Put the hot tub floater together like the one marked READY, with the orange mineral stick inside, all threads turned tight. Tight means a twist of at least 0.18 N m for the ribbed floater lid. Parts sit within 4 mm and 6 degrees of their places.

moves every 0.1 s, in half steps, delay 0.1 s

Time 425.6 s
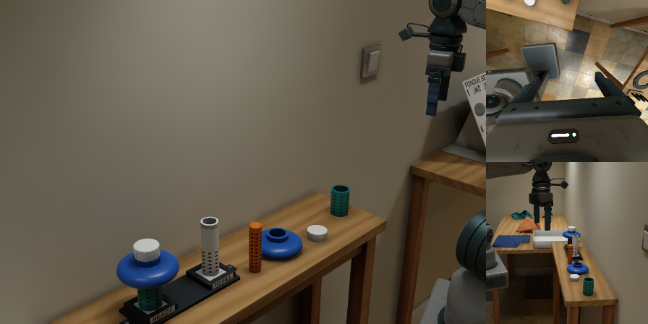C523 R607608578500600500546500589110e663570513

hold
R493504496
R481508492500502500493
R458518485500504500500
R434528476500506500494
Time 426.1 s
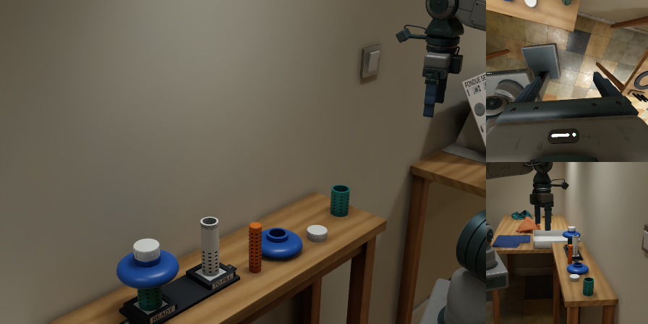C523 R603610576500600500547500588103e662569513

R418536467500506500500
R411538464500508500494e467484514
R407540462500508500500
R404542463500508500493
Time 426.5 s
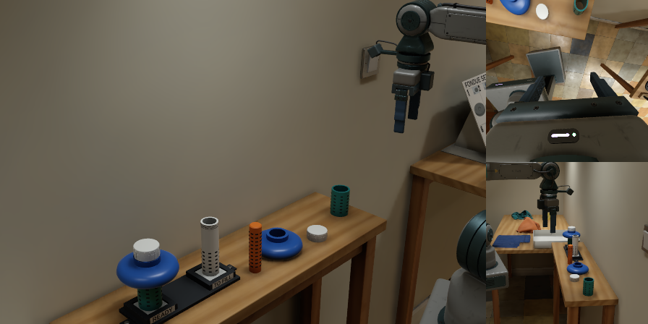C523 R584618569500600500552500585091e654565515

R404542463500508500500
R406540463501508503494e447486524
R406540463501508503500
R406540463499508502494
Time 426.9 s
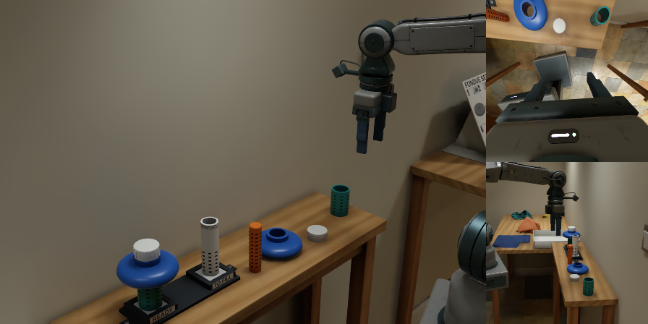C523 R564628560500600500557500582078e642561520

R404540463500506500500
R406542463500506500494
R406542463499508502500e427500531
R406540463499508502494e424506532
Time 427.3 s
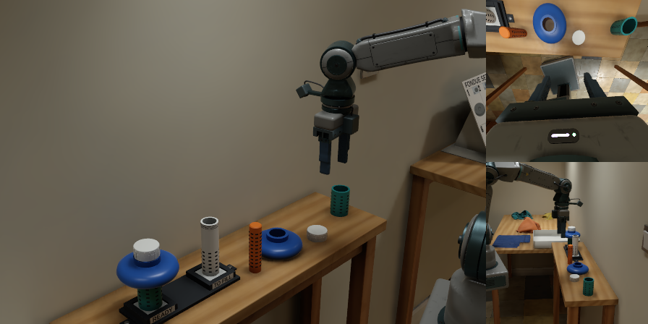C523 R543637552500600500562500579066e625559525

R406540463500508500500e420508530
R405542461502508501494e416512530
R404542463501508503500
R408540464499508502496
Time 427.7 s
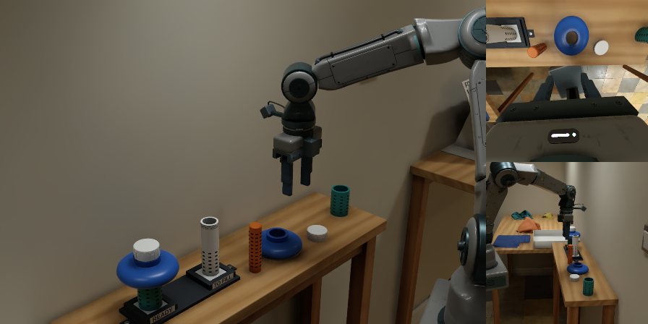C523 R523646544500600500567500575054e606562532

R418536467500508500500
R433530473500506500500
R451522481
R468514488501502503500
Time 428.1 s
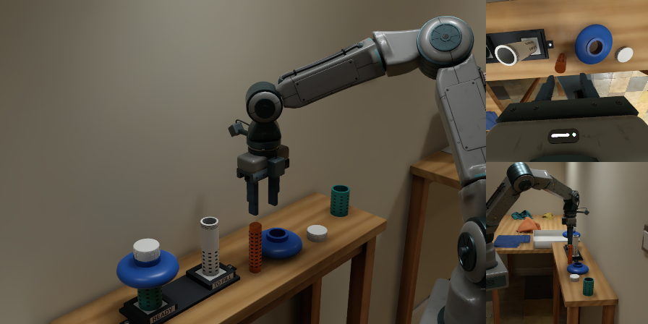C523 R508652538501600500570500572050e591567536

R483506493
hold
R500500500500500500500
hold
hold
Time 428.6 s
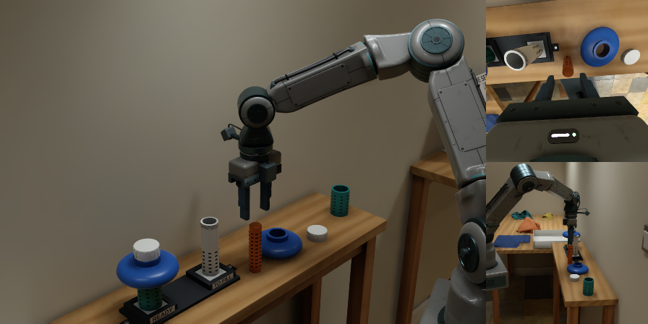C523 R506653537500600500570500571050e589567536

R500506500
R502516501
R501528503
R501538503
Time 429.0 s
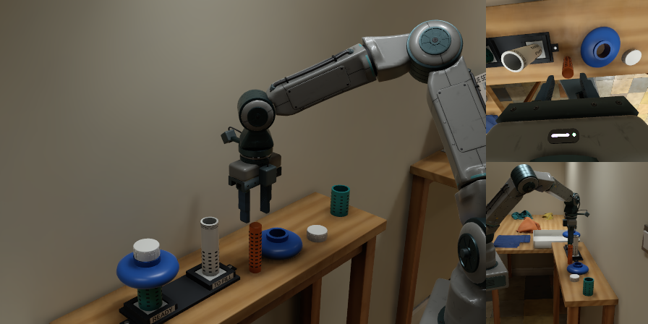C523 R506657537500600500570500571050e589568537

R502538501
R502526501
R500512500
R500504500
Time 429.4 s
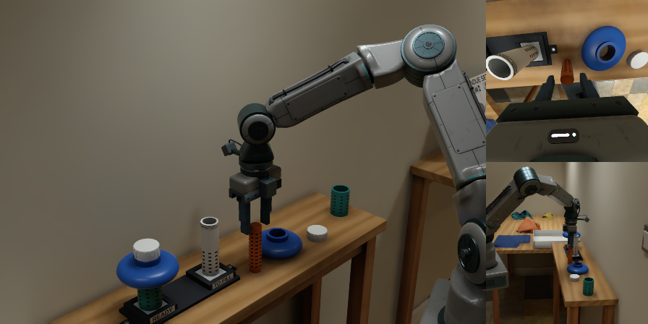C523 R506663537500600500570500571050e588570538

hold
hold
R500500500500500500470
hold
hold
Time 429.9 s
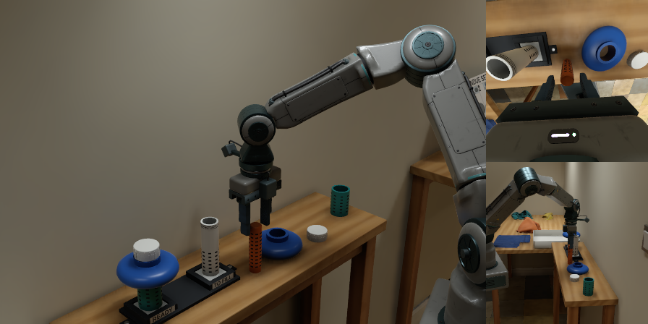C523 R506663537500600500570500571030e587570538

hold
R500496500
R500484500500500500491
R500466500
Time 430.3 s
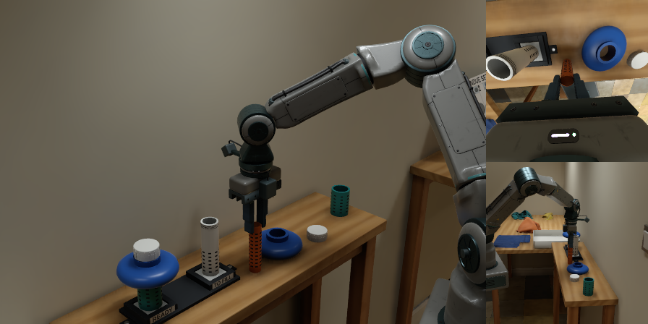C523 R506661537500600500570500571026e588570538

R502440501
R502414501
R498398499
R492394498
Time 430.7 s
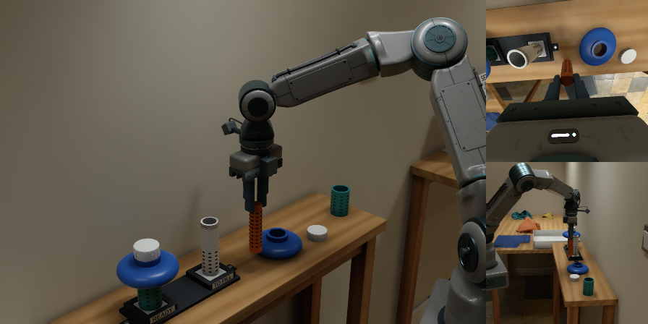C523 R506644537500600500570500571026e592565533

R479398493
R459408487
R434432479
R418458472
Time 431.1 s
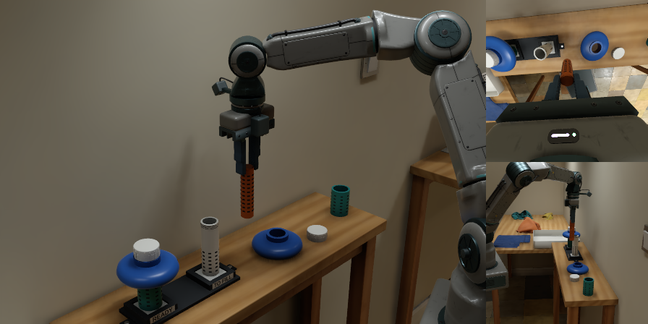C523 R498625534500600500570500571026e585563529

R422482472
R435496477
R457502484
R473504490
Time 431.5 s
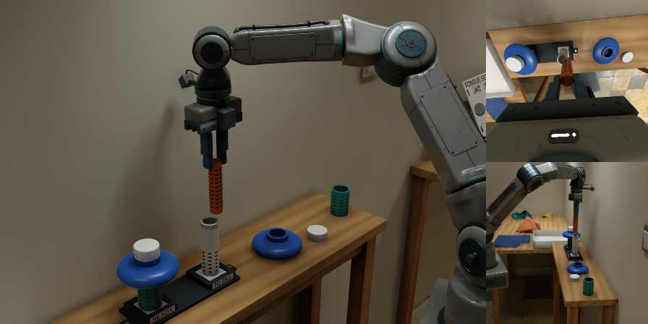C523 R484623529500600500570500571026e572568528

hold
R498500499
hold
hold
R501506498
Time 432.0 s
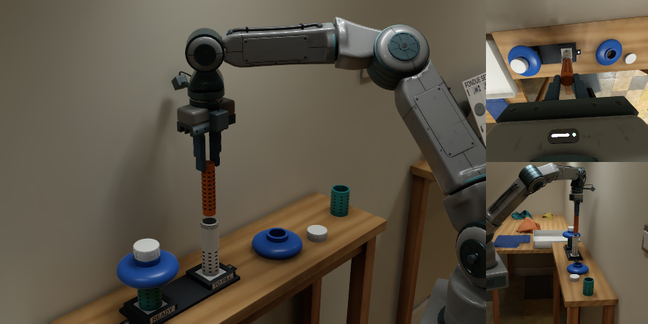C523 R482623528500600500570500571026e570568528

R501514498
R501518498
R500518500
R502514501
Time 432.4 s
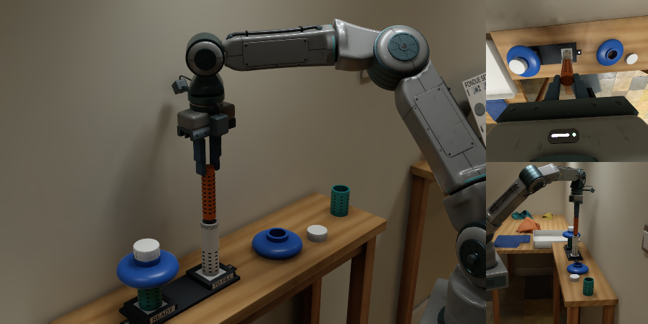C523 R482626528500600500570500571026e571569529

R500510500
R500506500
hold
hold
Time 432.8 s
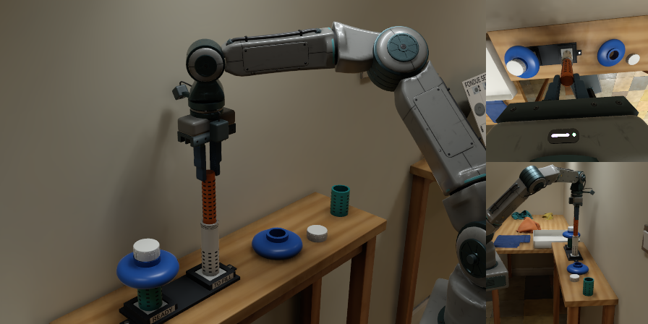C523 R482628528500600500570500571026e571569529

hold
R500514500
R501532498
R500560500
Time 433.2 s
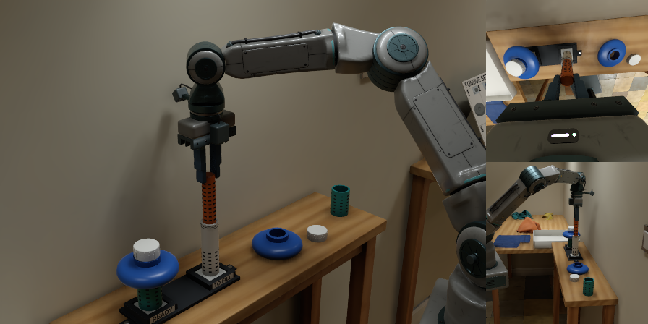C523 R482632528500600500570500571026e570570530

R500580500
R500584500
R500572500499500502500
R501550498
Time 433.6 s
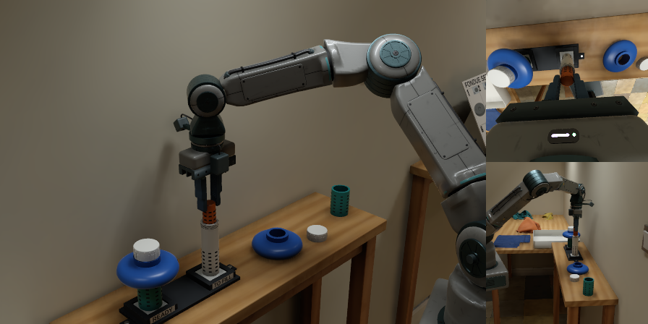C523 R482649528500600500570500571026e569575534

R502530501
R500514500
R500504500500500500517
hold
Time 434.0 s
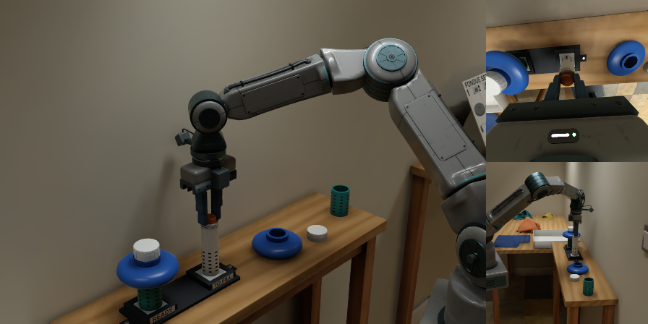C523 R482653528499600500570501571043e569576535

hold
hold
R500500500
hold
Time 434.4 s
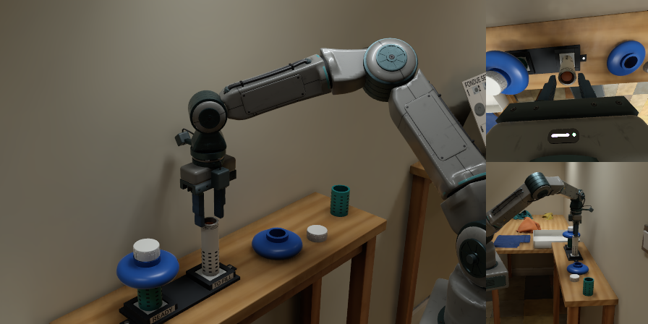C523 R482653528499600500570501571043e569576535

hold
R504488502
R510478510500500500503
R531476530
R553482549
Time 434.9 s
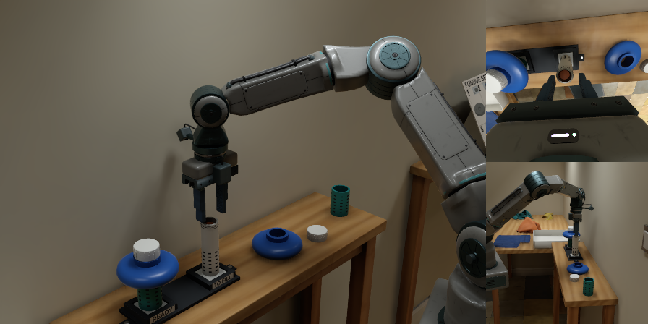C523 R485649531499600500570501571046e572574535

R568496564
R574508569500500500505e566486513
R577514573
R577516573
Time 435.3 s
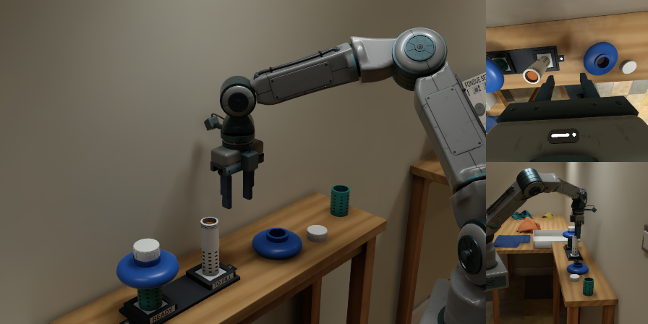C523 R501650546499600500570501571051e587571539

R577518573
R576520570501500498505
R576518570
R577518573500500500503
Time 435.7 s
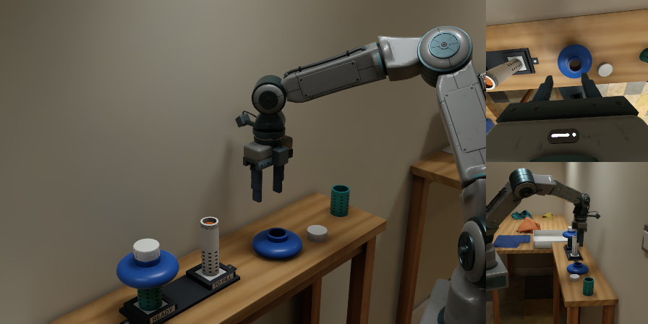C523 R517654562500600500570500571056e600572542

R577518573
R578520571
R576518570
R575518572501500498505
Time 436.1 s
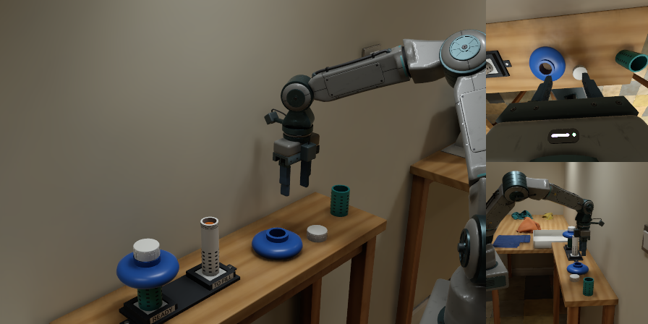C523 R534658577499600500570501571059e612575545

R575518572
R575518572500500500503
R576518570
R572518568
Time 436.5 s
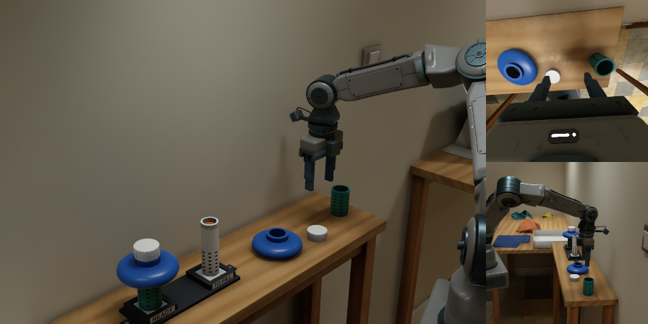C523 R550662593499600500570501571067e622579548

R560516557
R548512546
R533508531
R522504518
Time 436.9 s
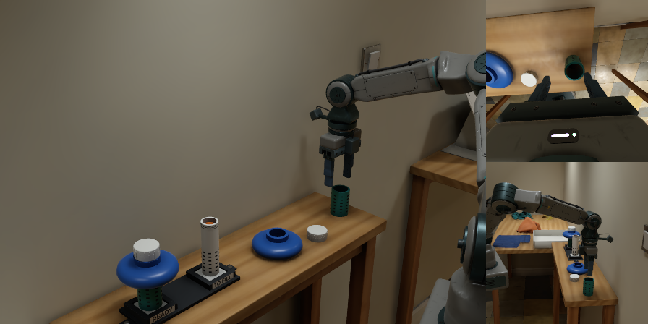C523 R561665604499600500570501571067e627584550

R510502507
hold
hold
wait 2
R499512502
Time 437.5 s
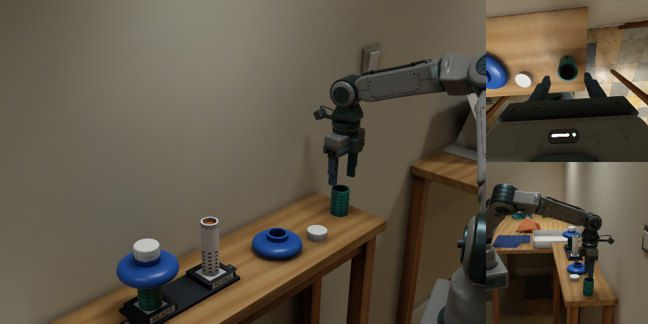C523 R562665605499600500570501571067e628584550

R498526504
R498540504
R499544502
R500536500
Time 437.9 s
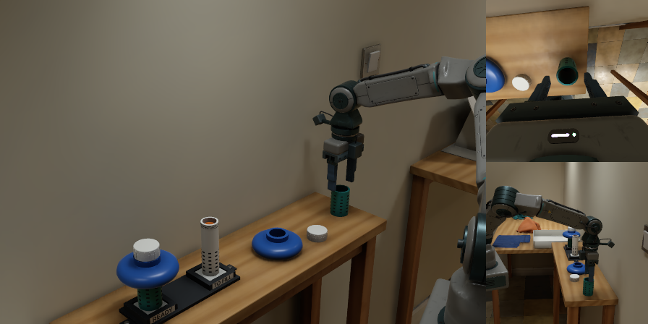C523 R562672606499600500570501571067e627588552

R500524500
R500510500
R500504500
hold
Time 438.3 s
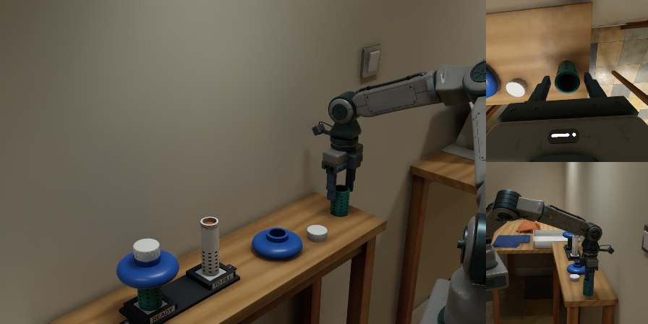C523 R562676606499600500570501571067e627589553

hold
R500498500500500500471
hold
hold
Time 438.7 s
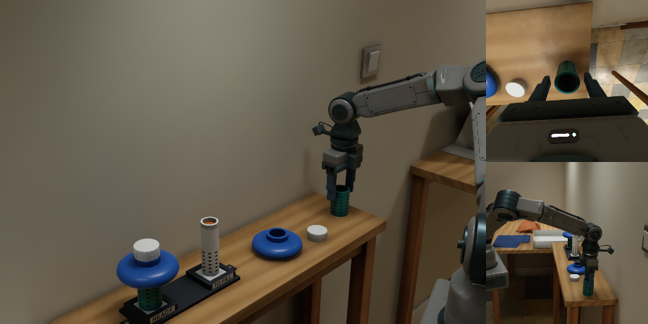C523 R562676606499600500570501571053e627589553

hold
hold
R498492499
R496484495
R483476484
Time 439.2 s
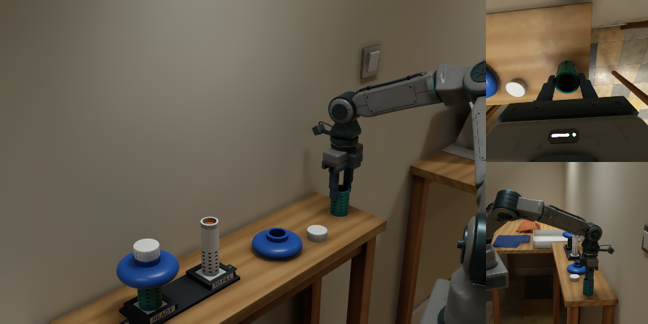C523 R562675606499600500570501571046e627588553

R467472469
R448468452
R435464438
R429460433
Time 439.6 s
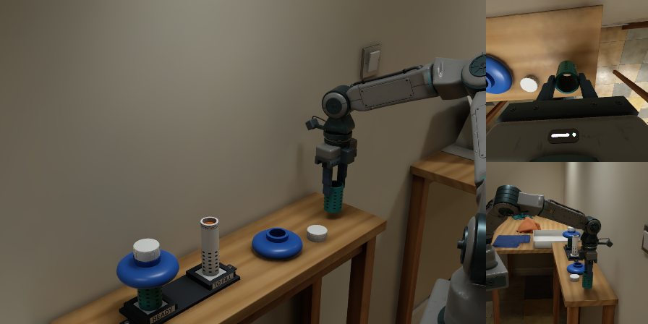C523 R553669598499600500570500571046e622583550

R429462430
R428464432
R428462432
R429462433
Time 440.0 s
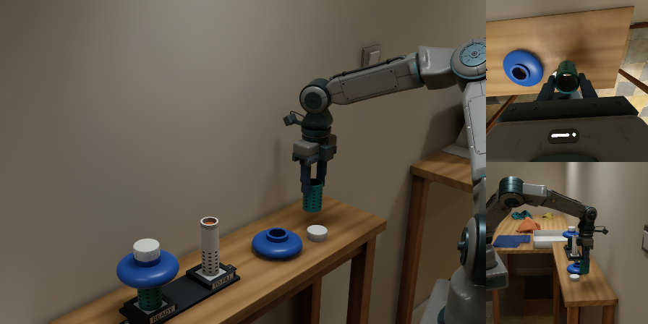C523 R538661583500600500570500571046e614576546

R428462432
R428462432
R428462432
R429462433500500500500
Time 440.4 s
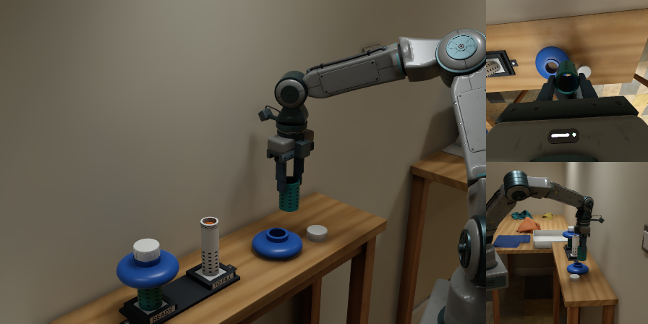C523 R522652567500600500570500571046e603572543

R429464433
R428464432
R428462432
R428462432
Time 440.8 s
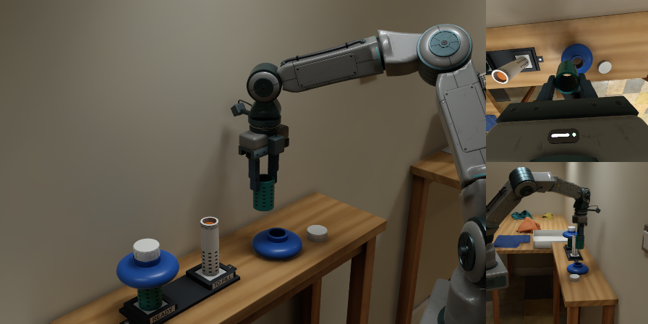C523 R507644552500600500570500571046e591570538

R429464433
R428466435
R432466436
R443470445
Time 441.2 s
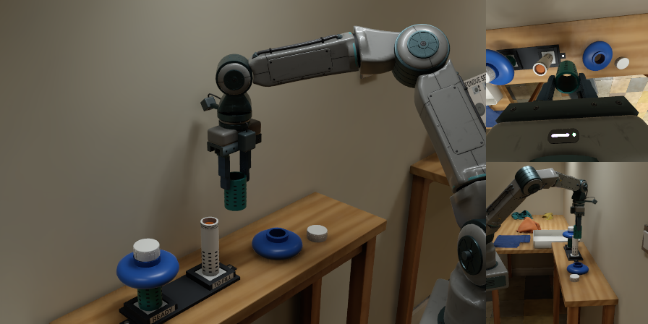C523 R491636538500600500570500571046e578570534

R456476456
R469484472
R482490483
R490496493
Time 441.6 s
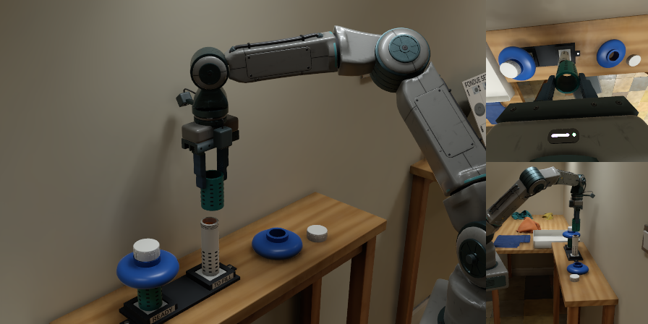C523 R483632529500600500570500571046e571571531

hold
hold
hold
R503508499
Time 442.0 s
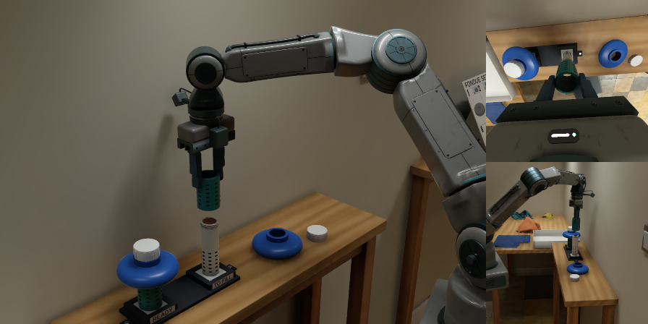C523 R482632528500600500570501571046e570571530

R501518498
R500528500
R500536500e499502502
R502532501e499502502
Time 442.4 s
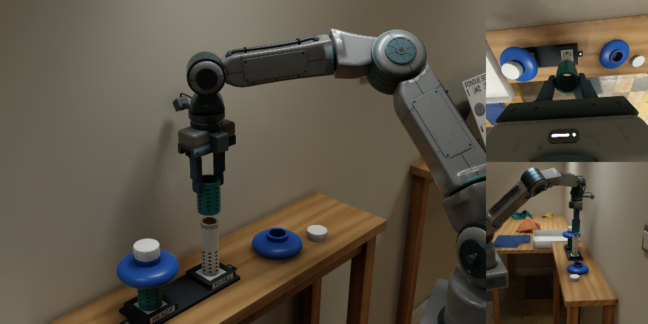C523 R482636528500600500570500571046e570571531

R501522498
R500516500
R500512500
hold
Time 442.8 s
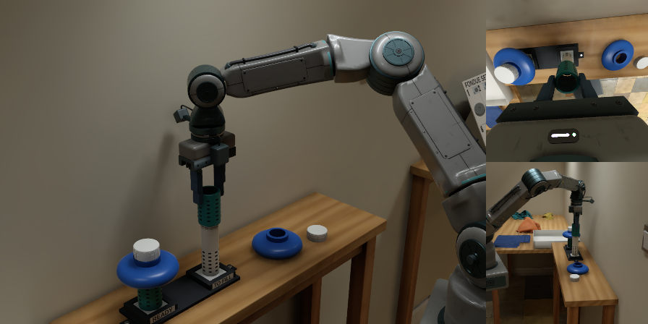C523 R482641528500600500570501571046e570572532

hold
hold
R500512500
R500526500
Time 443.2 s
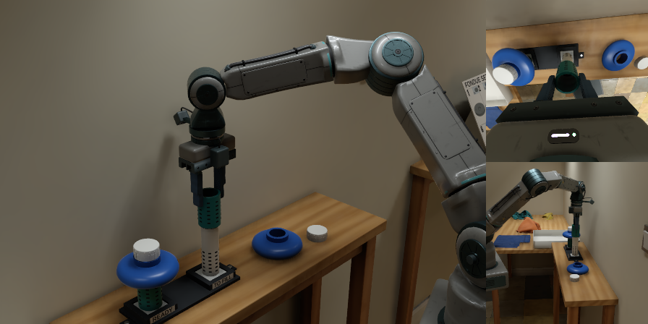C523 R482642528500600500570500571046e570573532

R500548500
R500568500
R501582498
R500586500
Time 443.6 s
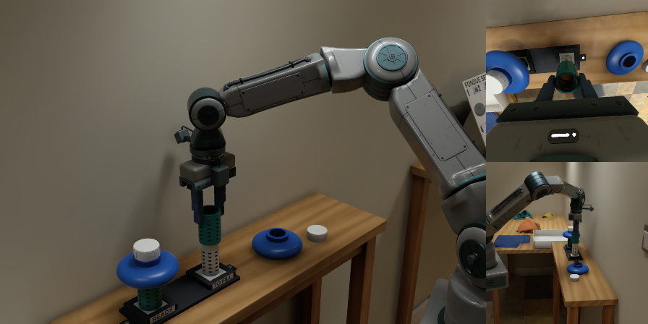C523 R482656528500600500570500571046e568577535

R500574500
R501558498
R501538498
R500524500
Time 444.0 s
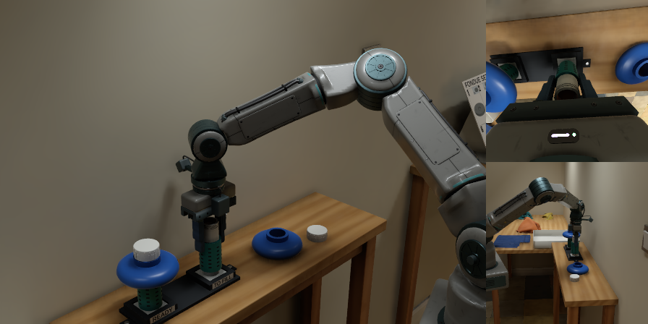C523 R482669528500600500570500571046e565582538

R500512500
R500504500500500500517
hold
hold
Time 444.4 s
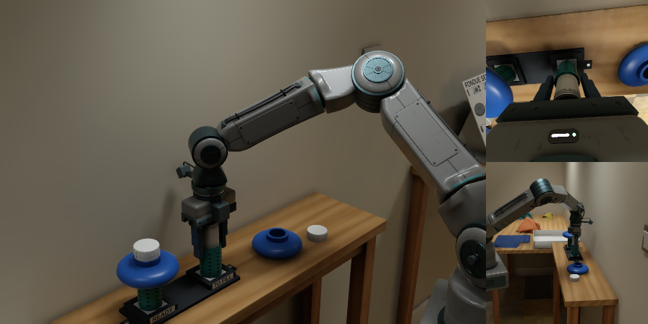C523 R482671528500600500570500571063e565583538

hold
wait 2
R500488500
R500472500
R502446501
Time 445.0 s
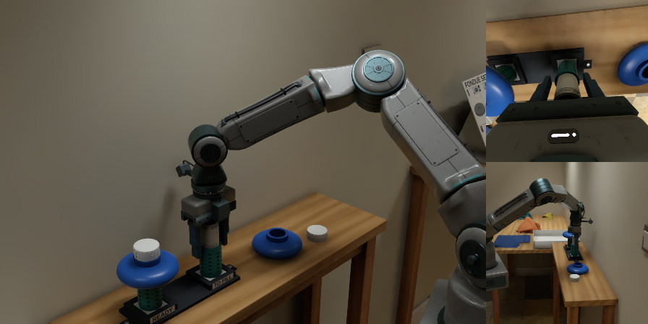C523 R482668528500600500570500571063e565582538

R502424501
R505410503
R510410510
R527434526
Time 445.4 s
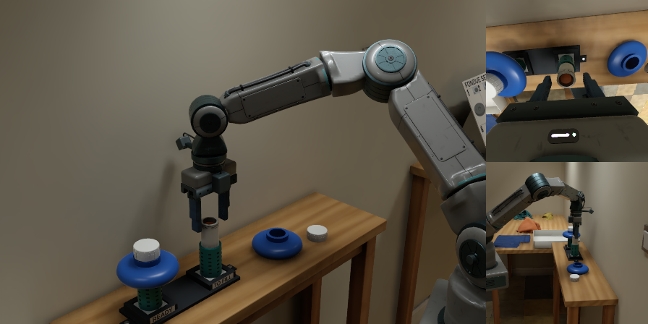C523 R483650529500600500570500571063e570575535

R546464541500500500503
R564498555
R573518562
R576528566e564492516
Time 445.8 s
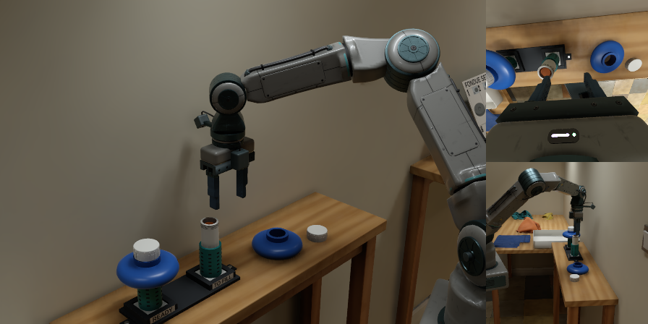C523 R496648540499600500570501571066e583571537

R576530566500500500504
R573532564
R571536563
R562552554
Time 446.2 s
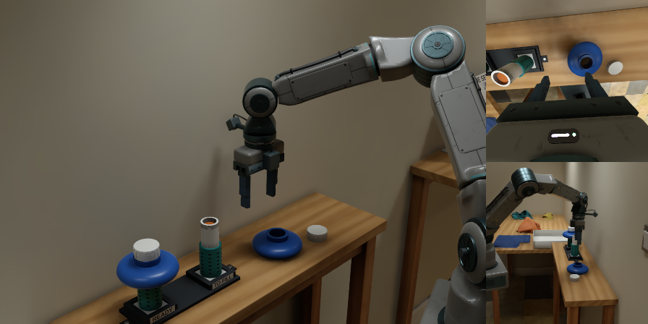C523 R512655554499600500570501571070e596571541

R550564543501500498503
R530566525
R512560511500500500500
R504544502
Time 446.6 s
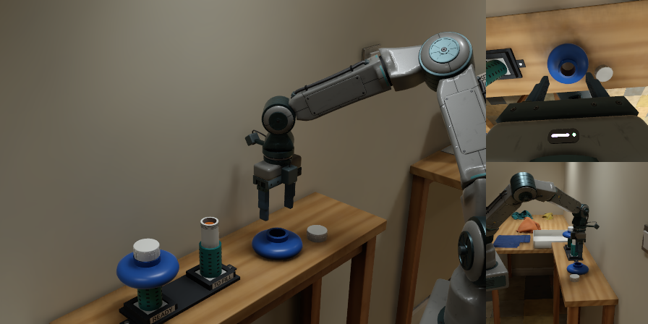C523 R519669561500600500570500571073e599576546

R502526501
R500512500
hold
hold
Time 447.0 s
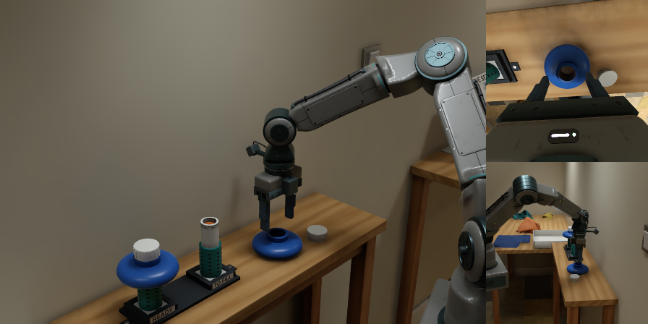C523 R519672561500600500570500571073e599578547

hold
R500508500
R501518498
R503530499
R503536499
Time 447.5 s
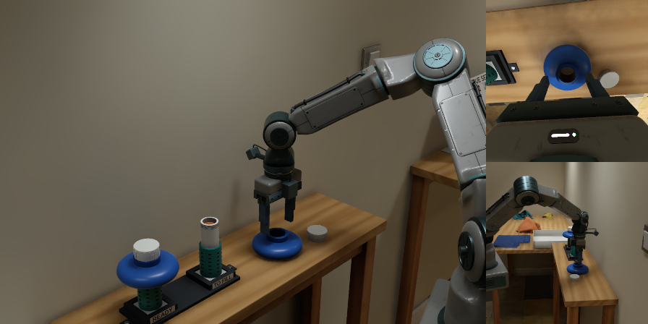C523 R519676561500600500570500571073e598579548

R500530500
R500518500
R500508500
hold
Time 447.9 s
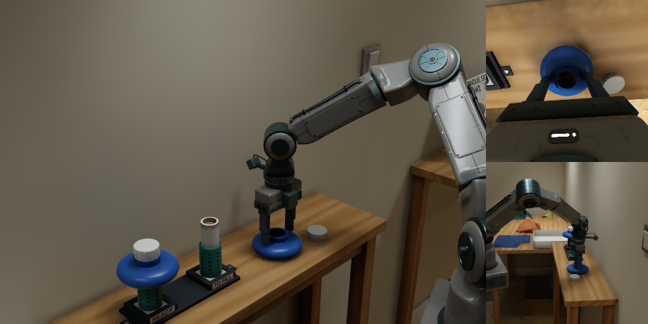C523 R519681561500600500570500571073e597581550

hold
hold
R500498500500500500470
hold
hold
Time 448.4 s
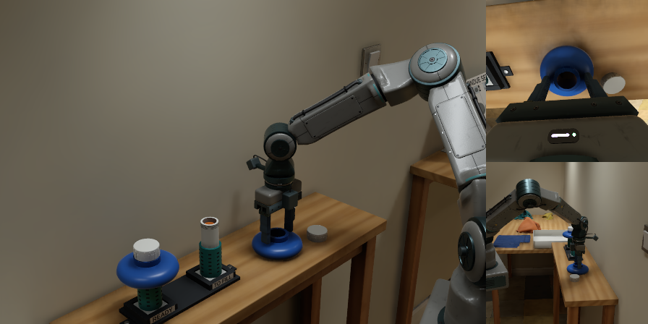C523 R519681561500600500570500571051e597581550

hold
R500492500
R500480500
R500458500
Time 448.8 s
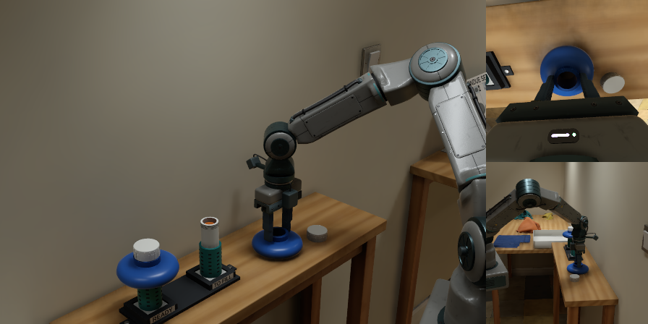C523 R519679561500600500570500571051e597580549

R500430500
R498408499
R497398496
R482402486
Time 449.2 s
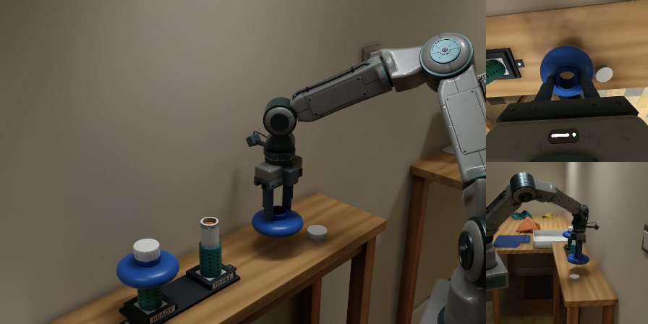C523 R519661560499600500570500571051e601573543

R462414469
R442434451
R430452440
R424464434
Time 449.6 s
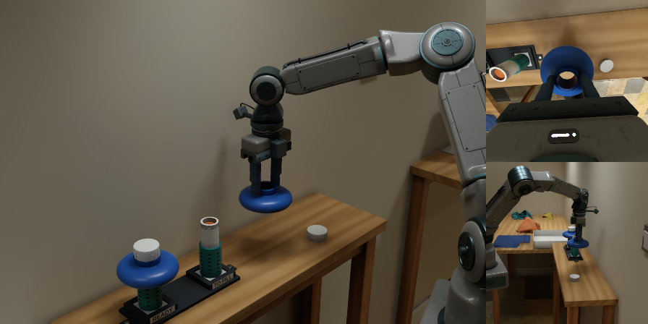C523 R508645551500600500570500571051e593569538

R422468433
R422470433
R424472434
R432482441
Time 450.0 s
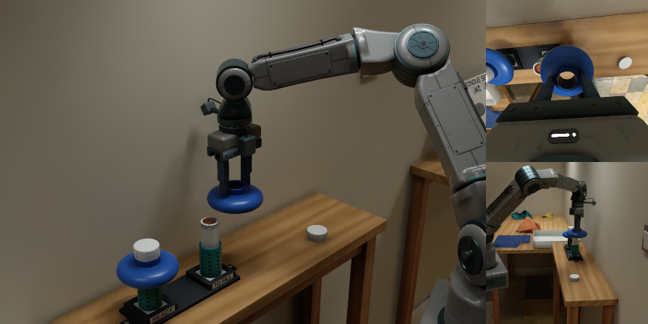C523 R491639536500600500570500571051e579570534

R442500451
R462514466
R482518483
R496514495
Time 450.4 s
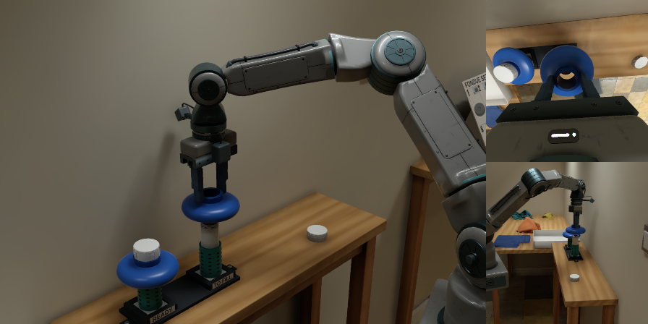C523 R482640528500600500570500571051e570572532

hold
hold
R500500500
hold
R500504500
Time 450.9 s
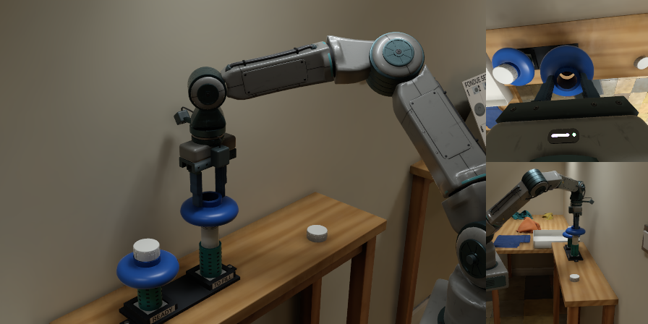C523 R482641528500600500570501571051e570573532

R500510500
R500514500
R500514500
R500514500
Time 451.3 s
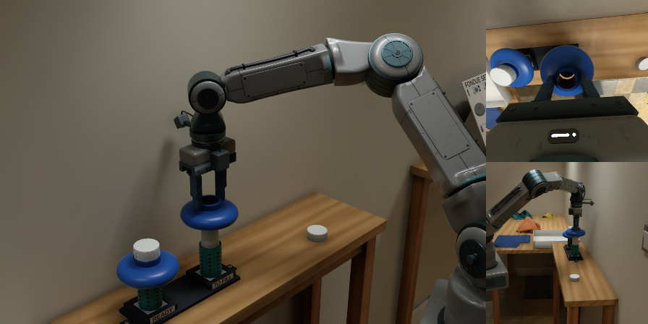C523 R482644528500600500570500571051e570573533

R500512500
R500508500
hold
hold
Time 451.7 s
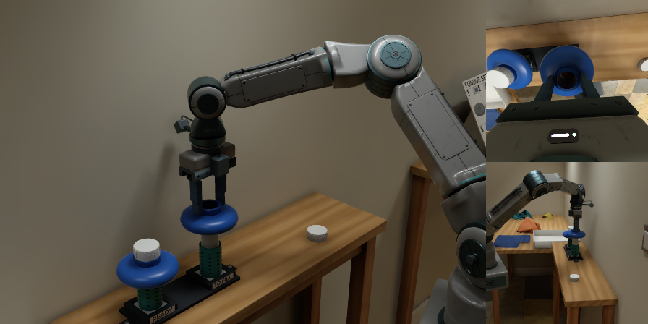C523 R482646528500600500570500571051e569574533

hold
R500512500
R500526500
R500542500
R500548500
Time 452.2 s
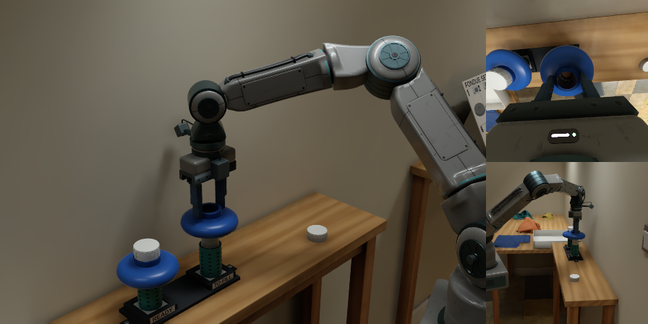C523 R482650528500600500570500571051e569576535

R500540500
R502526501
R502514501
R500506500500500500516
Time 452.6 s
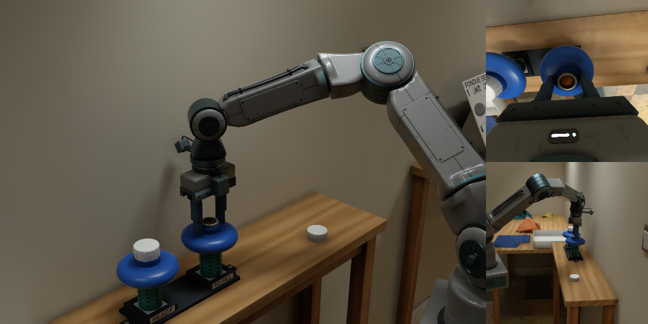C523 R482658528500600500570500571051e568578536

hold
hold
hold
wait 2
R501486498500494500500e504490493
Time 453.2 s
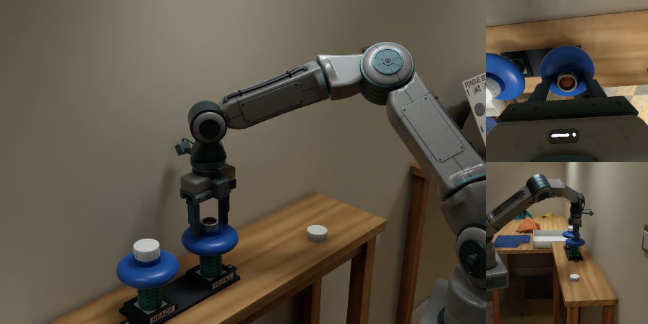C523 R482658528500600500570500571067e568578536

R502470501500486500500
R505460503502478501500
R510458507500470500500
R519462515500464500500
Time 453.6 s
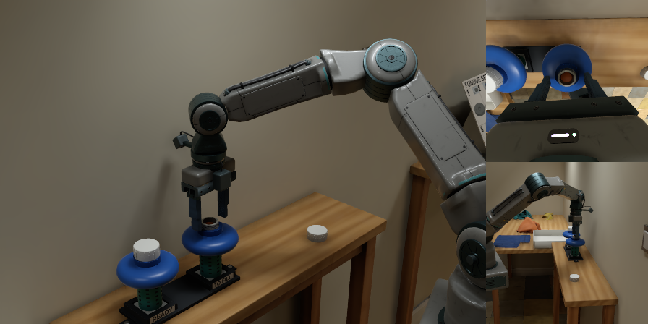C523 R483652529499600500561500579067e570575535

R529474522500462500500
R541488529500462500500
R551498536500464500500
R561510544500464500500
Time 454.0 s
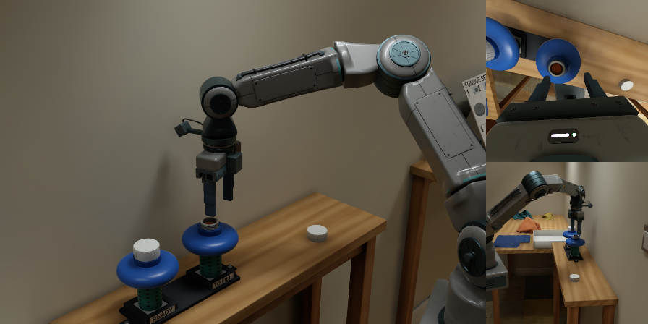C523 R490647534499600500536500593067e579574539

R567518549500464500500
R568524550500464500500
R566526547501464498500
R565526544501464498500
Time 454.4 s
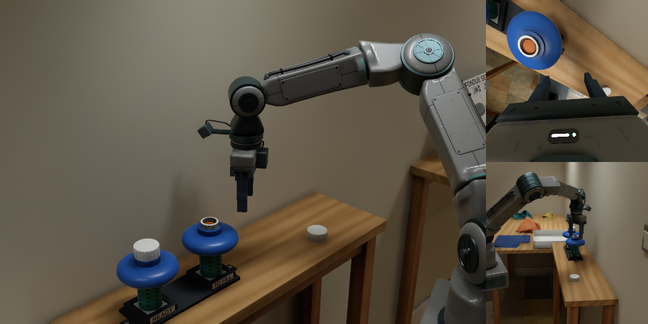C523 R504651545499600500509500600067e593576545

R564526546500464500503
R566526547500464500500
R564524546500462500500
R564524546500464500500
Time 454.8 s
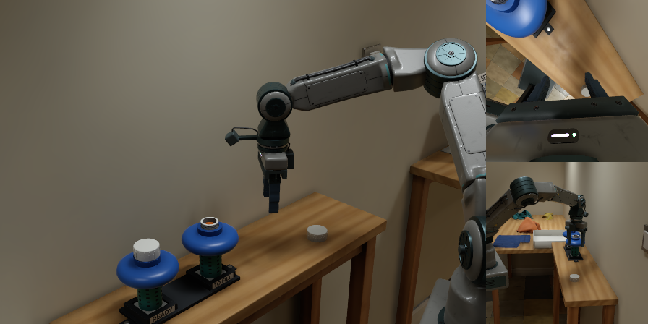C523 R518657555499600500482500598070e607580550

R566528547501464498500
R568532550501464498500
R568536550500464500500
R562538545500464500500
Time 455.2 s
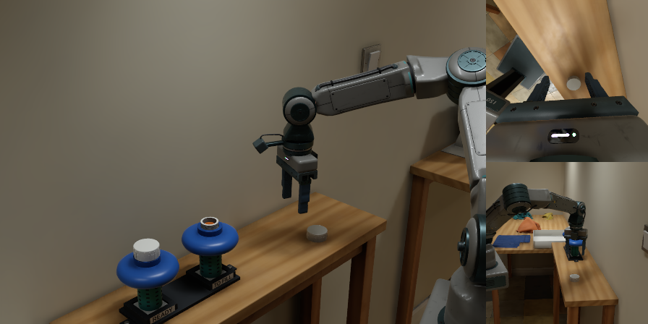C523 R533663565499600500456500590070e620586553

R551542536500464500500
R538544527501464498500
R526544519503464499500
R515536510502472501500
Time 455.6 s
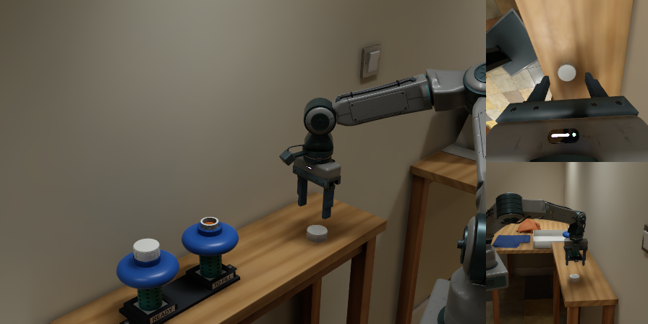C523 R543672573499600500433500574070e628594556

R507526504500480500500
R500514500e502516508
R498504499
R500500500500500500500
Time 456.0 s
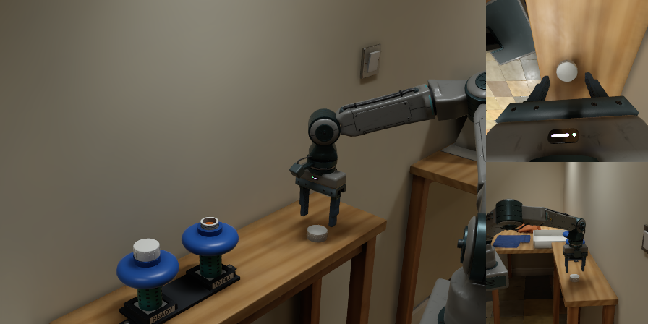C523 R544677574499600500424500565070e629597557

hold
hold
R498510499
R499522497
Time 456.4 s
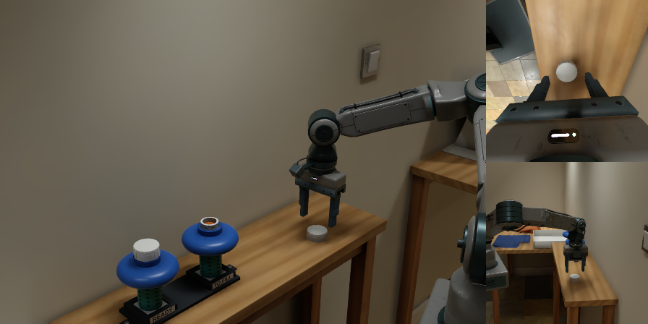C523 R544678574499600500424500565070e629598558

R499536497
R500542500
R500536500
R500524500
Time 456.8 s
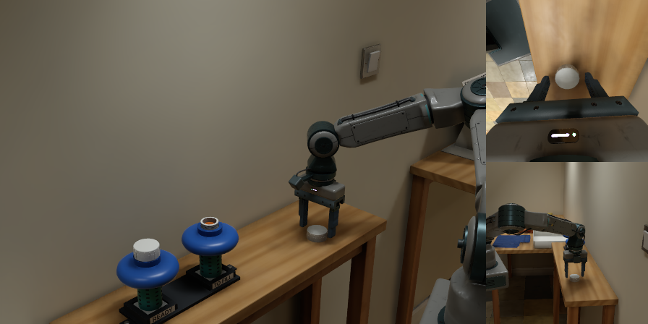C523 R544686573499600500424500565070e628601559

hold
hold
hold
hold
R500500500500500500471
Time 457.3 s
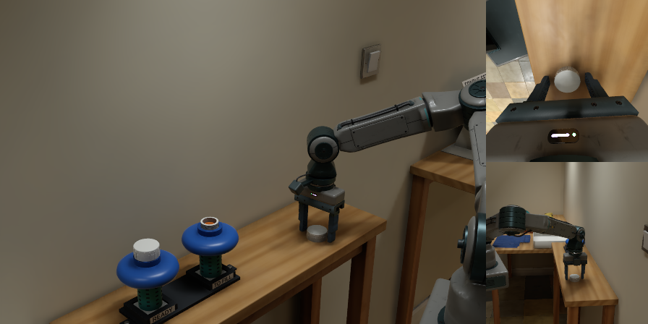C523 R544687573499600500424500565070e628602560

hold
hold
hold
R500498500
R500486500500496500500
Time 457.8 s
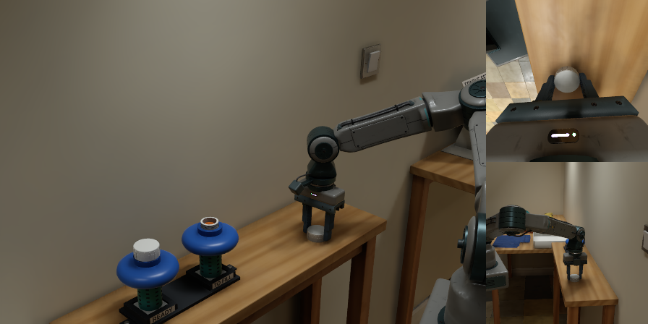C523 R544687573499600500424500565048e628602560

R498470499500492500490
R492444494500482500500
R480422487500474500500
R462416473500470500500
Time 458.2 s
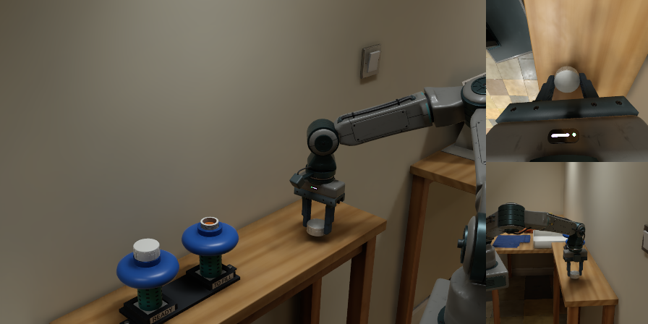C523 R543678572499600500418500557048e627597558

R443424458500468500500
R429438451500470500500e443482501
R421450444500472500500e433490503
R417460442500472500500e424492502
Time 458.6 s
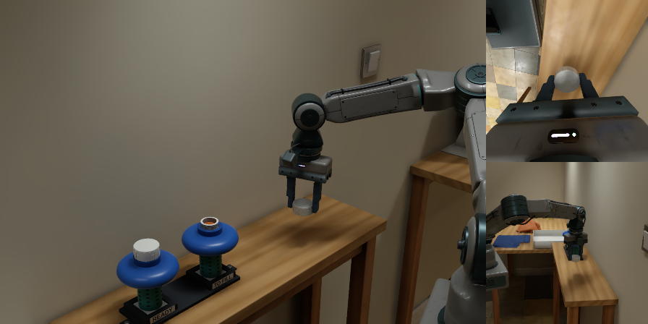C523 R530663563499600500407499537048e616592557

R415464439500472500500e419492500
R415468439500474500500e418494497
R414468440500474500500
R416468441500472500500
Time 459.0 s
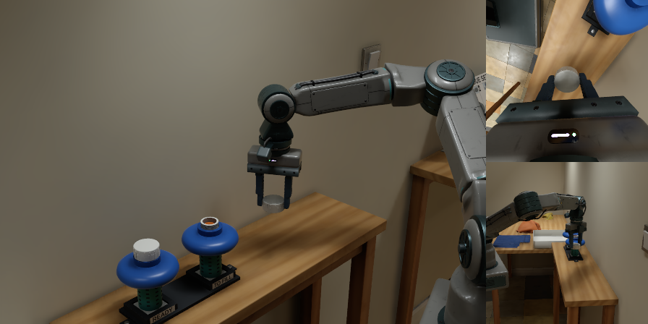C523 R512655550500600500402500518048e598591556

R417468440500472500500
R417468440499474502500
R419468443501474503500
R431474452502478501500
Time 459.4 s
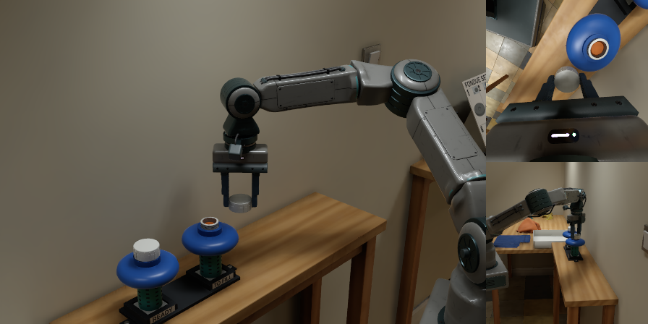C523 R494648537500600499400500497048e579590551

R444478461500482500500
R462484473500488500500
R477492483500492500500
R490496493
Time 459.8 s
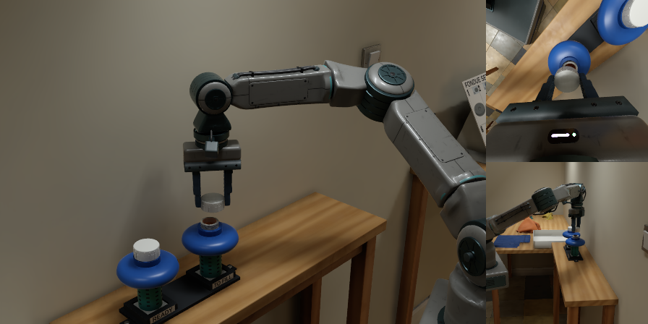C523 R483644529500600500401500485048e569590547

hold
hold
hold
R503514499501500503500
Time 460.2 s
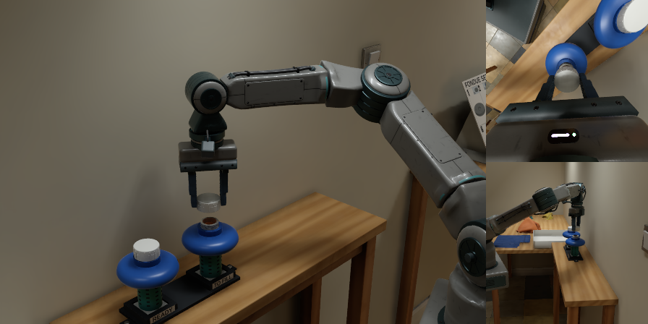C523 R482644528500600499401500484048e569590547

R503528499
R503534499
R498534499e497520510
R498526499
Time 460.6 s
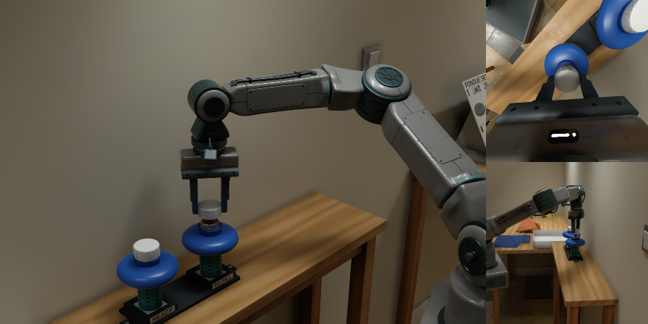C523 R483650528499600500401499484048e569593549

R500518500
hold
hold
R500500500
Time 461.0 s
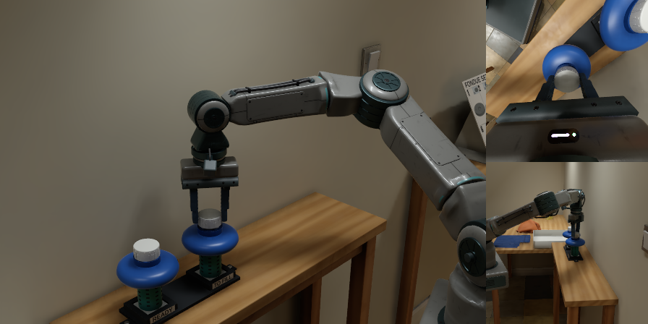C523 R482653528499600500401499484048e569594549

hold
R500500500500504500500
R500500500500528500500
R500500500499558502500
R501500498499584502500
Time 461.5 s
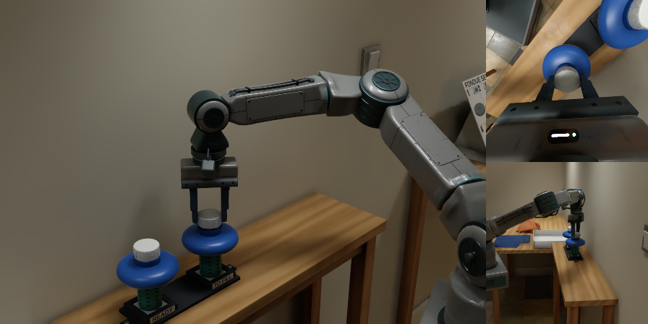C523 R482653528499600500400499498048e569593548

R500502500497602501500
R500502500498608499500
R500502500498610499500
R501502498498612499500
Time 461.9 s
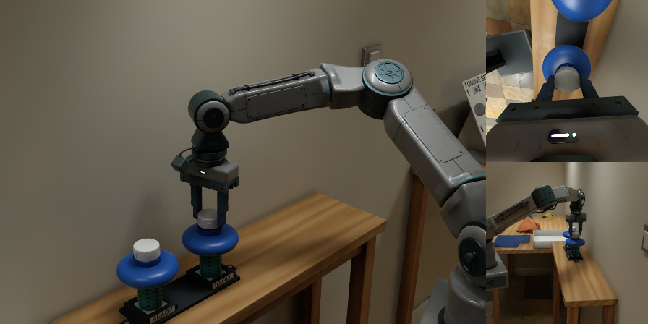C523 R482653528499600500426499567048e570586544

R501502498498612499500
R501502498498612499500
R501502498498612499500
R501502498497610501500
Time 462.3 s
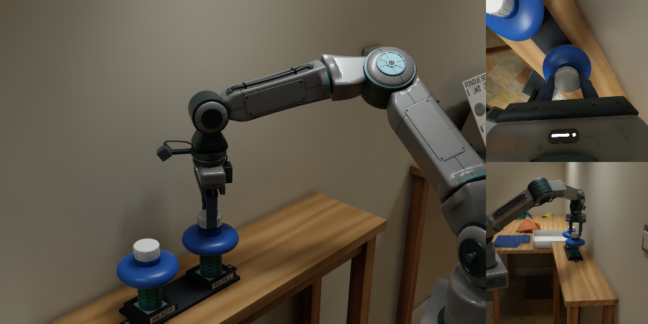C523 R482653528499600501501499600048e569578538

R501502498497610501500
R501502498497612501500
R501502498497612501500
R501502498497612501500e496486482
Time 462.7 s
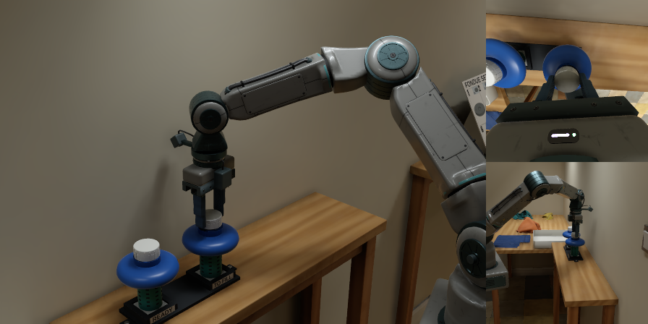C523 R483653528499600501575500566048e569572531

R500502500497612501500
R499502502497612501500e499498497
R500502500497610501500e501506507
R500502500497610501500e500504504
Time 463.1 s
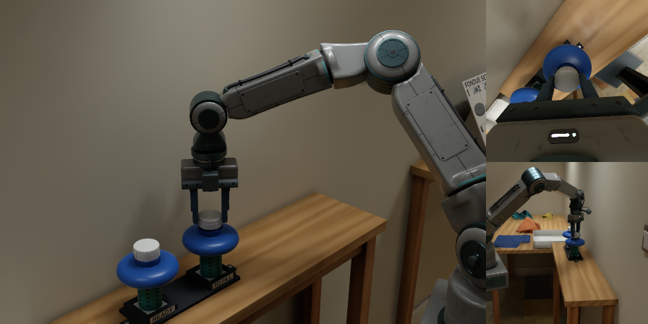C523 R483653528499600500599501489048e568572530

R500502500500612500500e499502502
R499502497500612500500
R500502500499604502500
R500502500500566500500
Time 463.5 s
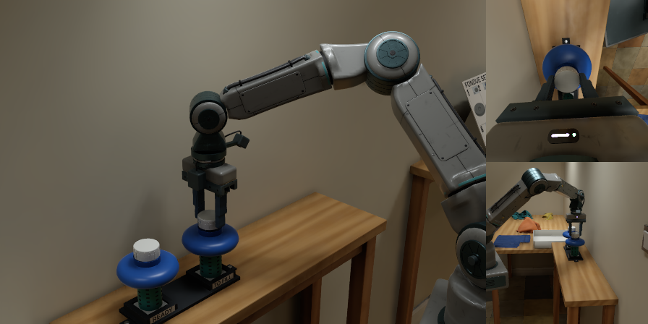C523 R483653528499600500559500419048e568570528

hold
R500502500
hold
R500502500500500500511
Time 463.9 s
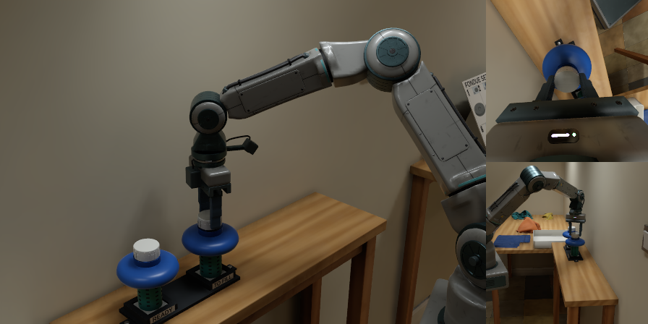C523 R483653528499600500542500409048e568569527

hold
hold
hold
R500500500500492500500
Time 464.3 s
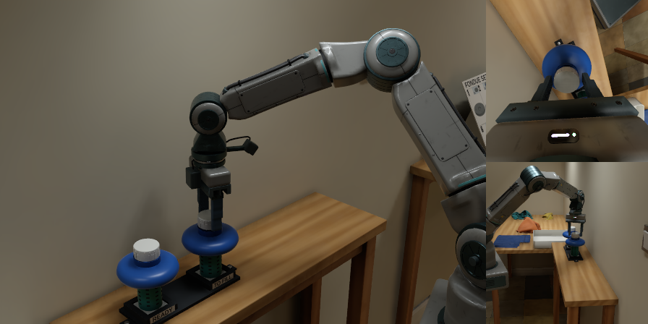C523 R483653528499600500542500409059e567569527

R500500500500454500500
R500500500500412500500
R500498500502394501500
R500498500502390501500
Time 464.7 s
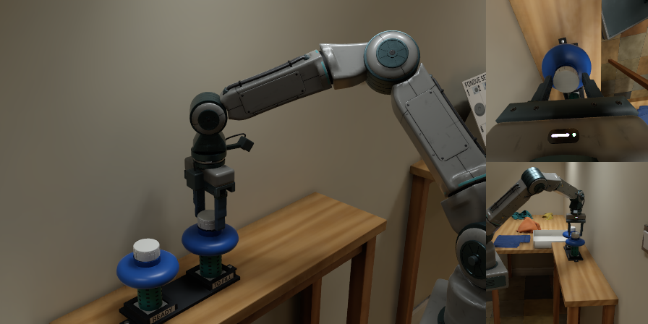C523 R482654528499600499577500436059e569573532

R500500500501388498500
R499500502501388498500
R499500502502390501500
R500500500502390501500
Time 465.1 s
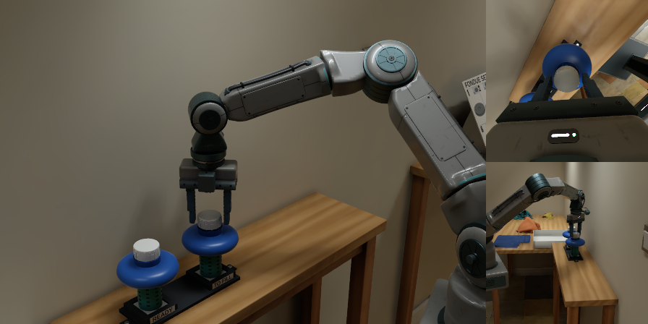C523 R482653528499600500599501514059e569579538

R501500498500388500500
R500500500500388500500
R500500500503388499500
R500500500503390499500
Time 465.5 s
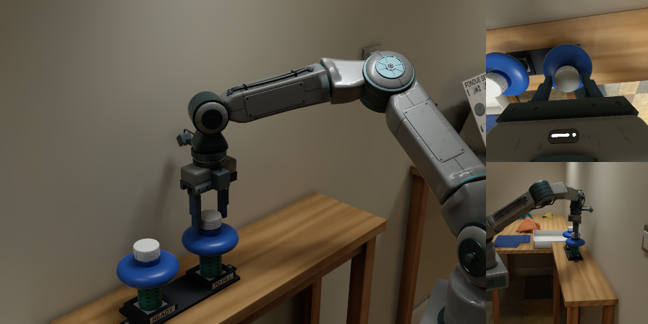C523 R483653528499600500556501583059e570586544

R500500500500390500500
R500500500500388500500
R500500500502388501500
R498500499503388499500e495536518
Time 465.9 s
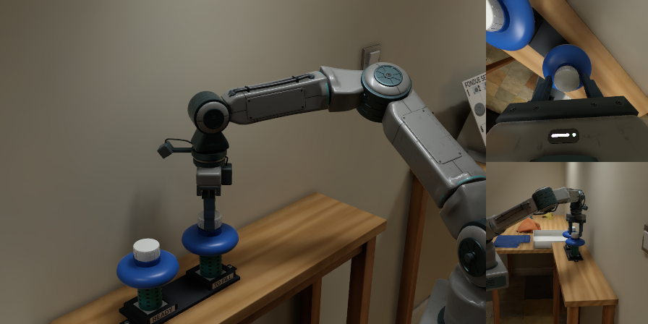C523 R483653528499600500476500597059e569593548

R500500500503388499500
R500500500502390501500
R500500500502390501500
R500500500501392498500
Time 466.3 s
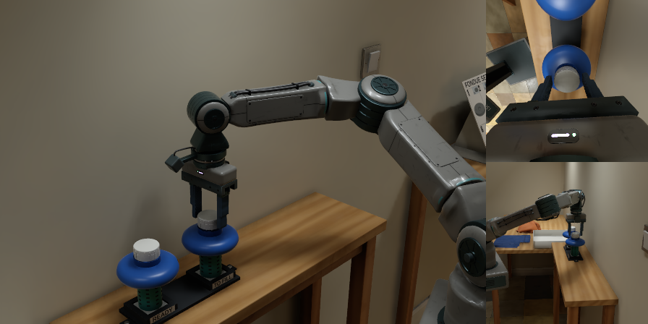C523 R482653528498600500412498548059e569599551

R500502500501414498500e496508503
R500500500502440501500
R503498499502468501500e503494499
hold
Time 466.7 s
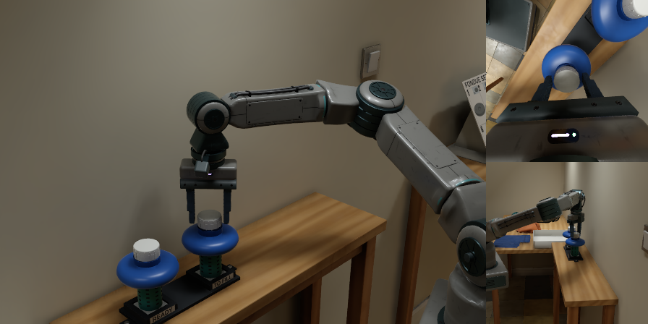C523 R483653528498600500400499493059e568600552

hold
R500500500500500500482
hold
hold
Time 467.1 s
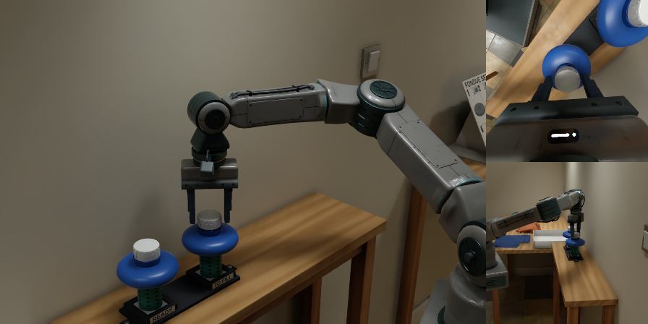C523 R483653528499600500400499491048e568600552

hold
R500500500500506500500
R500500500498528499500
R500500500497554501490
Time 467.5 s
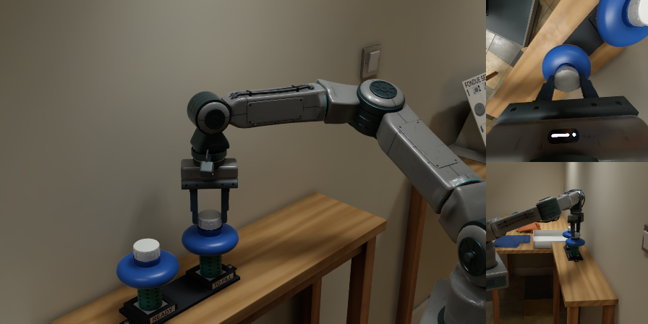C523 R483653528499600500400499495048e568599551

R500500500499582502500
R501500498500600500500
R501502498498608499500
R500502500497610501500
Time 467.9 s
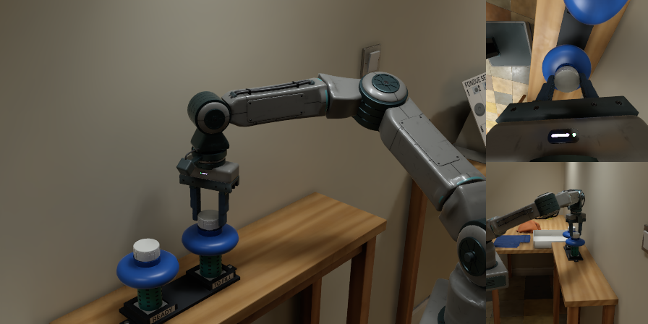C523 R482653528499600501417499555048e569593548

R500502500497610501500
R501502498498610499500e500474482
R501502498498610499500
R501502498497610501500
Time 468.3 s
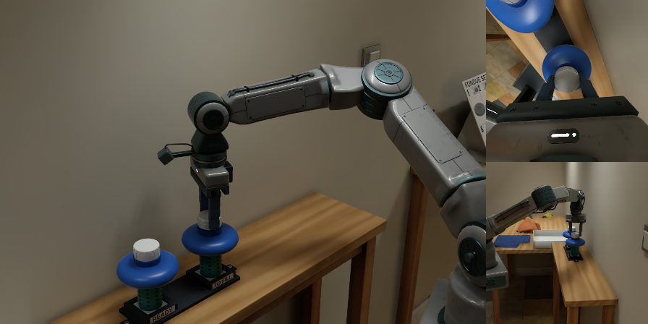C523 R482653528499600501485499599047e569586544

R501502498497610501500
R501502498497608501500
R501502498497608501500
R501502498497610501500
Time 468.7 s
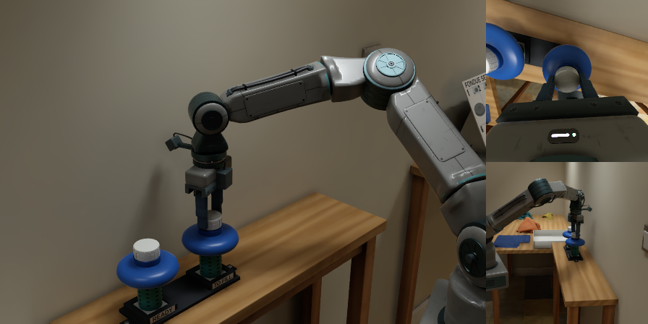C523 R483653528499600501561500579047e569579538

R501502498497610501500
R500502500497610501500
R498502499497610501500
R500502500497610501500
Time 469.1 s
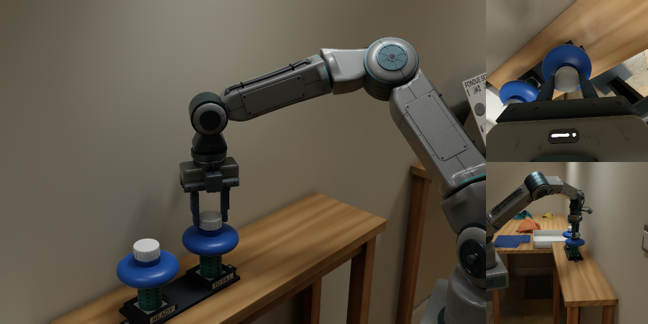C523 R483653528500600500600500508047e568574532

R500502500499610502500e499488488
R500502500500610500500
R499502502500610500500e498496495
R500502500500602500500
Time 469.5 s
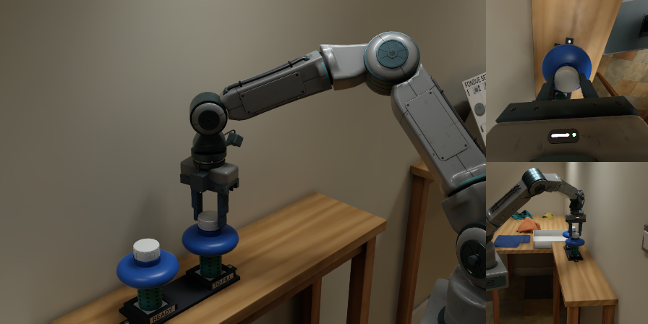C523 R483654528499600499574500432047e568571529

R500502500500564500500
R500502500
hold
hold
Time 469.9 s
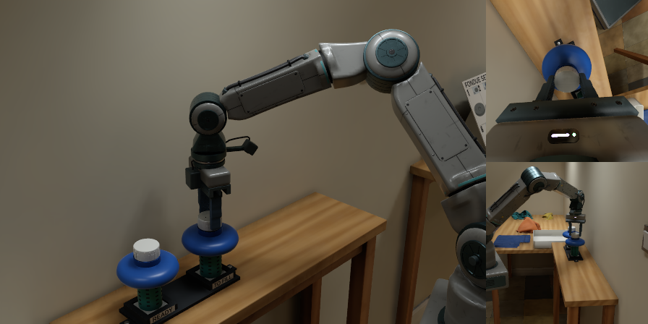C523 R482654528499600499542500409047e567570528

R500500500500500500500
hold
hold
hold
R500500500500498500511
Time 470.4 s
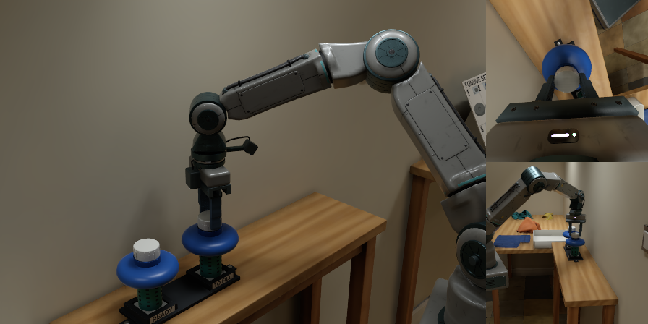C523 R482654528499600499542500409047e567570528

hold
hold
hold
R500500500502490501500
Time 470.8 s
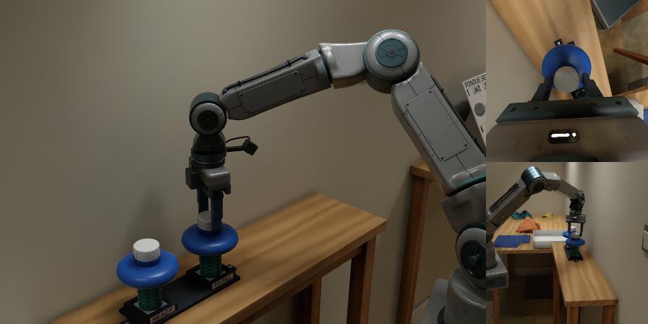C523 R482654528499600499543500410058e567570528

R500500500502466501500
R500502500500438500500
R502502501500416500500
R500502500500402500500
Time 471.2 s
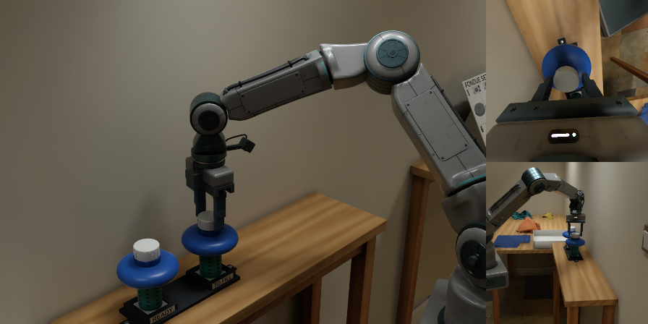C523 R482654528499600499570500428058e568573532

R500500500502396501500
R500500500502394501500
R502500501501394498500
R500500500501394498500
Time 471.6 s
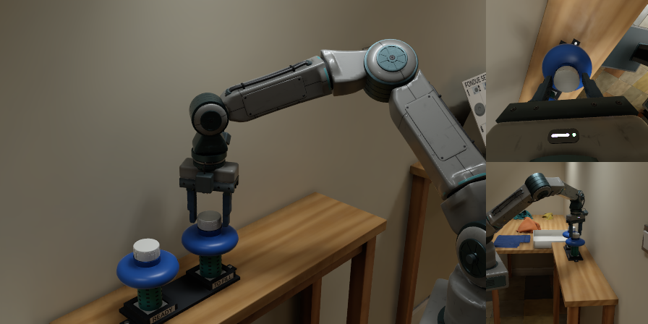C523 R483654528499600500600501498058e569579538

R498500499500394500500
R500500500502394501500
R500500500502396501500
R500500500501396498500
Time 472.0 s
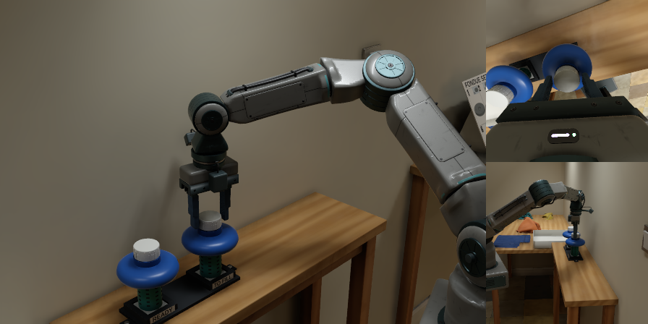C523 R483654528499600500571501570058e570585544

R500500500501394498500
R500500500502394501500
R500500500502394501500
R500500500500394500500e497536519
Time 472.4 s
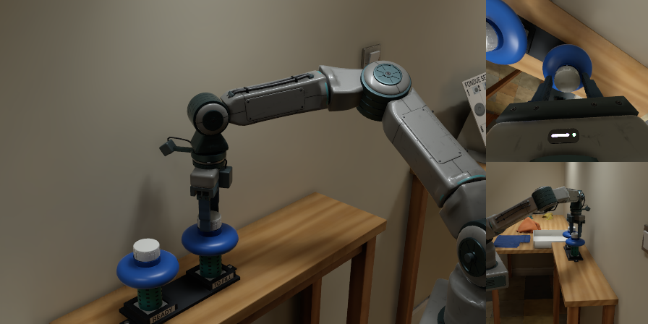C523 R483654528499600500500500600058e569592548

R498500499500394500500
R500500500503396499500
R502500501503396499500e495530513
R500500500502402501500
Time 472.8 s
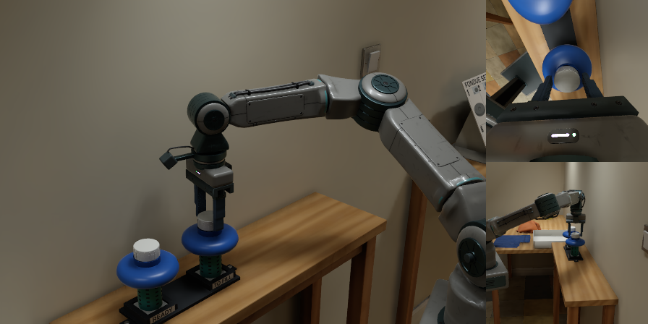C523 R483654528499600500429499571058e568599551

R499500502500424500500
R500500500500450500500
R499500497500476500500
hold
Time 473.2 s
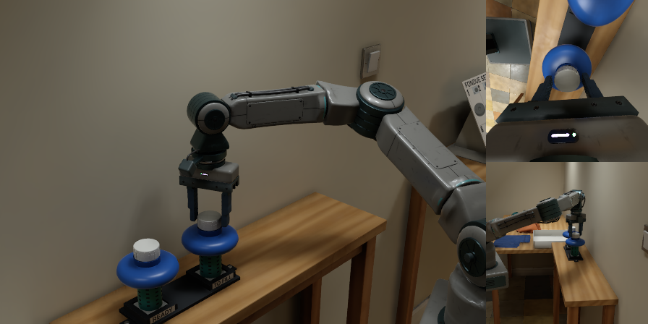C523 R482654528499600500404499528058e568602552

hold
R500500500500500500483
hold
hold
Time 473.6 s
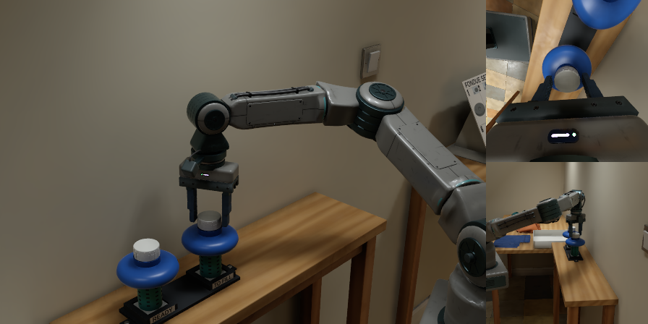C523 R482654528499600500404499527048e568601552

hold
R500500500500516500500
R500500500500556500500
R500500500500592500490e504480493
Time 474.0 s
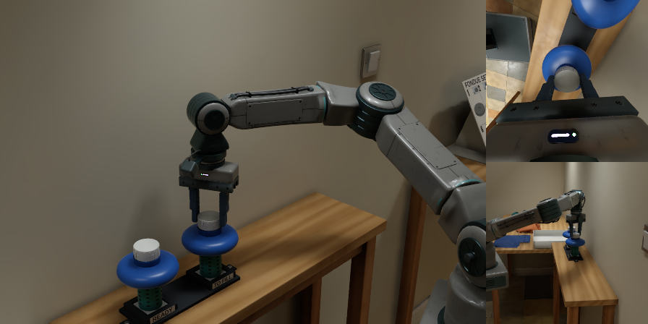C523 R482654528499600500407499536048e568600551

R502500501500606500500
R500500500498610499500
R501500498498612499500
R501500498498612499500
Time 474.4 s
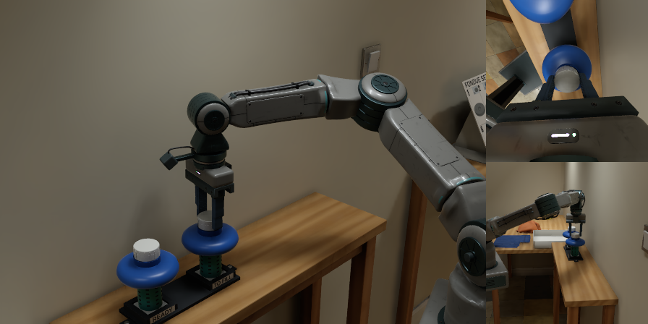C523 R482654528499600500461499592048e569593549

R501500498497612501500e503474486
R501502498497612501500
R501502498498610499500
R501502498498610499500
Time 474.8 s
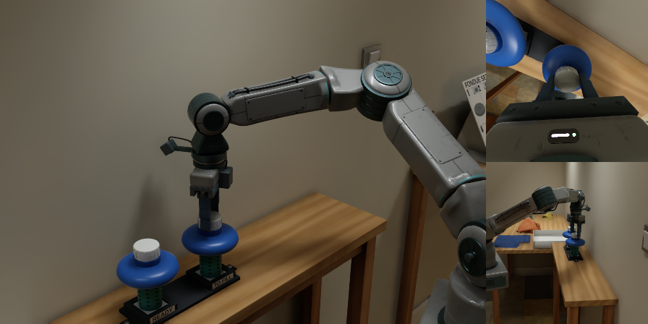C523 R482654528499600501542500591048e569587544

R501502498497612501500
R500502500497612501500
R500502500497612501500
R500502500497612501500
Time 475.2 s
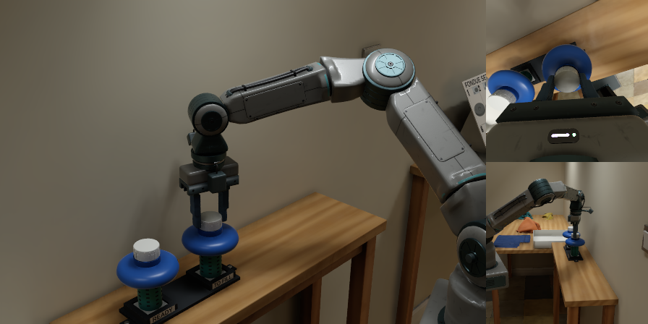C523 R483654528500600500595500530048e569580539

R500502500499612502500
R500502500500610500500
R500502500500610500500
R500502500500602500500
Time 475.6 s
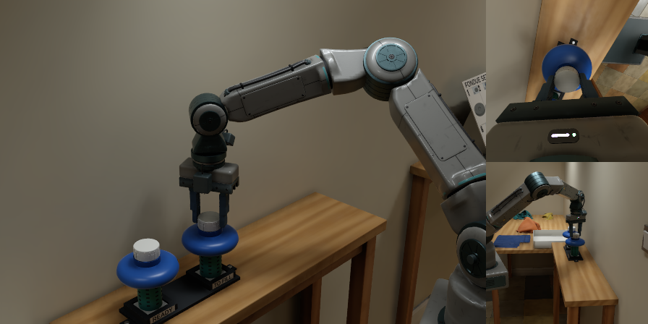C523 R482654528499600500586500449048e568573532

R500502500500576500500
R500502500500552500500
R500502500500536500500
R501502498500524500500
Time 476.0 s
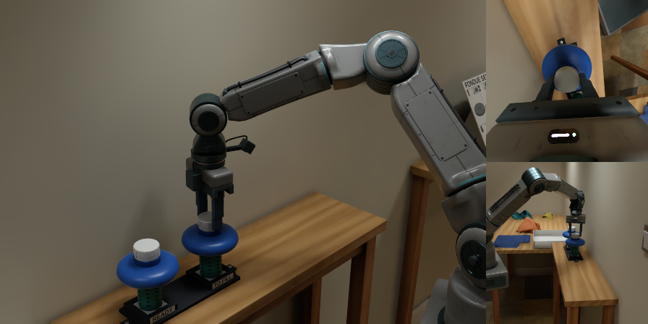C523 R482654528499600500549500413048e567570528

hold
hold
R500500500500500500500
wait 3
R500500500500500500524
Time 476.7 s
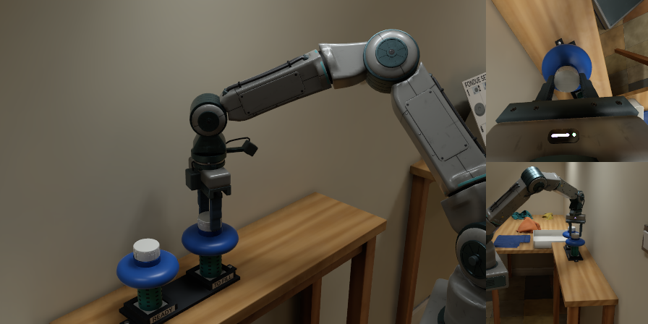C523 R482654528499600500544501410048e567570528

hold
hold
hold
hold
R500492500
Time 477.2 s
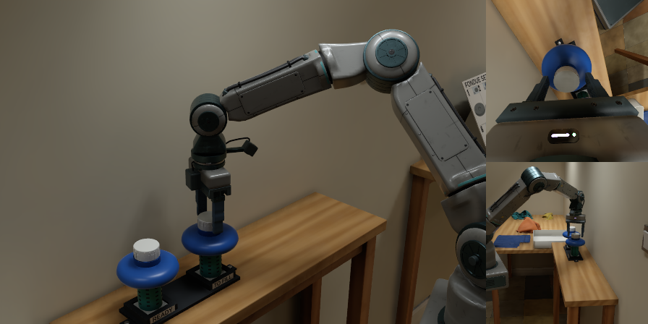C523 R482654528499600500544501410072e567570528

R501480498500502500500
R503456499
R502430501
R500422500
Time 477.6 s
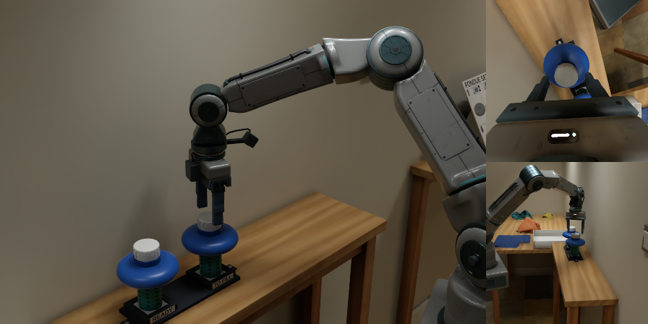C523 R483645528498600500543501410072e569567526

R500428500
R500446500
R500464500
R500480500
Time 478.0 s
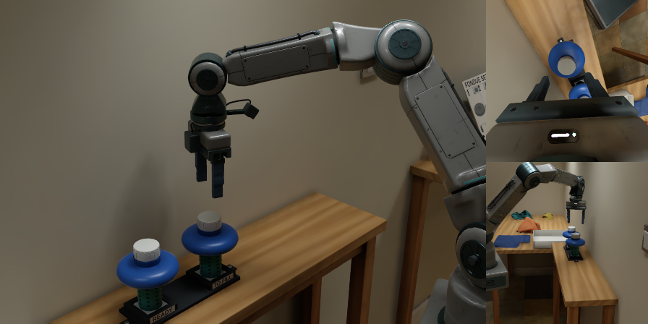C523 R483633528498600500543501410072e571565523

hold
hold
hold
hold
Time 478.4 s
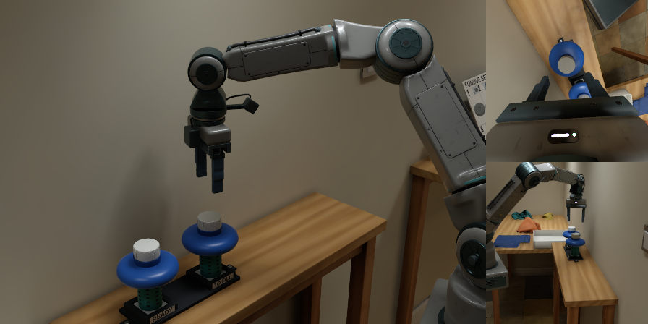C523 R483632528499600500543500410072e571565523

hold
hold
hold
hold
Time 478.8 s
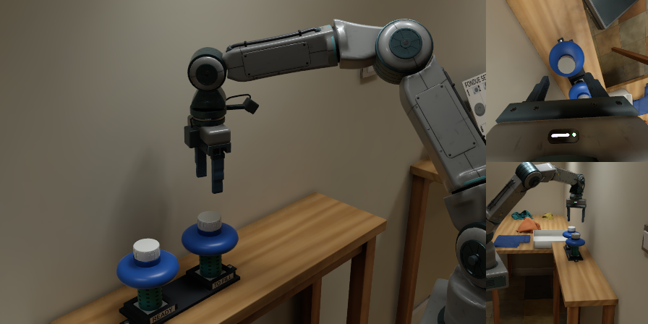C523 R483632528499600500543500410072e571565523

hold
hold
hold
hold
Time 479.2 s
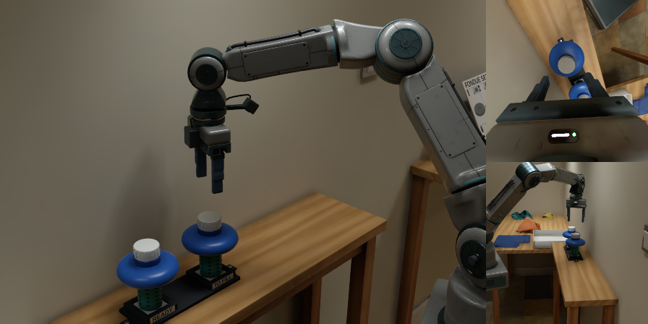C523 R483632528499600500543500410072e571565523

done
